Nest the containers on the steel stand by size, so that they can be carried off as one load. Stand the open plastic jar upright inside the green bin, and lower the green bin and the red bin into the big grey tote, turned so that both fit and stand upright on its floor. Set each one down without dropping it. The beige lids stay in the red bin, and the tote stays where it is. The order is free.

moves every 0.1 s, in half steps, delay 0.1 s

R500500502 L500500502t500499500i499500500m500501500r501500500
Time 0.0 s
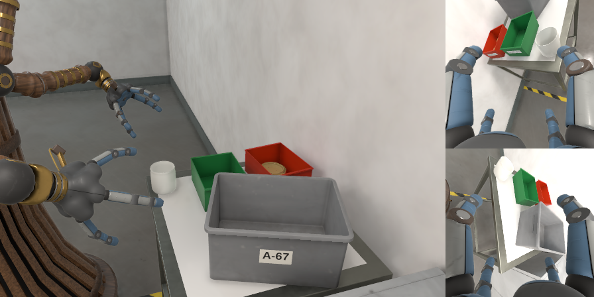C528 R439628433546558567587485453195t500390679i609500679m500609679r391500679e328599454 L419645594574558466461496408196t500610679i610500679m500390679r390500679e321585528

R492500499 L508494499t500494500i494500500m500506500r506500500
R480498496 L524484496t500488500i488500500m500512500r512500500
R462498493 L545472490500500502500t500489500i488500500m500512500r512500500
R447500490 L565458487502500504500t500491500i489500500m500511500r511500500
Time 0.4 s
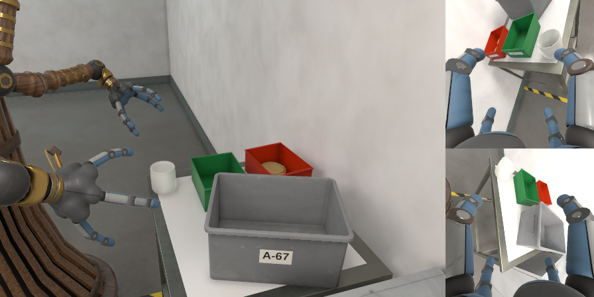C528 R435628431546558567587485453195t500390679i609500679m500609679r391500679e326599454 L425641593574558466461496408179t500599679i599500679m500401679r401500679e322586528

R439498487 L580448485501502508500t500494500i489500500m500511500r511500500e516512519
R439498485 L586444481501502512500t500495500i489500500m500511500r511500500e524518530
R451500486 L590444477503502514500t500495500i489500500m500511500r511500500e524522544
R467500491 L592442476505502516500t500493500i496500500m500504500r504500500e529528561
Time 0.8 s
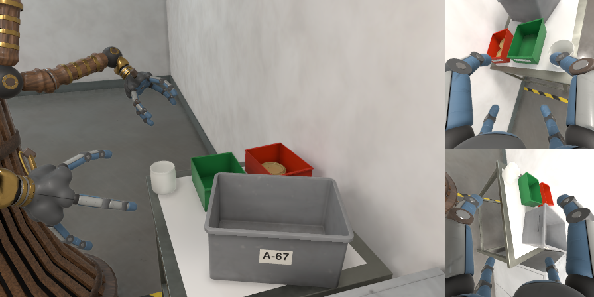C528 R422628428547558567587484453195t500390679i609500679m500609679r391500679e320599458 L444630588568565466461494408159t500592679i586500679m500414679r414500679e326590536

R480500496 L590444479505502516500t500492500i496500500m500504500r504500500e536530577
L588444481503502514500t500497500i499500500m500501500r501500500e544532594
L580450483501502512500t500493501i482500500m500518500r518500500e548528602
L567458486501502510500t500499500i498500500m500502500r502500500e548520596
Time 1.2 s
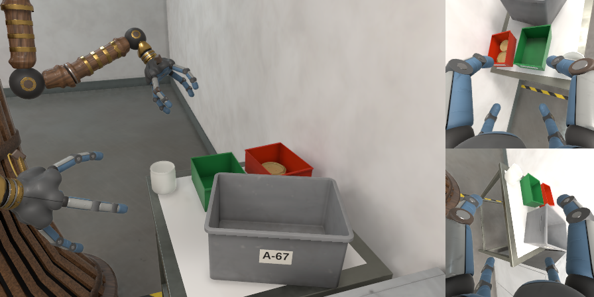C528 R420629427546558567587485453195t500390679i609500679m500609679r391500679e319599458 L463618583558575468461491408147t500585679i581500679m500419679r419500679e336597557

R500498502 L559462487501502510500t500495500i494500500m500506500r506500500e548512600
L555464489501502508500t500499499i508500500m500493500r493500500
L553466488501502508500
L551466488501502508500
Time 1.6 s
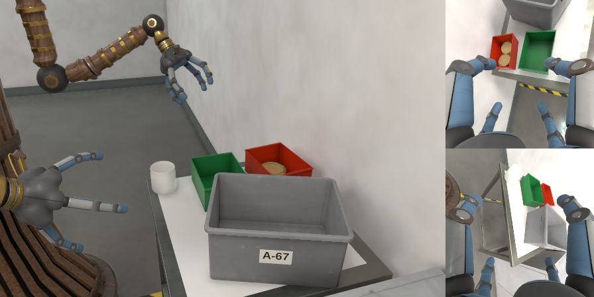C528 R420628427546558567587485453195t500390679i609500679m500609679r391500679e319599458 L474611580552579469461490409140t500581679i579500679m500422679r422500679e344599575

L553464488501502508500e567480608
L555464489499502508500
L559462487499502510500
L561462489501502510500
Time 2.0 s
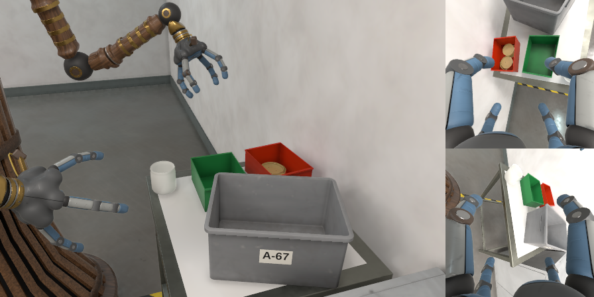C528 R420628427546558567587485453195t500390679i609500679m500609679r391500679e319599458 L486604577546584470461489409143t500581679i582500679m500419679r419500679e360594600

L567458486501502510500
L572454484501502512500
L576448484503502514500e619424546
L582446483503502514500e622414532
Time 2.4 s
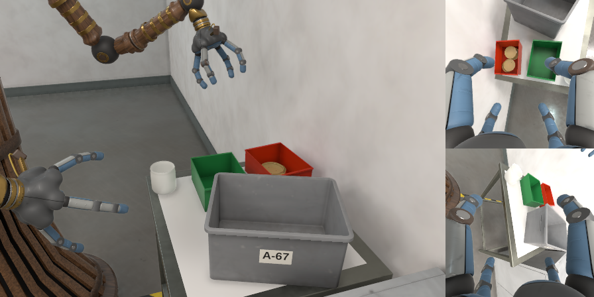C528 R420628427546558567587485453195t500390679i609500679m500609679r391500679e319599458 L504593572535590472461487409143t500581679i582500679m500419679r419500679e390577618

L586444481503502514500e619408514
L588442479503502514500e617402496
L588440479503502514500e612396481
L588442479503502514500e607390469
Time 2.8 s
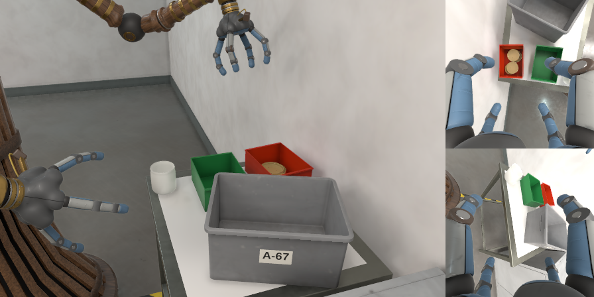C528 R420628427546558567587485453195t500390679i609500679m500609679r391500679e319599458 L523581567523594475462484409143t500581679i582500679m500419679r419500679e417555618

L586444481503502514500e598388458
L580446483503502512500e587388449
L574450484503500508500e575392442
L567454486504500504500e561398439
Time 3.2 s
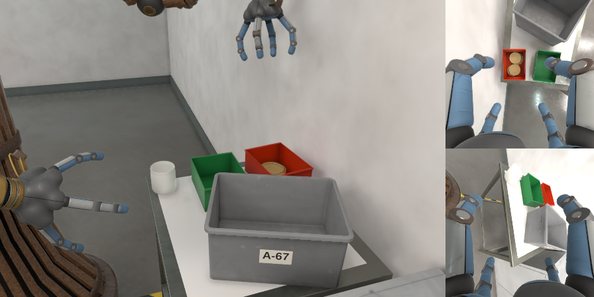C528 R420628427546558567587485453195t500390679i609500679m500609679r391500679e319599458 L542569562511597477463482409143t500581679i582500679m500419679r419500679e437529607

L563460489502500502500
L551468492
L537476495500500500500
L520488500
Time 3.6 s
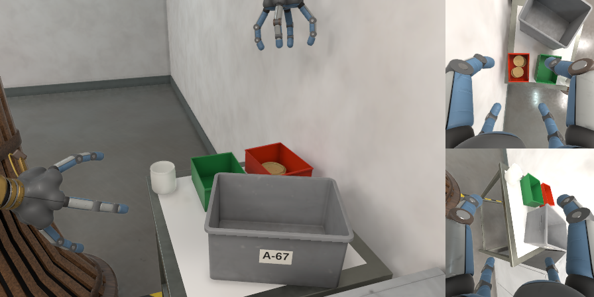C528 R420629427546558567587485453195t500390679i609500679m500609679r391500679e319599458 L553561559509597477463482409143t500581679i582500679m500419679r419500679e446510594

hold
L500500506
L498500506
L496500504500500498500
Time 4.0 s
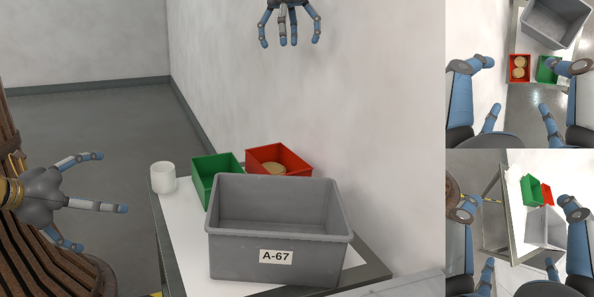C528 R420628427546558567587485453195t500390679i609500679m500609679r391500679e319599458 L555561559509597477463482409143t500581679i582500679m500419679r419500679e446508592

hold
R498498502
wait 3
R498500504 L496500504
R498506504e502508498 L498506504e502498494
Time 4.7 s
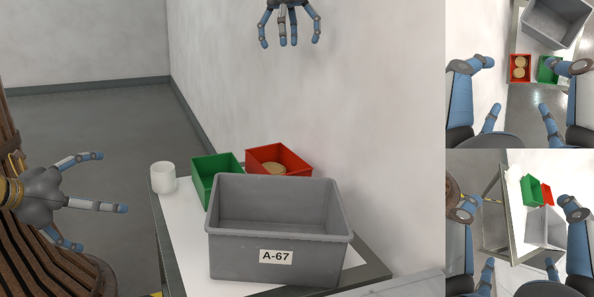C528 R420628427546558567587485453195t500390679i609500679m500609679r391500679e319599458 L555561559510597478463483409143t500581679i582500679m500419679r419500679e446509593

R498514502e504516498 L498514504e502506494
R498520502e504522498 L498520504e503516492
R498524502e502528498 L498524504e503522492
R498530504e502534498 L496532502e502528494
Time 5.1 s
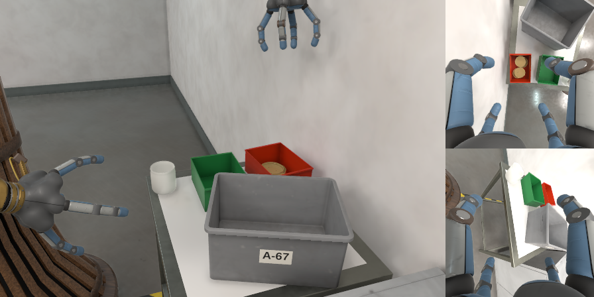C528 R420632427546558567587485453195t500390679i609500679m500609679r391500679e319603458 L555565559510597478463483409143t500581679i582500679m500419679r419500679e446513593

R498536502e504538498 L496536502e502534494
R498542502e504540498 L496542504e501538492
R498548504e502540498 L496548504e501540492
R500546504e502540498 L498546504e500538494
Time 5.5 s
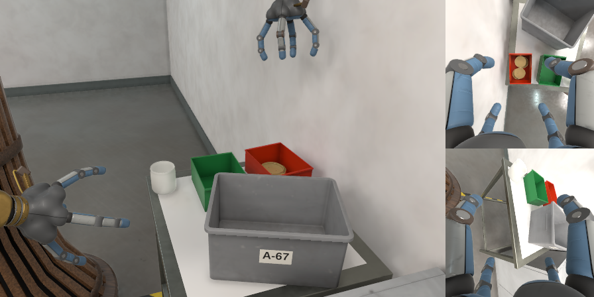C528 R419641427546558567587485453195t500390679i609500679m500609679r391500679e319612458 L555574559510597478463483409143t500581679i582500679m500419679r419500679e446522593

R500542502e502540498 L498542504e502536494
R498538502e502540498 L496538502e502534494
R498536502e502540498 L496538502e502534494
R498538502e504540498 L498538504e503534492
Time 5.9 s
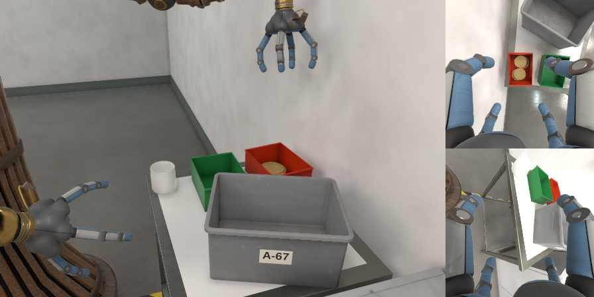C528 R420651427546558567587485453195t500390679i609500679m500609679r391500679e319621458 L555584559510597478463483409143t500581679i582500679m500419679r419500679e446531593

R498538502e504540498 L498538504e503534492
R498536502e502540498 L496536502e502534494
R498538502e502540498 L496538502e502536494
R498538502e502540498 L498538504e502534494
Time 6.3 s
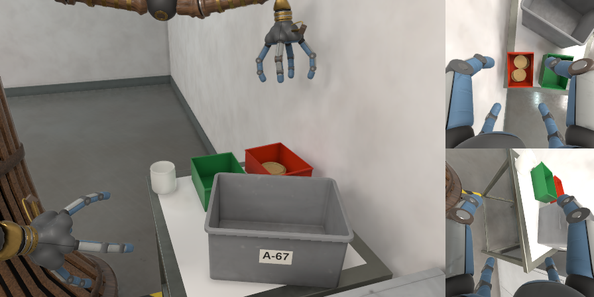C528 R420660427546558567587485453195t500390679i609500679m500609679r391500679e319630458 L555592559510597478463483409143t500581679i582500679m500419679r419500679e446540593

R498540502e502540498 L498540504e503536492
R498538502e504540498 L496538504e503536492
R498538502e504540498 L496538502e502534494
R500536502e502540498 L498536502e502534494
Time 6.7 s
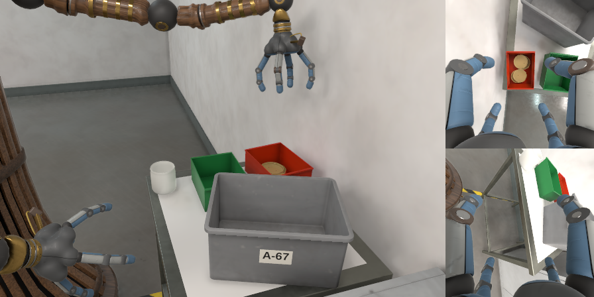C528 R419669427546558567587485453195t500390679i609500679m500609679r391500679e319639458 L555601559510597478463483409143t500581679i582500679m500419679r419500679e446549593

R500540504e502540498 L498540504e502536494
R498540502e502540498 L496542502e502536494
R498538502e502540498 L496540502e502536494
R498536502e504540498 L498536504e502534494
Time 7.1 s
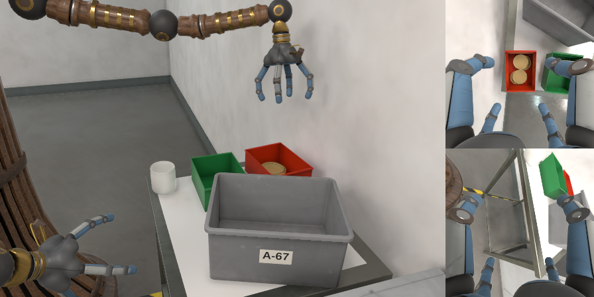C528 R419678427546558567587485453195t500390679i609500679m500609679r391500679e319648458 L555611559510597478463483409143t500581679i582500679m500419679r419500679e446558593

R498536502e504540498 L498536504e502534494
R498540502e502540498 L498540502e502536494
R500540502e502540498 L496540502e502536494
R500538502e504540498 L496538502e502536494
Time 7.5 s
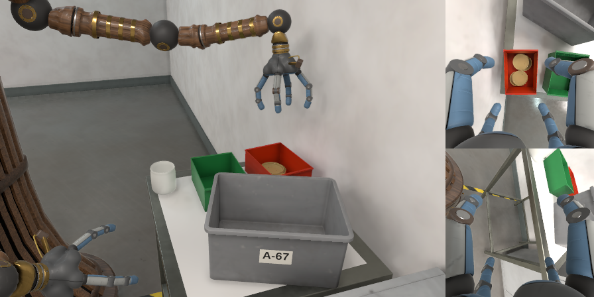C528 R419687427546558567587485453195t500390679i609500679m500609679r391500679e319657458 L555620559510597478463483409143t500581679i582500679m500419679r419500679e446567593

R498538502e502540498 L498538504e502536494
R498538502e502540498 L498538504e502536494
R498538502e502540498 L498538502e502536494
R498540502e502540498 L496540502e502536494
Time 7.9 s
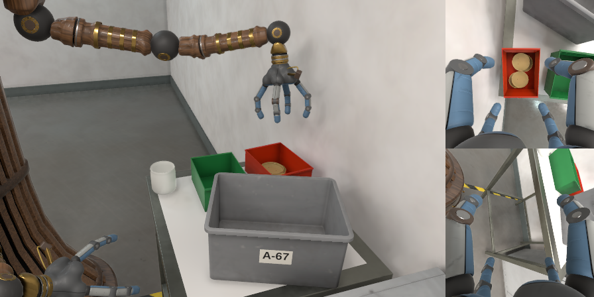C528 R419696427546558567587485453195t500390679i609500679m500609679r391500679e319666458 L555628559510597478463483409143t500581679i582500679m500419679r419500679e446576593

R500538502e504540498 L496538502e502534494
R500536502e504540498 L498536502e502534494
R498538502e502540498 L498540504e502536494
R498538502e502540498 L498540504e502536494
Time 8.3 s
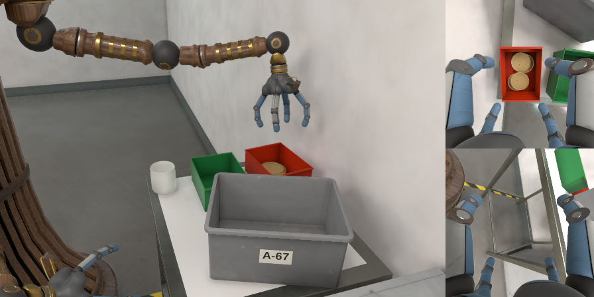C528 R420704427546558567587485453195t500390679i609500679m500609679r391500679e319674458 L555637559510597478463483409143t500581679i582500679m500419679r419500679e446584593

R498538502e502540498 L498538502e502536494
R498538502e502540498 L498536502e502536494
R500538502e502540498 L496538502e502536494
R500540502e504540498 L496540502e500536494
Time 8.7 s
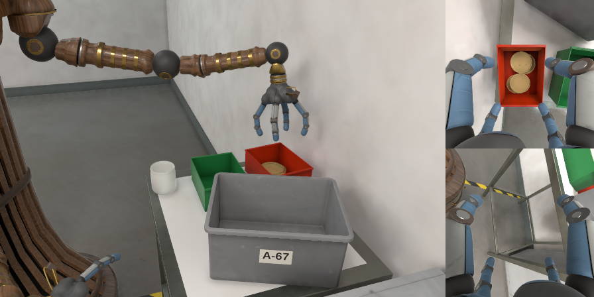C528 R419713427546558567587485453195t500390679i609500679m500609679r391500679e319683458 L555646559510597478463483409143t500581679i582500679m500419679r419500679e446593593

R498538502e504540498 L498538502e502536494
R498536500e502540498 L498536502e502534494
R500532502e502540498 L498532502e502532496
R500524502e504538498 L498526504e502528496
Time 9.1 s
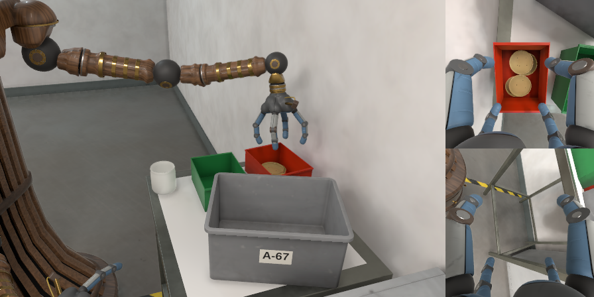C528 R419722427546558567587485453195t500390679i609500679m500609679r391500679e319692458 L555655559510597478463483409143t500581679i582500679m500419679r419500679e446602593

R498518502e504528498 L498518504e502520494
R498512502e502514498 L496512502e502510494
R498506502e502506498 L496506502e500502494
hold
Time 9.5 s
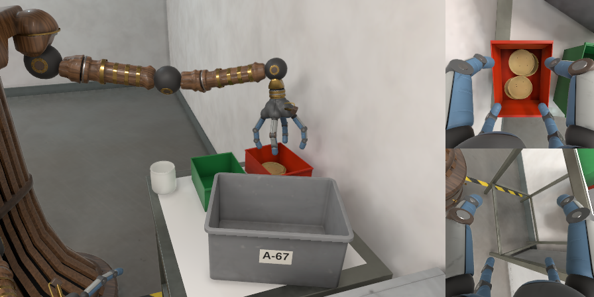C528 R419725427546558567587485453195t500390679i609500679m500609679r391500679e319696458 L555658559510597478463483409143t500581679i582500679m500419679r419500679e446605593

hold
R500500502
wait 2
L498508502
L498520502
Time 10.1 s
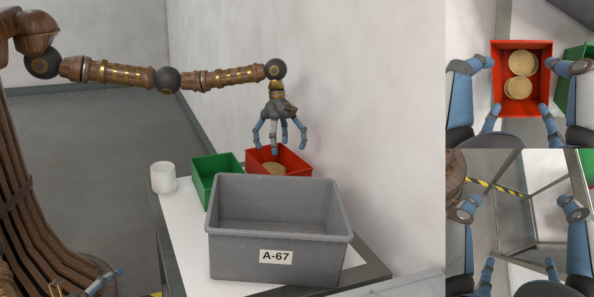C528 R419726427546558567587485453195t500390679i609500679m500609679r391500679e319696458 L555658559510597478463483409143t500581679i582500679m500419679r419500679e446606593

L496540502
L496556502
L496566502
L496564500i499500500
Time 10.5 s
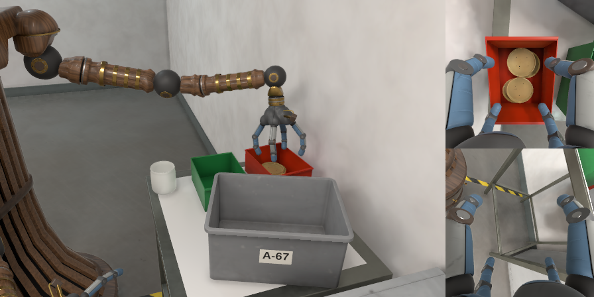C528 R419726427546558567587485453195t500390679i609500679m500609679r391500679e319696458 L554669559509597478463483409143t500581679i582500679m500419679r419500679e445611592

L494552500t500506500i505500500m500494500r494500500
L496536502t500511500i511500500m500488500r488500500
L498520502t500516500i516500499m500484499r484500499
Lt500517500i518500499m500482499r482500499
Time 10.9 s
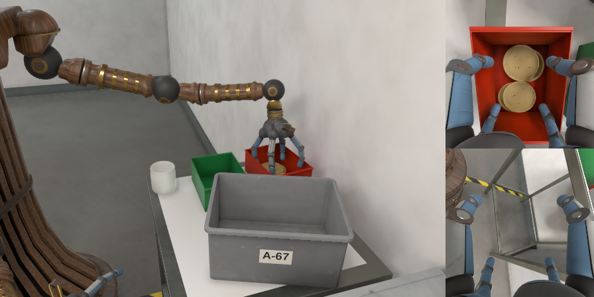C528 R419726427546558567587485453195t500390679i609500679m500609679r391500679e319696458 L554679559510597478463483409158t500589679i589500680m500411680r411500679e444615591

Li514500499m500486499r486500499
Lt500509500i510500500m501489500r489501500
Lt500507499i508499499m503491499r490502498
Lt500508499i508498499m503491498r491503498
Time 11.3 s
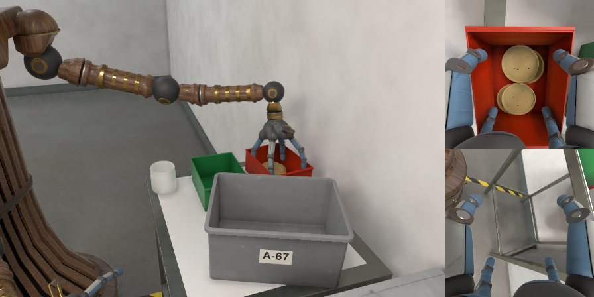C528 R419726427546558567587485453195t500390679i609500679m500609679r391500679e319696458 L554679559510597478463483409183t500601680i600502680m498399680r399498680e444615591

Lt500506498i509497498m504491497r491504497
Li510496497r490504497
L496500502t500506497i511495496m505490496
L494500503t500507497i512495496r490505496
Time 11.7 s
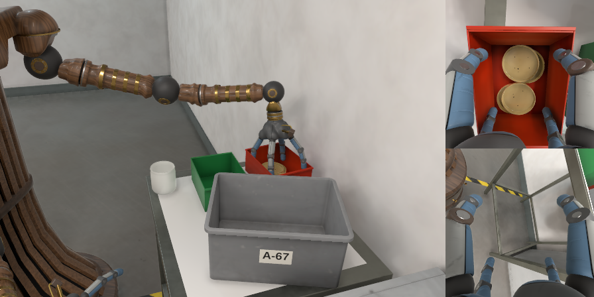C528 R419726427546558567587485453195t500390679i609500679m500609679r391500679e319696458 L554679559510597478463483409185t500602680i600503681m498398681r398497680e444615591

Lt500508497i513494495m505489496r490506496
Lt500509497i514494495m506489496r489506496
Li515493494m506488495r488507495
Lt500510497m507488495
L498496502t500511497i516492494m507487495r487508495
L498482502t500512496i517492493m508486494r487508494
L498462502i518491493r486509494
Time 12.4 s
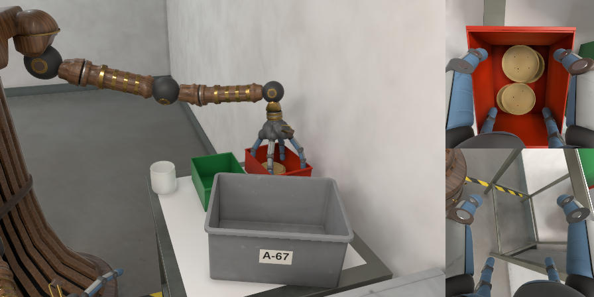C528 R419726427546558567587485453195t500390679i609500679m500609679r391500679e319696458 L554679559510597478463483409185t500602679i601503680m498398680r398497680e444615592

L498436502500502500500i519491492m509485493
L496418500500506500500i520490492m509484493r484510493
L495406494500508500500t500511497i521490492e512450501
L491400485500510500500i522489492m510483493r483511493
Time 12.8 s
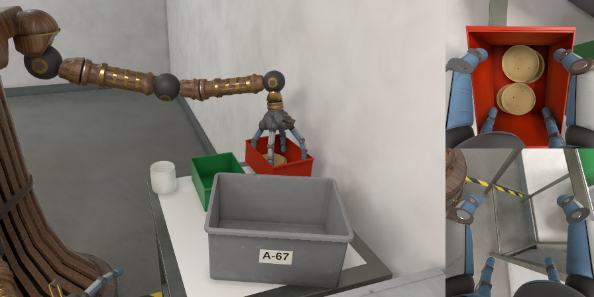C528 R419726427546558567587485453195t500390679i609500679m500609679r391500679e319696458 L553664558509597477460483410184t500602679i601503680m498399680r398497680e445609593

L488398477500512500500i522489491m510482492
L487404467500512500500i523488490m511481492r482512492
L482410454500512502500i524488490r482512492
L477418442500512502500t500512496i525488489m512480491r481513491
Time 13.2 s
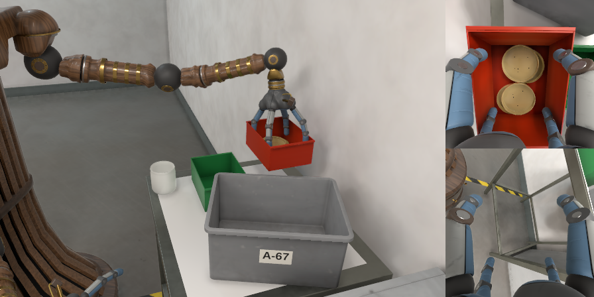C528 R419726427546558567587485453195t500390679i609500679m500609679r391500679e319696458 L551643552508597477453483414184t500602680i601502680m498398680r398497680e447599590

L474430430500512500500i526488489
L470444423500512500500i527487489m512480491r480514491
L467458415500512500500i527487488m513479491r479514491e505480460
L465468411500514500500i528486488r478515491e504484456
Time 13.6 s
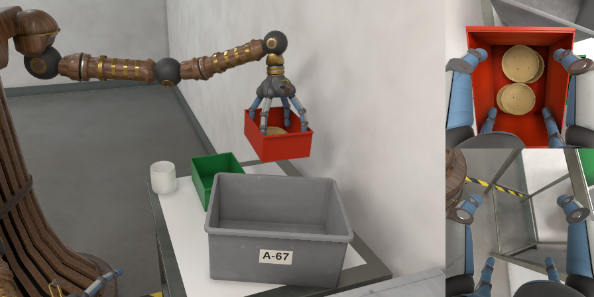C528 R419726427546558567587485453195t500390679i609500679m500609679r391500679e319696458 L545629535505597477445483418184t500602680i601502680m498398680r398497680e448594583

L465480409500514500500t500513496i529486487m513478490r478515490e502490452
L466490407498512502500i530486487m514478490r478516490
L464494405498512502500i531486486r477516489
L464498405498512500500i531485485m515477489r477517488
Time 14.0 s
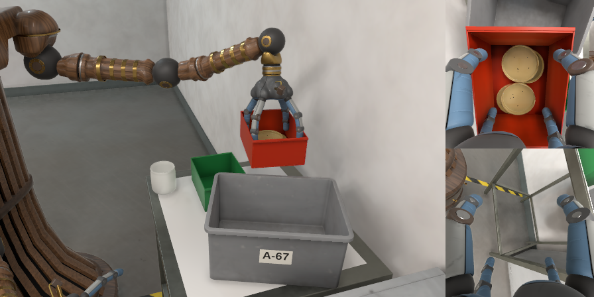C528 R420726427546558567587485453195t500390679i609500679m500609679r391500679e319697458 L538625514502597477437483424185t500602680i601502680m498397680r398497680e448594572

L464500405498512500500i532485485
L464500407498512500500t500514495i533485484r476518488
L464498407500514500500i534485484m516476489r475518488
L464500407500512500500i535484483m516476488r474519487e491478435
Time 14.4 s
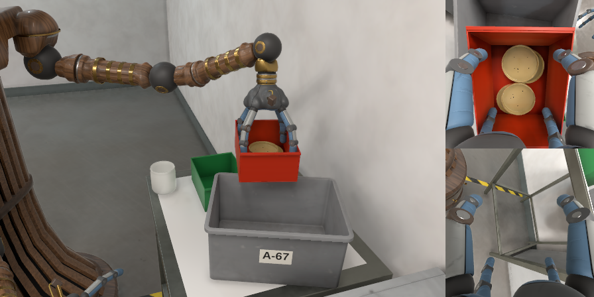C528 R419726427546558567587485453195t500390679i609500679m500609679r391500679e319697458 L530626492500597476430483431185t500602680i601502680m498397680r398497680e447593560

L464498405498512500500i535484482m517475488
L465498409498510500500i536484482r474520487
L467498417498506498500t500515495i537483481m517474487r473520486
L472498429498504498500m518474487r473521486
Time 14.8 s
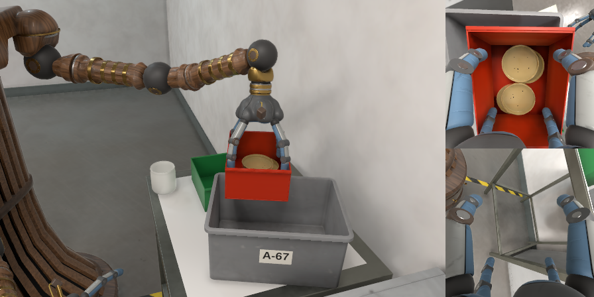C528 R419726427546558567587485453195t500390679i609500679m500609679r391500679e319696458 L523626471498597476425483437185t500602680i601502680m498397680r398497680e444590546

L478498452i538483480r472521486
L484498471i539483479m518473486r472522485
L493498487i540482479m519473486r471522485
Li541482478r471523484
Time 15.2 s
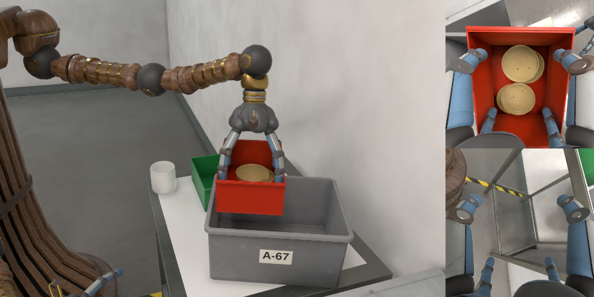C528 R419726427546558567587485453195t500390679i609500679m500609679r391500679e319696458 L519626461498597476424483438185t500602680i601502680m498397680r398497680e442588540

Li541482477m520472485r470523483
Li542482477
L496500504i543481476m520471484r469524483
L494514500t500516494i543481475
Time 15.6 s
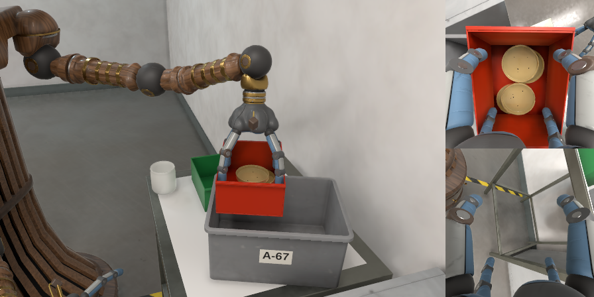C528 R419726427546558567587485453195t500390679i609500679m500609679r391500679e319696458 L519626460498597475424483438185t500602680i601502680m498397680r398497680e442589540

L494530498i544481475m521470484r468525482
L496552500i545481474
L496568502r467526482
L498574504i546480473m522469483r467526481
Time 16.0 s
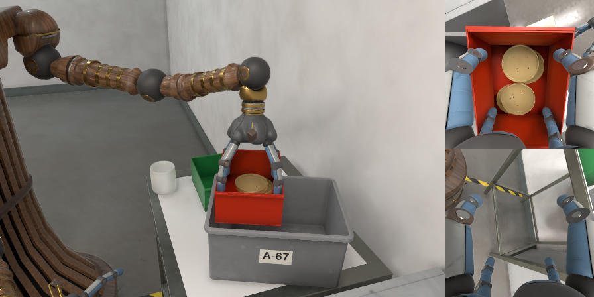C528 R419726427546558567587485453195t500390679i609500679m500609679r391500679e319696458 L519638460498597476424483438185t500602679i601502680m498397680r398497680e442596541

L498572504i547480473r466526481e498534504
L498574504t500516495i547480472r466527480
L496574504m523468483r465527480
L496576502i548479471m523468482r465528479
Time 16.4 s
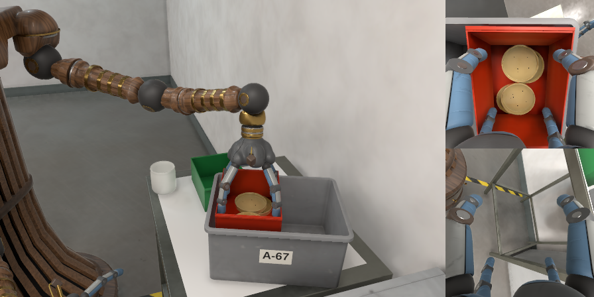C528 R419726427546558567587485453195t500390679i609500679m500609679r391500679e319696458 L519655460498597476424483438185t500601679i601502680m498397680r398497680e441606543

L498574502r464528479
L498572504t500516495m524467481r464529478
L496568504r463529477
L496554502i548478471
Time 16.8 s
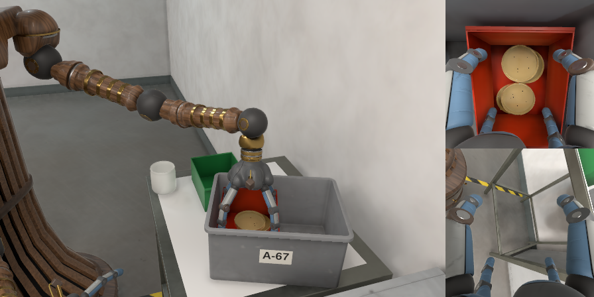C528 R419726427546558567587485453195t500390679i609500679m500609679r391500679e319696458 L519672460498597475424483438185t500601680i601502680m498397680r398497680e439613543

L498538502m524466480r462530476
L498524504
L498516504m525466480r461530476
L498506504i548478471
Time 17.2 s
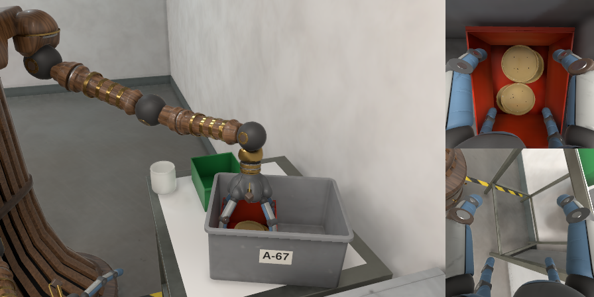C528 R419726427546558567587485453195t500390679i609500679m500609679r391500679e319696458 L519678460498597475424482438185t500601680i601502680m498397680r398497680e438616542

Li548477471m525465479r460530475
Lm526465479
Lr459530475
Lt500504498i521486490m515486493r482518491
Lt500495499i500495497m506503498r501508497
Lt500491499i493497498m503509499r507504498
Lt500491500i489499500m503510500r508503499
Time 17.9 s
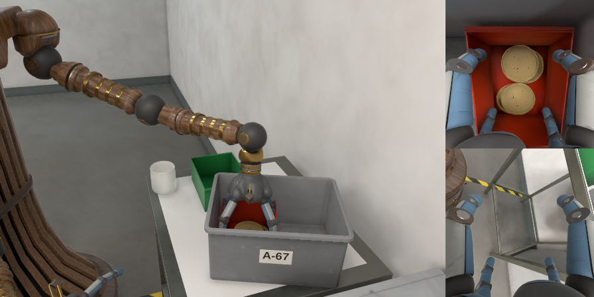C528 R419726427546558567587485453195t500390679i609500679m500609679r391500679e319696458 L519678460497597476424482438178t500597679i601500678m498400679r403499680e438615541

L498500502498498500500t500492500i486501501m502511500r509501499
Lt500495500i493501501m501505500r504500500
Lt500496500i495501500m500504500r505500500
Lt500499500i500501500m499500500r501500500
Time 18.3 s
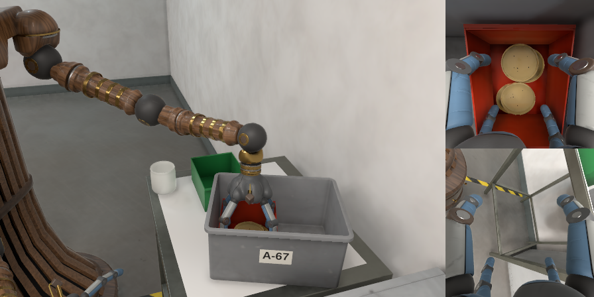C528 R419726427546558567587485453195t500390679i609500679m500609679r391500679e319696458 L519679460498597475424482437158t500588679i589499679m500411679r411500679e438616542

Lt500493501i478500500m500521500r522500500
Lt500502500i498500500m500502500r502500500
Lt500499500i497500500m500502500r503500500
Li508500499m500493499r491500499
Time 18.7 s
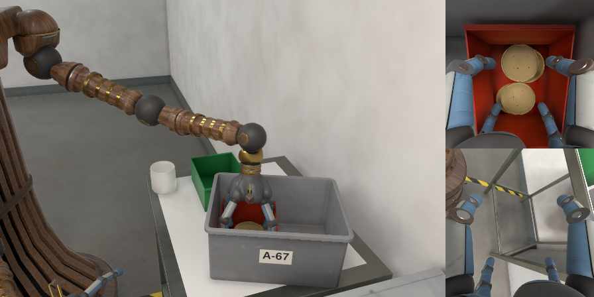C528 R419726427546558567587485453195t500390679i609500679m500609679r391500679e319696458 L519679460498597475424482437146t500585679i578500679m500420679r422500679e438616542

Lr495500500
Li503500500r497500500
Lm500499500
hold
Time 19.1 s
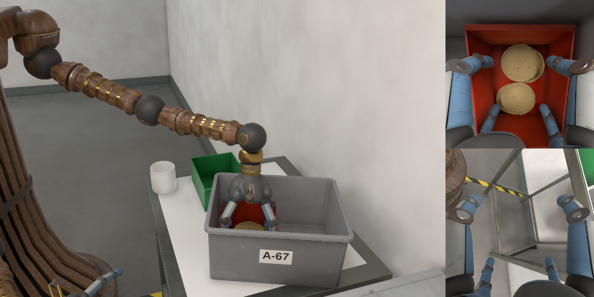C528 R419726427546558567587485453195t500390679i609500679m500609679r391500679e319696458 L519679460498597475424482437151t500585679i585500679m500415679r415500679e438616542

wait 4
L498496504
hold
hold
L500498502500500498500t500499500m500501500
L510494501505500492500t500494500i495500500m500505500r505500500
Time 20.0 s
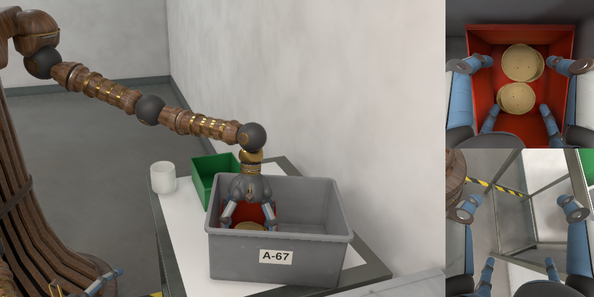C528 R419726427546558567587485453195t500390679i609500679m500609679r391500679e319696458 L519678460498597475424482437151t500585679i585500679m500415679r415500679e438616542

L520492498509500487500t500495500
L522490496511498483500m500505500
L522492496511498483500i497500500r503500500
L522492498511498483500t500499500
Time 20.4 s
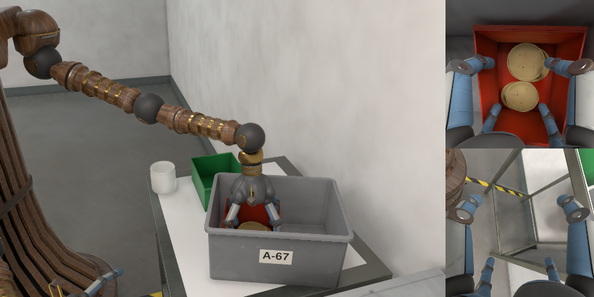C528 R419726427546558567587485453195t500390679i609500679m500609679r391500679e319696458 L525677459509598483424496436141t500580679i580500679m500420679r420500679e437612537

L520494500511498483500i494500500m500506500r506500500
L518496499511498483500t500491499i483500499m500517499r517500499
L518496499511498483500t500499500i497500500m500503500r503500500
L518496499511498483500t500501500i505500500m500495500r495500500
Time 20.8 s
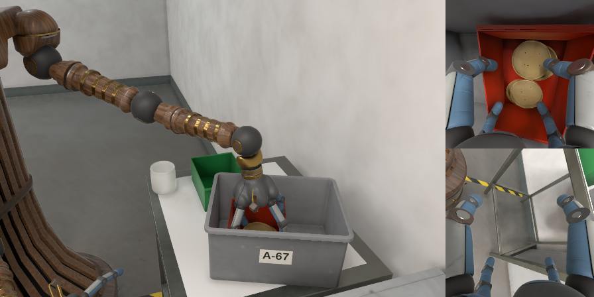C528 R419726427546558567587485453195t500390679i609500679m500609679r391500679e319696458 L530677459521597492425511435124t500575679i569500679m500431678r431500679e436610533

L514494499511500483500
L506480500r494500500
L500460504502500496500e504478500
L498436504e508468505
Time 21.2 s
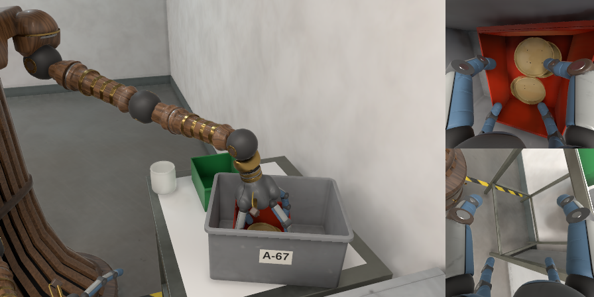C528 R419726427546558567587485453195t500390679i609500679m500609679r391500679e319696458 L533672458529596497426521436138t500579679i579500679m500421679r421500679e436607532

L496424504498500500500t500503500i503500500m500497500r497500500e510466505
L479438506489500507500t500506500i506500500m500494500r494500500
L465458511483502513500
L451478514476502518500
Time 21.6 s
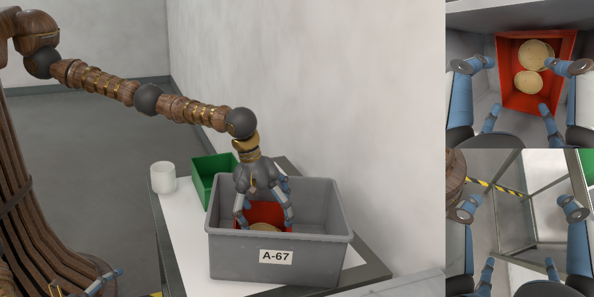C528 R419726427546558567587485453195t500390679i609500679m500609679r391500679e319696458 L529659459525596491425513435147t500583679i583500679m500417679r417500679e440607541

L443492513474502520500
L449508514476502518500
L463524511483502515500
L479550506491502509500
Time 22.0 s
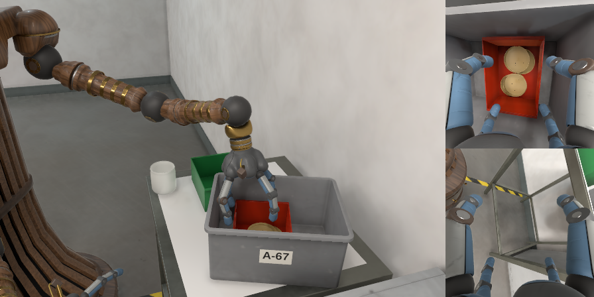C528 R419726427546558567587485453195t500390679i609500679m500609679r391500679e319696458 L519660461514596475424494435149t500584679i584500679m500416679r416500679e440619553

L492570501
L496564500498500502500
L498544502
L508520503
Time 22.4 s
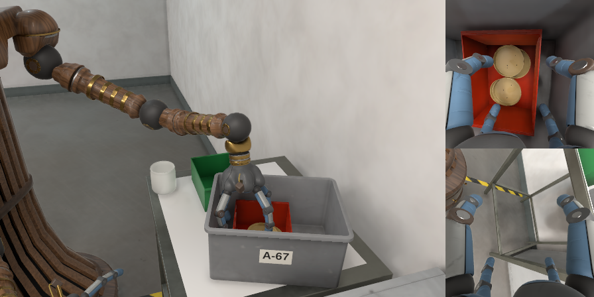C528 R420726427546558567587485453195t500390679i609500679m500609679r391500679e319696458 L518673461511596473424491436149t500584679i584500679m500416679r416500679e438626553

L516504501
L526496500500498494500
L534494501499498490500e505480492
L536492501499498488500
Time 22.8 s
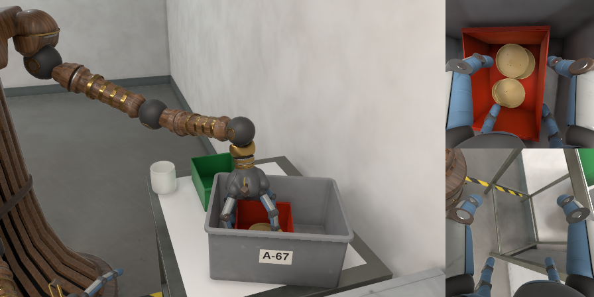C528 R419726427546558567587485453195t500390679i609500679m500609679r391500679e319696458 L524674460515595473424493435149t500584679i584500679m500416679r415500679e439622551

L536492503499496488500
L532494501499496488500
L534492501499496488500
L534492501497498488500
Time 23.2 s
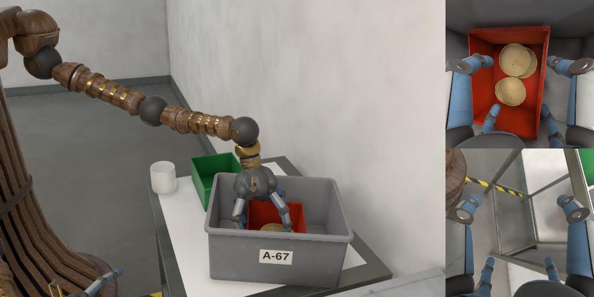C528 R419726427546558567587485453195t500390679i609500679m500609679r391500679e319696458 L532673460523593473426499433150t500585679i584500679m500416679r415500679e439620549

L534492501497498488500
L534494501499496488500
L534494499499496488500
L534492501499496486500
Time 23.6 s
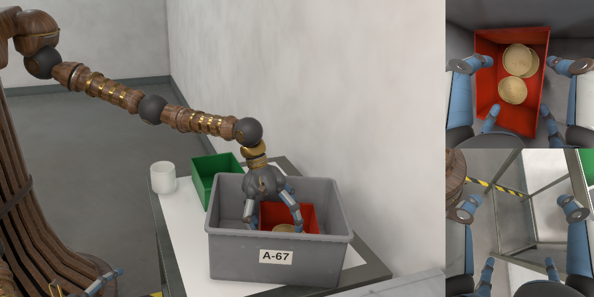C528 R419726427546558567587485453195t500390679i609500679m500609679r391500679e319696458 L541671459532591473427505432150t500585679i584500679m500416679r415500679e439617547

L534492501499496486500
L532494501499498488500
L530492500499498488500
L518494501499498492500
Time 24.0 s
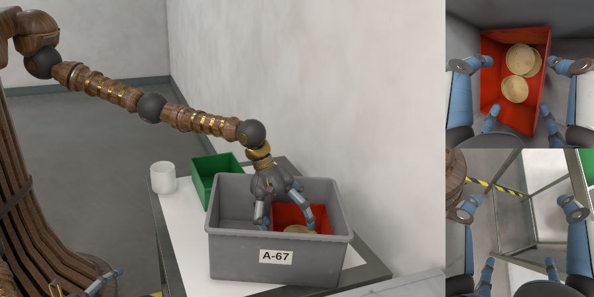C528 R419726427546558567587485453195t500390679i609500679m500609679r391500679e319696458 L548670459539588473429510430150t500585679i584500679m500416679r415500679e439615545

hold
hold
hold
L498482502r501499500
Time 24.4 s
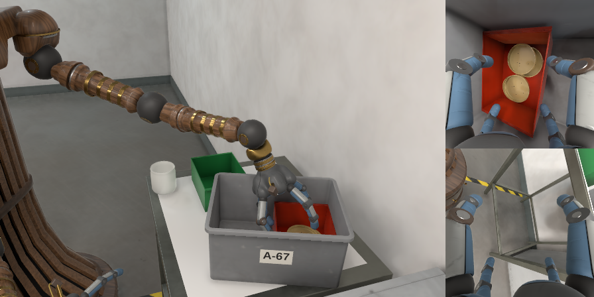C528 R419726427546558567587485453195t500390679i609500679m500609679r391500679e319696458 L550670459541587473430512430150t500585679i584500679m500416679r415501679e439614544

L498460502
L498430504e512464501
L498410506r501498500
L491398509498498502500
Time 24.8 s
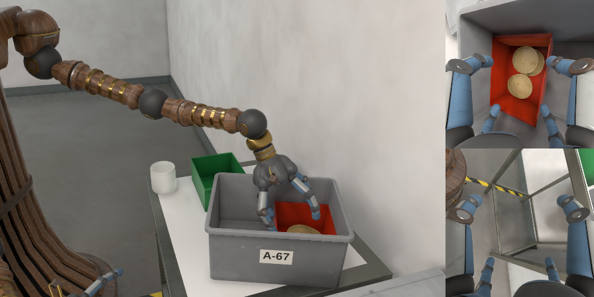C528 R420726427546558567587485453195t500390679i609500679m500609679r391500679e319696458 L550656459542587473430512430150t500585679i584500679m500416679r415500679e441609546

L481396512498496504500t500497500i497500500m500503500r503499500
L468402525498494506500t500492500i492500500m500509500r508501500
L455414538495492508500i496500500m500504500r504501500e512494543
L440434551495488510500t500493500i488500500m500512500r512501500e511510557
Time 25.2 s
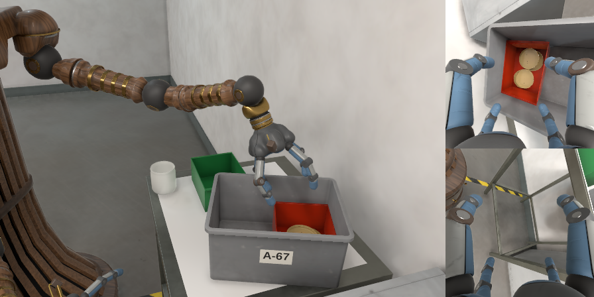C528 R419726427546558567587485453195t500390679i609500679m500609679r391500679e319696458 L543635464540587473433508426138t500578679i579500679m500421679r420500679e444606554

L427452558495488510500t500503500i498500500m500502500r502500500e507526567
L418472563493488511500t500499500i495500500m500505500r505500500
L416490567495488512500i498500500r502500500
L416504567495488512500t500497500
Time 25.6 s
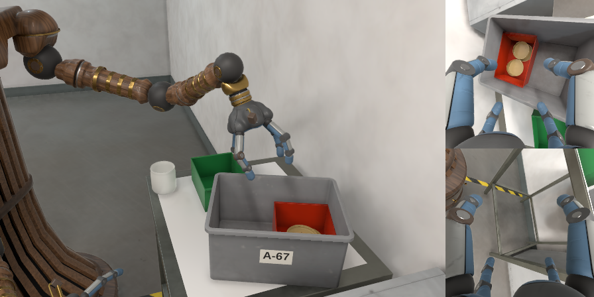C528 R419726427546558567587485453195t500390679i609500679m500609679r391500679e319696458 L526628478538588472440500420132t500577679i574500679m500426679r425500679e444616570

L414512565495486514500t500496500r502500500
L416518567497486514500t500490499i486500499m500515499r514500499e480556549
L418520567497488514500t500479497i470500495m500531495r530500495e483540563
L416522567497488514500t500497500i497500500m500503500r503500500e485522583
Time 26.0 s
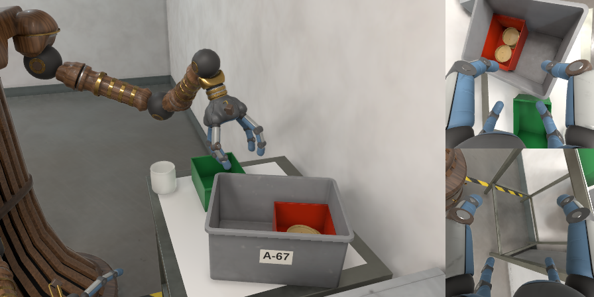C528 R419726427546558567587485453195t500390679i609500679m500609679r391500679e319696458 L508631492534590472449493414108t500566678i562500678m500439678r438500678e440629584

L416524567497486512500t500506501i511500501m500488501r489500501e486508597
L416524567495488512500e485494603
L416524567495488514500e483484605
L416524567497488514500t500502500e481474605
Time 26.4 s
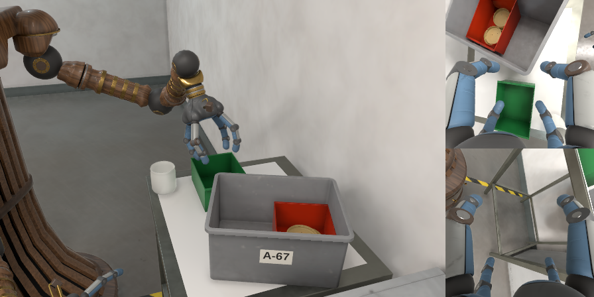C528 R419726427546558567587485453195t500390679i609500679m500609679r391500679e319696458 L490636506531591472459486410124t500572679i571500679m500428679r429500679e436629607

L416526565497488514500m500499500e474482596
L416524567497488514500e468486590
L414524567495488514500e462504577
L414524567495486514500e455522564
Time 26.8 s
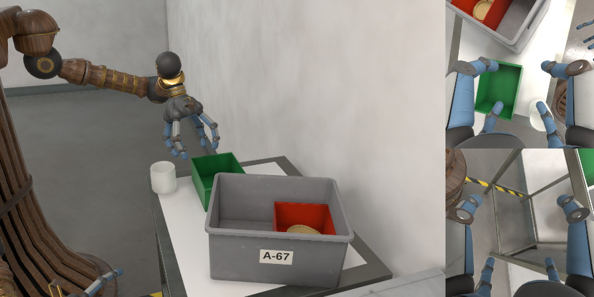C528 R419726427546558567587485453195t500390679i609500679m500609679r391500679e319696458 L472641520527592472469481407125t500572679i572500679m500428679r428500679e428628627

L416526565497486514500e454508568
L418528565499488514500e450508568
L418532565497490512500e439530557
L425540558497492510500e434544547
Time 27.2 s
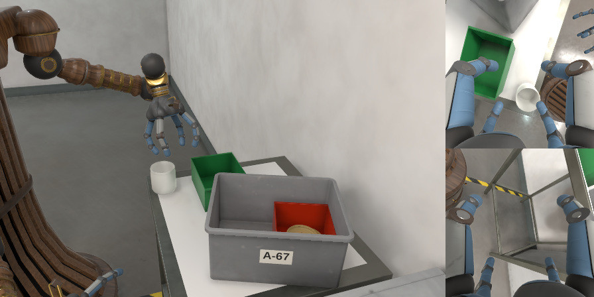C528 R419726427546558567587485453195t500390679i609500679m500609679r391500679e319696458 L454647534523593472480476405125t500572679i572500679m500428679r428500679e415633642

L436544551
L457540533502498504500
L479532516
L491518507
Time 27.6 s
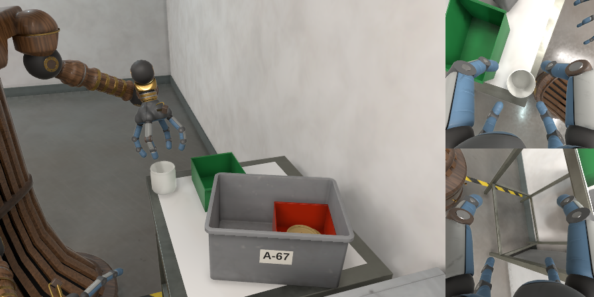C528 R419726427546558567587485453195t500390679i609500679m500609679r391500679e319696458 L444656542521594472483476405125t500572679i572500679m500428679r428500679e404641648

L496506504500500502500
hold
hold
L498514502
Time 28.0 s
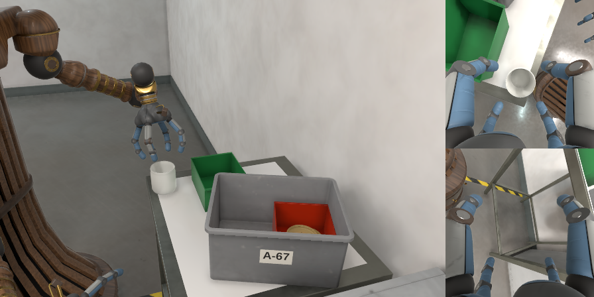C528 R420726427546558567587485453195t500390679i609500679m500609679r391500679e319696458 L444657542520594472483476405125t500572679i572500679m500428679r428500679e403642648

L498534502t500497500i497500500m500503500r503500500
L498556502t500492500i492500500m500509500r508500500e470530504
L498572502t500488500i488500500m500512500r512500500e459534505
L498578502t500488500i488500500m500512500r512500500e453538504
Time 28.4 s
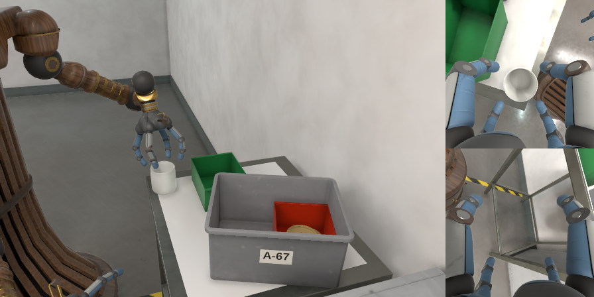C528 R419726427546558567587485453195t500390679i609500679m500609679r391500679e319696458 L444668542520594472483476405112t500565679i566500679m500434679r434500679e397648649

L498574504t500488500i488500500m500512500r512500500e458534503
L498556502t500488500i488500500m500512500r512500500
L498536502t500499500i498500500m500501500r502500500
L498518502t500496499i494500499m500505499r506500499
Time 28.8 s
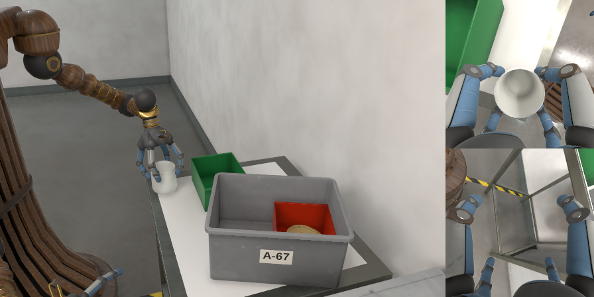C528 R419726427546558567587485453195t500390679i609500679m500609679r391500679e319696458 L444681542520594472483476405090t500554679i554500679m500445679r446500679e389654649

Lt500493497i490500497m499511497r510500497
Lt500488497i485500496m500516496r515500496
Lt500490497
hold
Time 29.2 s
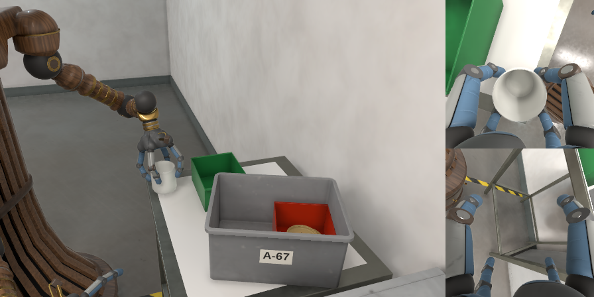C528 R419726427546558567587485453195t500390679i609500679m500609679r391500679e319697458 L444682542520594473483476405087t500553678i553500678m500446678r447500678e389655649

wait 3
L500500502
hold
hold
L500484502
L502462502500502500500
L506438500500506500500e540466501
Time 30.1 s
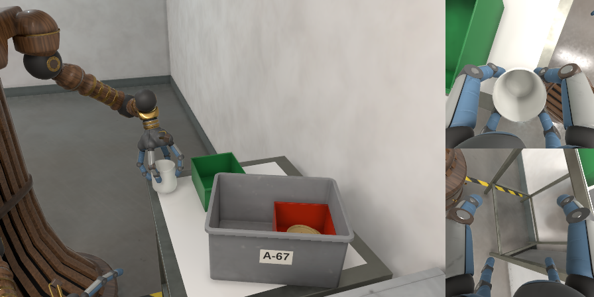C528 R419726427546558567587485453195t500390679i609500679m500609679r391500679e319696458 L444678542520594472482476405087t500553678i553500678m500446678r447500678e391653649

L512420501500510500500e554450502
L528414500500514500500e562442499
L544416500500516500500e565438493
L564430497500516500500e561438489
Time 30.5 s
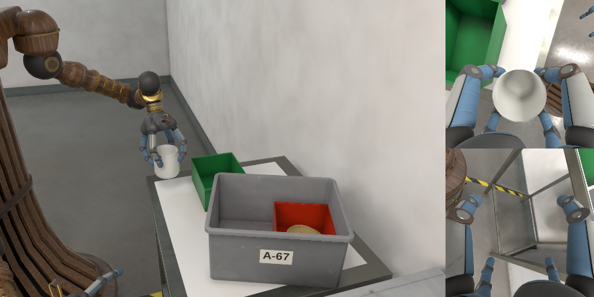C528 R419726427546558567587485453195t500390679i609500679m500609679r391500679e319697458 L451660541517594471473476407087t500553678i553500678m500446678r447500678e404641648

L583448497500516500500e555446485
L595470496498516500500e548458480
L599488496498516500500e540466477
L598496498498516498500e536472475
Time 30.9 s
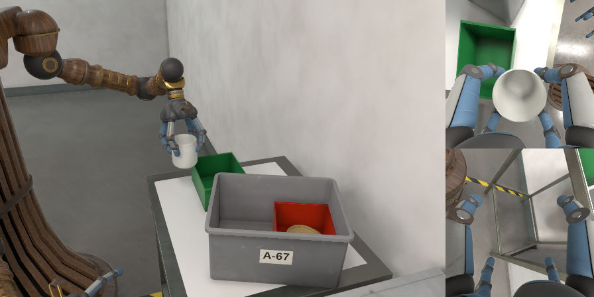C528 R420726427546558567587485453195t500390679i609500679m500609679r391500679e319696458 L471652540512594469461476411087t500553678i553500678m500446678r447500678e416630644

L598500498498516498500e539470471
L593502498500514498500e537474469
L585502497500510496500e533476471
L564502499
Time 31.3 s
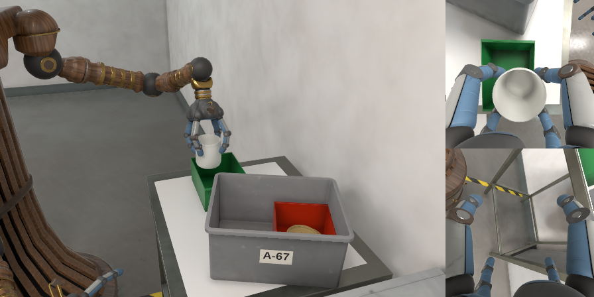C528 R420726427546558567587485453195t500390679i609500679m500609679r391500679e319696458 L491652538509594467452475416087t500553678i553500678m500446678r447500678e424624637

L540502501
L518500501
L504500502498500498500
hold
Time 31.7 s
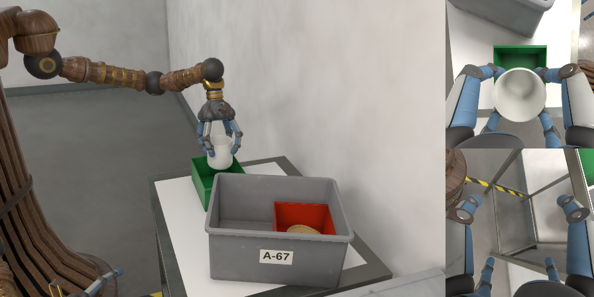C528 R419726427546558567587485453195t500390679i609500679m500609679r391500679e319696458 L497653538509594467451476416087t500553678i553500678m500446678r447500678e426622635

L498500504500500498500
L498502504t500488497i483501495m499518495r517499495
L498516502t500478493i469501489m499532489r531499489
L498534502t500470488i458501481m499543481r542499481
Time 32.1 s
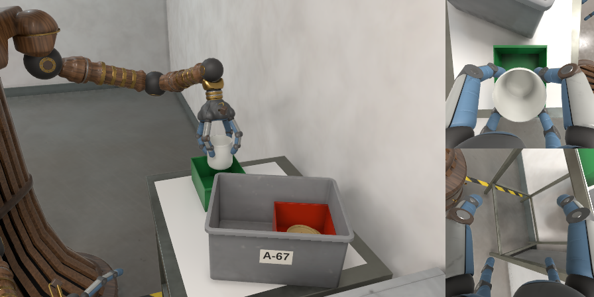C528 R419726427546558567587485453195t500390679i609500679m500609679r391500679e319696458 L497654538510594467451476416086t500552678i552500678m500447678r447500678e425624635

L498554502m500543481r542499481e488526499
L498570502r542499481e484532499
L498578504e482538497
L498576502m500543481e482540497
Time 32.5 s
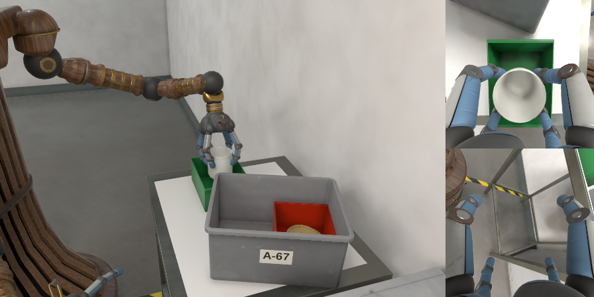C528 R419726427546558567587485453195t500390679i609500679m500609679r391500679e319696458 L497669538510594467451476416084t500550677i551499677m500448678r449500678e422631635

L498562502e486532495
L498548502e488524495
L498532504
L498522502
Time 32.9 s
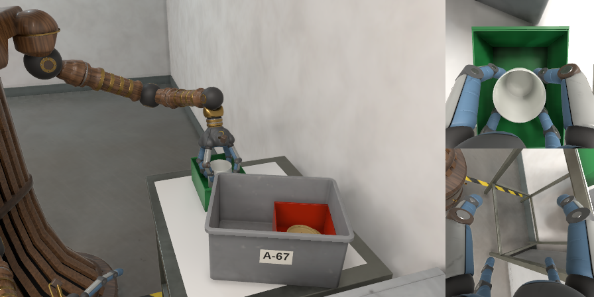C528 R419726427546558567587485453195t500390679i609500679m500609679r391500679e319696458 L497680538510594467451476416084t500550677i551499677m500448678r449500678e419637634

L500510502
Lt500479492i469502488m500533487r532499487
L498500502t500492498i489500497m500512497r511500497
L498498502t500501500i500499500m500499500r499500500
Lt500501500i501500500m500499500r499500500
Lt500501500i501500500m500499500r499500500
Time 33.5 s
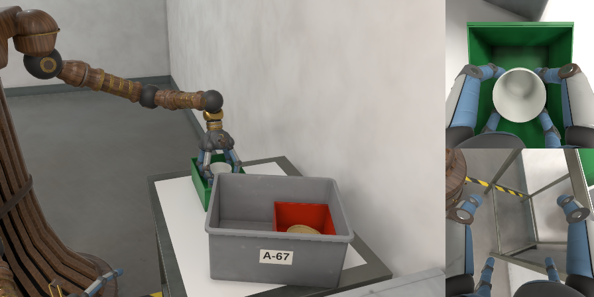C528 R419726427546558567587485453195t500390679i609500679m500609679r391500679e319696458 L497681538510594467451476416089t500554678i554499678m500445678r446500678e419637634

Lt500501500i501500500m500499500r499500500
Lt500505500i504500500m499495500r494500500
Lt500513500i512500500m499488500r487500500
Lt500518500i518501500m499482500r481500500
Lt500519501i520501501m500481501r481500501
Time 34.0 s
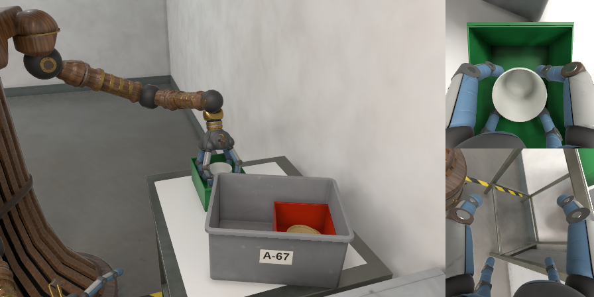C528 R419726427546558567587485453195t500390679i609500679m500609679r391500679e319696458 L497681538510594467451476416111t500565678i564499678m500435678r435500678e419637634

Lt500518501i519501501m500482501r481500501
Lt500517500i518500500m500482500r482500500
Lt500518500i518500500m500482500r482500500
Lt500519500i519500500m500482500r482500500
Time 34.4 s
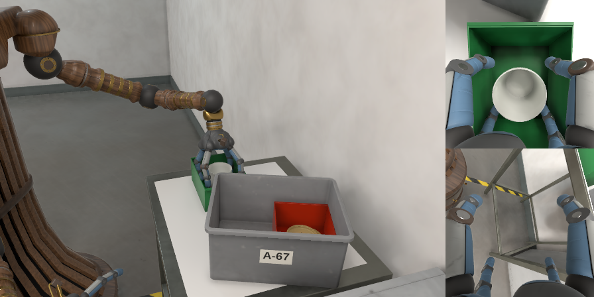C528 R419726427546558567587485453195t500390679i609500679m500609679r391500679e319696458 L497681538510594467451476416156t500588679i587500679m500413679r413500679e419637634

Lt500517500i518500500m500483500r483500500
Lt500508500m500488499
Lt500505500m502490499r491501499
Lt500505499i506499499m503491498r492502498
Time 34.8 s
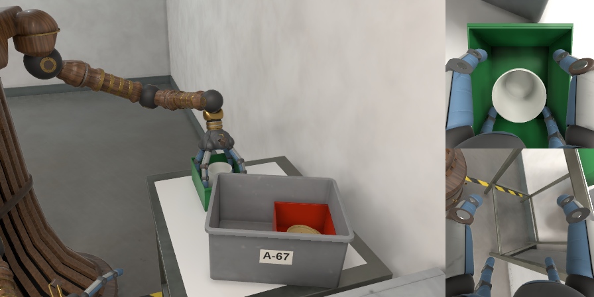C528 R419726427546558567587485453195t500390679i609500679m500609679r391500679e319696458 L497681538510594467451476416181t500601680i600501680m498400680r400498680e419637634

Lt500506499m503491498r491502498
Lt500506498i507497498m504491497r491503497
Lt500507498i508497498m504490497r491504497
Li509496497m505490496r491504497
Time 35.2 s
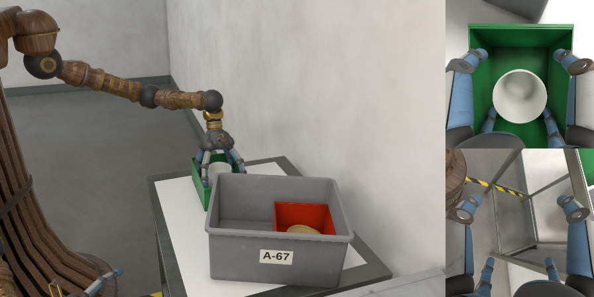C528 R419726427546558567587485453195t500390679i609500679m500609679r391500679e319696458 L497681538510594467451476416184t500602679i600502680m498399680r398498680e419637634

Lt500508497i510496496r490505496
Li511495496m505489495
Lt500509497i512495496m506488495r490506496
Lt500510497i513494496r489506495
Lt500511497m507487494r488507495
L498496502i514493495m507486494
L498482502i515493495m507485494r487508495
L500464502i516492494m508484493r486508494
L500438502500502500500i517492494m508483493e518466503
L498420504500504500500i518492493m509482493r485509494e524454504
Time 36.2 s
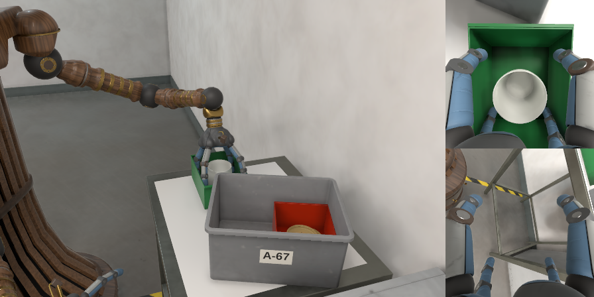C528 R419726427546558567587485453195t500390679i609500679m500609679r391500679e319696458 L497676538510594467451476416183t500602680i600502680m498400680r399498680e421634635

L498404502500508500500t500512496i519491493m509481493e528446502
L498396502500510502500r483510493e530442498
L500392502500510500500i520491492m510481492e531440495
L500394500500510500500i521491492m510481492r483511493e529436494
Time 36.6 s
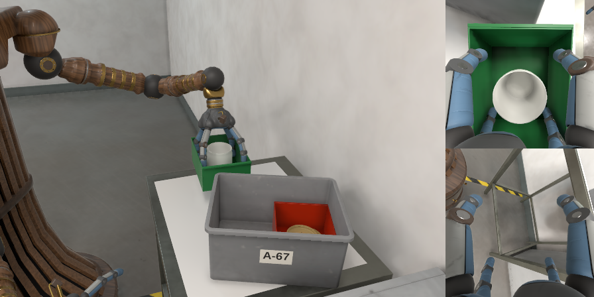C528 R419726427546558567587485453195t500390679i609500679m500609679r391500679e319696458 L497654538508594467446476419184t500602680i600502680m498398680r398497680e427621635

L500396494500510500500i522490491m511480491r482512492e531436487
L501404488500510500500i523490491e532438481
L506422470500508500500m511479491r481513492e533446469
L512442449500508500500t500513496i524489490m512479491e536454453
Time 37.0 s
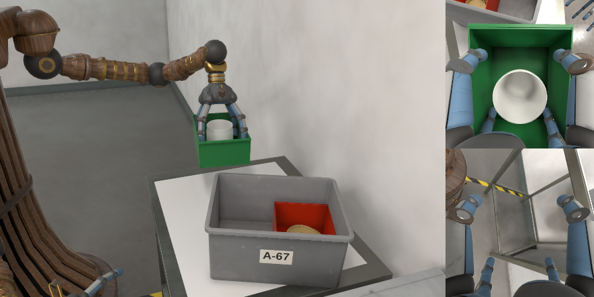C528 R419726427546558567587485453195t500390679i609500679m500609679r391500679e319696458 L498633536506594467440476423184t500602680i600502680m498398680r398497680e433608631

L518468425500510500500i525489489m512478490r480514491e540466433
L524486410500510500500i526489489m513478490r480514491e541472419
L524496402498510500500i527488489r479515491e537476415
L524500402498510498500i528488488m513477489r479515490e533478412
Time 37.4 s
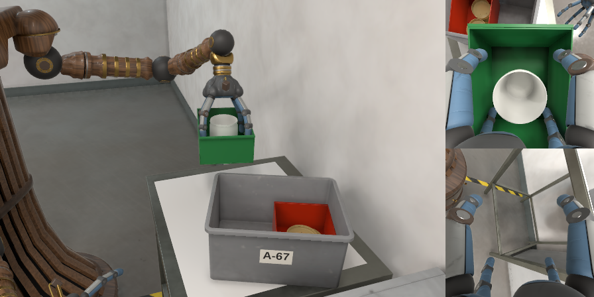C528 R420726427546558567587485453195t500390679i609500679m500609679r391500679e319696458 L502627518502594467435476428184t500601680i600502680m498398680r398497680e442601614

R498498502 L524500402498510498500m514477489r478515490e530480406
L524500402498510498500i529488487m514476489r478516490e524480406
L524500400498510498500t500514495i530487486m514476488r478516489e520476399
L524502400498508498500m515475488r477517489e517474395
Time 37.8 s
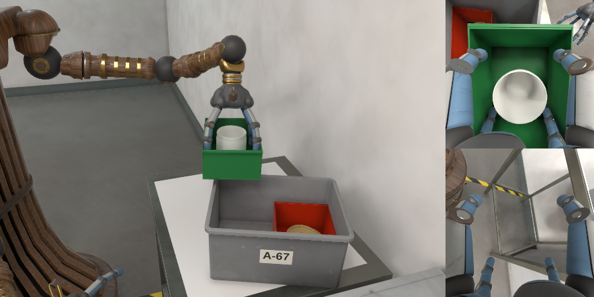C528 R419726427546558567587485453195t500390679i609500679m500609679r391500679e319696458 L508627495499594466429475434184t500601680i600502680m498398680r398497680e448595593

L524502402498508498500i531487485
L524500404498508496500i532487485m515474488r476518488
L524500410500506496500i533486485m516474487
L520500423500504496500i534486484m516473487r475519487
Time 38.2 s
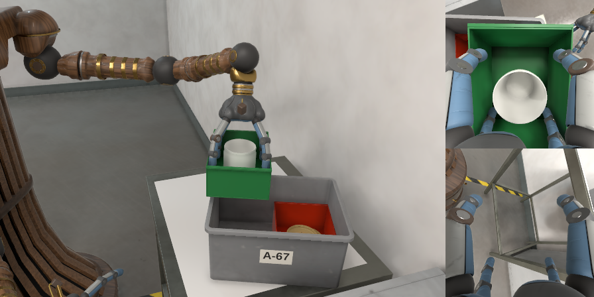C528 R419726427546558567587485453195t500390679i609500679m500609679r391500679e319696458 L514628473496594466425475439184t500601679i600502680m498398680r398497680e448589568

L515500445
L509500467i535486483m517473486
L503498486t500515495i536485482m517472486r474520486
hold
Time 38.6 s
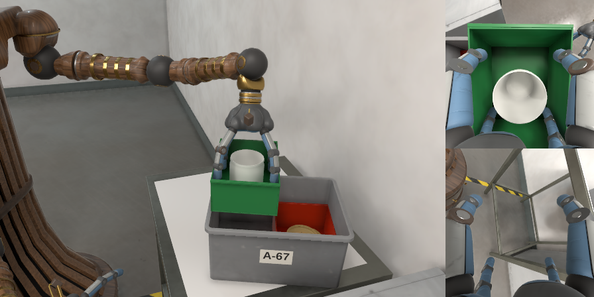C528 R419726427546558567587485453195t500390679i609500679m500609679r391500679e319696458 L517628461497594466424476440184t500601679i601502680m498398680r398497680e447586557

Li537485481m518471485r473521486
Li538485481
L498500502i539484480r472522485
L498512502m519470484r472522485
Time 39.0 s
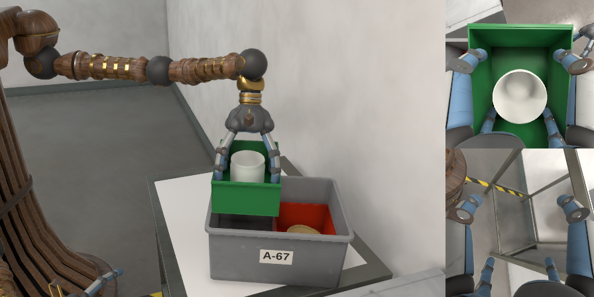C528 R419726427546558567587485453195t500390679i609500679m500609679r391500679e319696458 L517628461497594466424476440184t500601679i601502680m498398680r398497680e447587557

L498528500i540484479r471522485e498508496
L498544500i541484479m519469484r471523484
L498554502498500500500i541483478
L496560504i542483477m520469483r470524483
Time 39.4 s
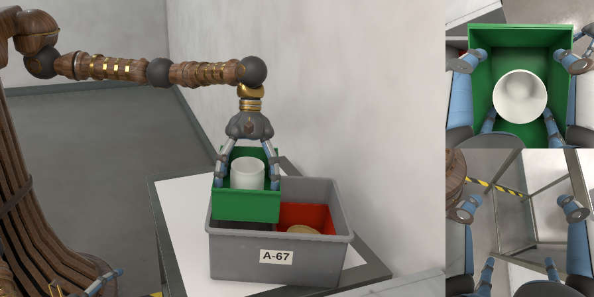C528 R419726427546558567587485453195t500390679i609500679m500609679r391500679e319696458 L517636460497594466424476440184t500601679i601502680m498398680r398497680e447592558

L498558504i543483477m520468483
L498558504i543483476m520468482r469524483
L498558504i544483476m521467482r469525483
L498558502i545482475r468525482e494526498
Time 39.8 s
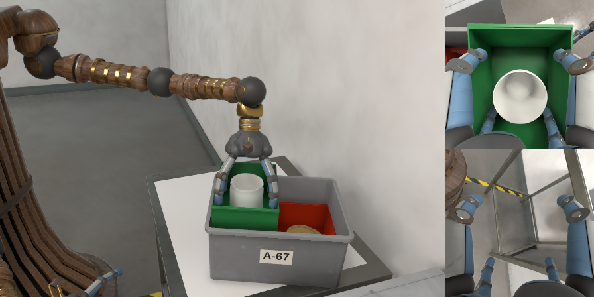C528 R419726427546558567587485453195t500390679i609500679m500609679r391500679e319696458 L517650460497594465424475440184t500601679i601502680m498398680r398497680e446600559

L498558504r468526482e496522498
L498558504i545482474m521466481r468526481
L498558504i546482474m522466481r467526481
L498558502r467527481
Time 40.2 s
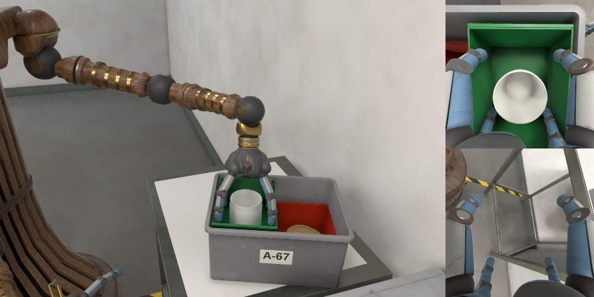C528 R419726427546558567587485453195t500390679i609500679m500609679r391500679e319696458 L517663461497594465424475440184t500601679i601502680m498398680r398497680e445606559

L498558502i547481473m522465480r466527480
L498552502r466528480
L496544502i547481472m523464480
L498532502i548481472m523464479r465529479
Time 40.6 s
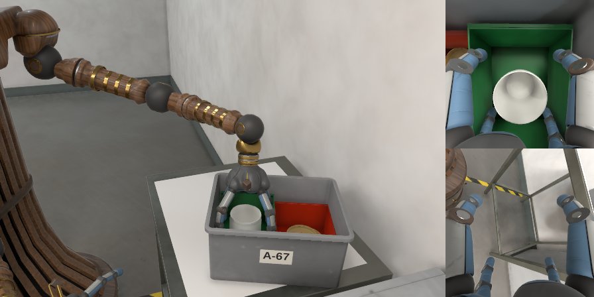C528 R419726427546558567587485453195t500390679i609500679m500609679r391500679e319696458 L517676461497594465424475440184t500601680i601502680m498398680r398497680e444612558

L498522504
L498510504t500516494m523463478r464529478
Li548480471m524463478r464530478
hold
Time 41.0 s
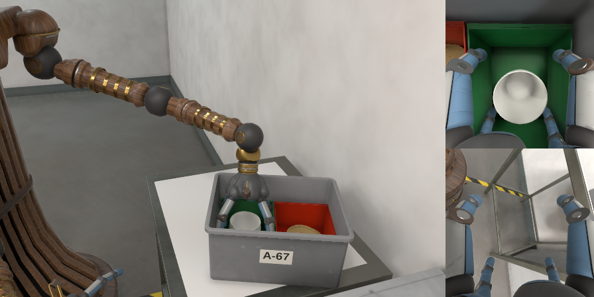C528 R419726427546558567587485453195t500390679i609500679m500609679r391500679e319696458 L517680461497594466424475440184t500600679i601501680m498397680r398497680e443613557

Lm524462478r463530477
hold
Lt500501499i513492494m510491495r491513495
Lt500493499i497497498m504506498r505506498
Lt500490500i492498499m503509499r509503499
Lt500491500i488500500m502511500r509502499
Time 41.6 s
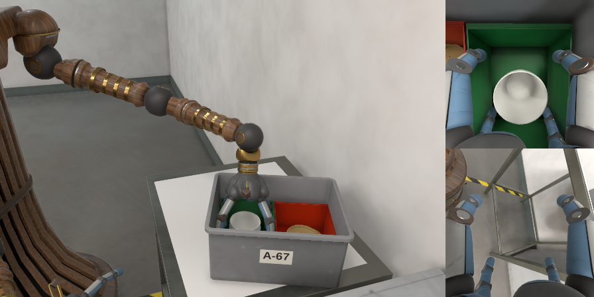C528 R419726427546558567587485453195t500390679i609500679m500609679r391500679e319696458 L517680461497594466424476440175t500596679i601499678m498402679r405499680e443613557

Lt500493500i487501500m501511500r509500499
Li494501500m500505500r504500500
Lt500496500i494500500m500505500r504500500
Lt500501501i491500501m500508501r509500501
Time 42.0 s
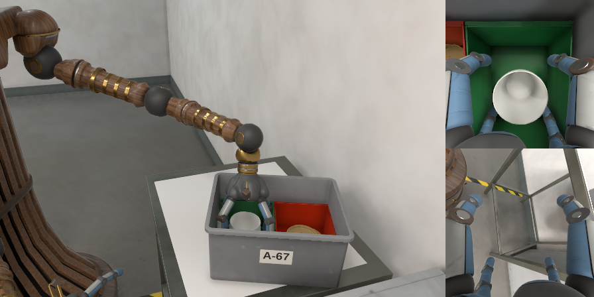C528 R419726427546558567587485453195t500390679i609500679m500609679r391500679e319696458 L517681461497594465424476440155t500587679i588500678m500412679r413500679e443614557

Lt500487501i470500499m500529499r530500499
Lt500501500i499500500m500501500r500500499
Lt500500499r493500499
Li515500500r484500500
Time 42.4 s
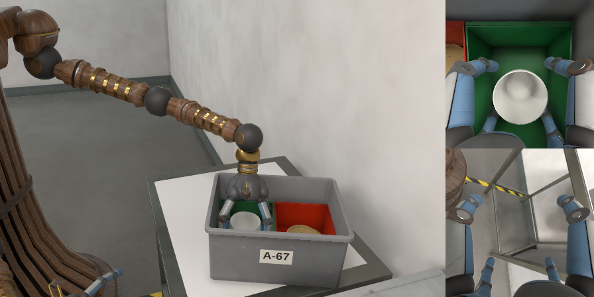C528 R419726427546558567587485453195t500390679i609500679m500609679r391500679e319696458 L517681461497594465424475440136t500582680i573500679m500426679r427500679e443614557

hold
hold
hold
Lm500499500
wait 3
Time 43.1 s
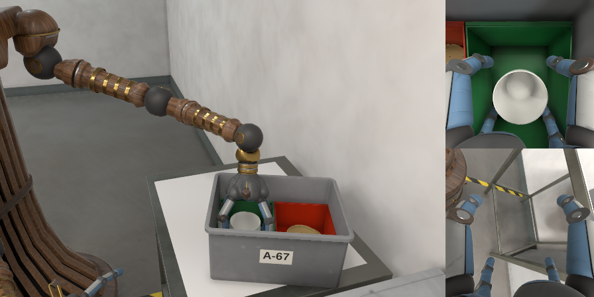C528 R419726427546558567587485453195t500390679i609500679m500609679r391500679e319696458 L517681461497594465424475440150t500585679i584500679m500415679r415500679e443614557

hold
L498482502
L498462502e506476499
L498438502e508466503
L498420504e510460501
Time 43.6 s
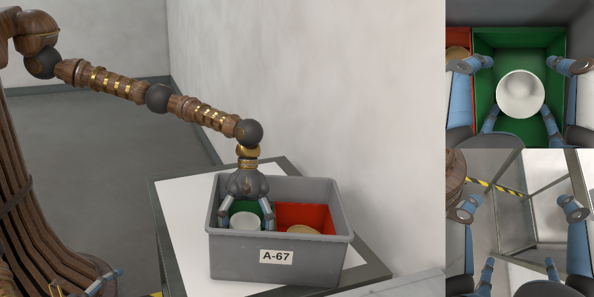C528 R419726427546558567587485453195t500390679i609500679m500609679r391500679e319696458 L517673460497594465424476440150t500585679i584500679m500415679r415500679e444610559

L498408504
L498402504
L494400503
L487402507e506454504
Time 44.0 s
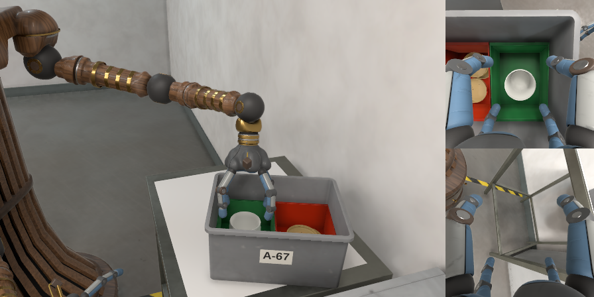C528 R419726427546558567587485453195t500390679i609500679m500609679r391500679e319696458 L517652461498594465424476440150t500585679i584500679m500415679r415500679e446600560

L479404514e506456519
L470408522e506464529
L455424532e506480545
L443442537t500502500i503500500m500497500r497500500e506494555
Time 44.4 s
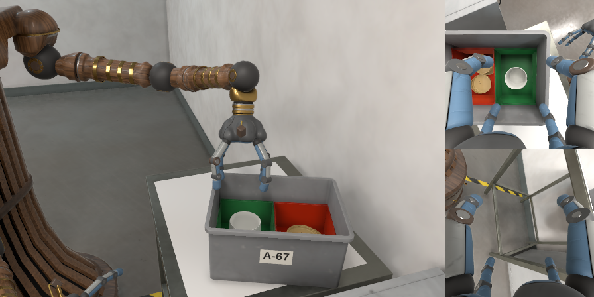C528 R419726427546558567587485453195t500390679i609500679m500609679r391500679e319696458 L510633465498594465424476440150t500585679i584500679m500415679r415500679e448593569

L438456543t500508500i509500500m500492500r492500500e503502558
L438462541t500513500i514500500m500486500r486500500
L451472532t500515501i517500500m500483500r483500500
L466484521t500514501i518500500m500482500r482500500
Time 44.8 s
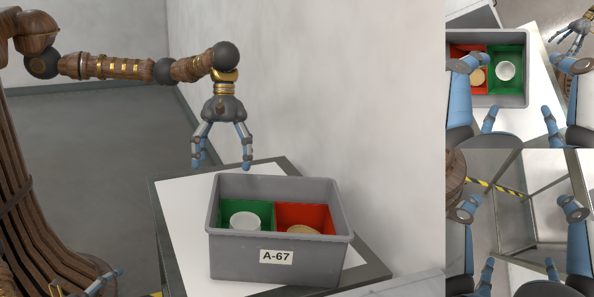C528 R419726427546558567587485453195t500390679i609500679m500609679r391500679e319696458 L498624473499594465424476440176t500598679i597500679m500402679r402500679e449594582

L483494511
L496498504500500502500t500508500
Lt500505499m500499500r499500500
Lt500503499
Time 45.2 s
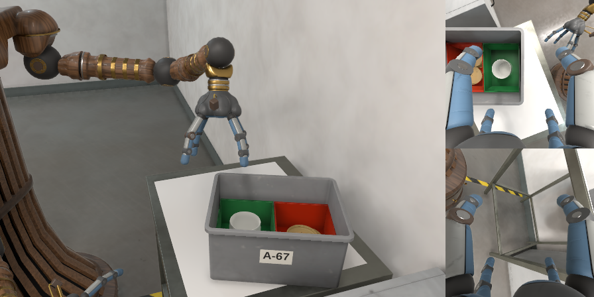C528 R419726427546558567587485453195t500390679i609500679m500609679r391500679e319696458 L496623474497594465424475440196t500610679i610500679m500390679r390500679e448595583

hold
hold
hold
hold
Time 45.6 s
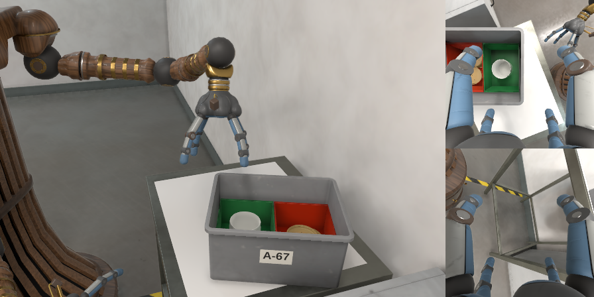C528 R419726427546558567587485453195t500390679i609500679m500609679r391500679e319696458 L496623474497594465424475440196t500610679i610500679m500390679r390500679e448595583

hold
hold
hold
hold
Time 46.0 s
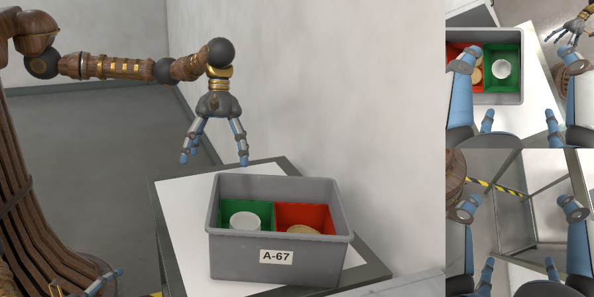C528 R419726427546558567587485453195t500390679i609500679m500609679r391500679e319696458 L496623474497594465424475440196t500610679i610500679m500390679r390500679e448595583

done
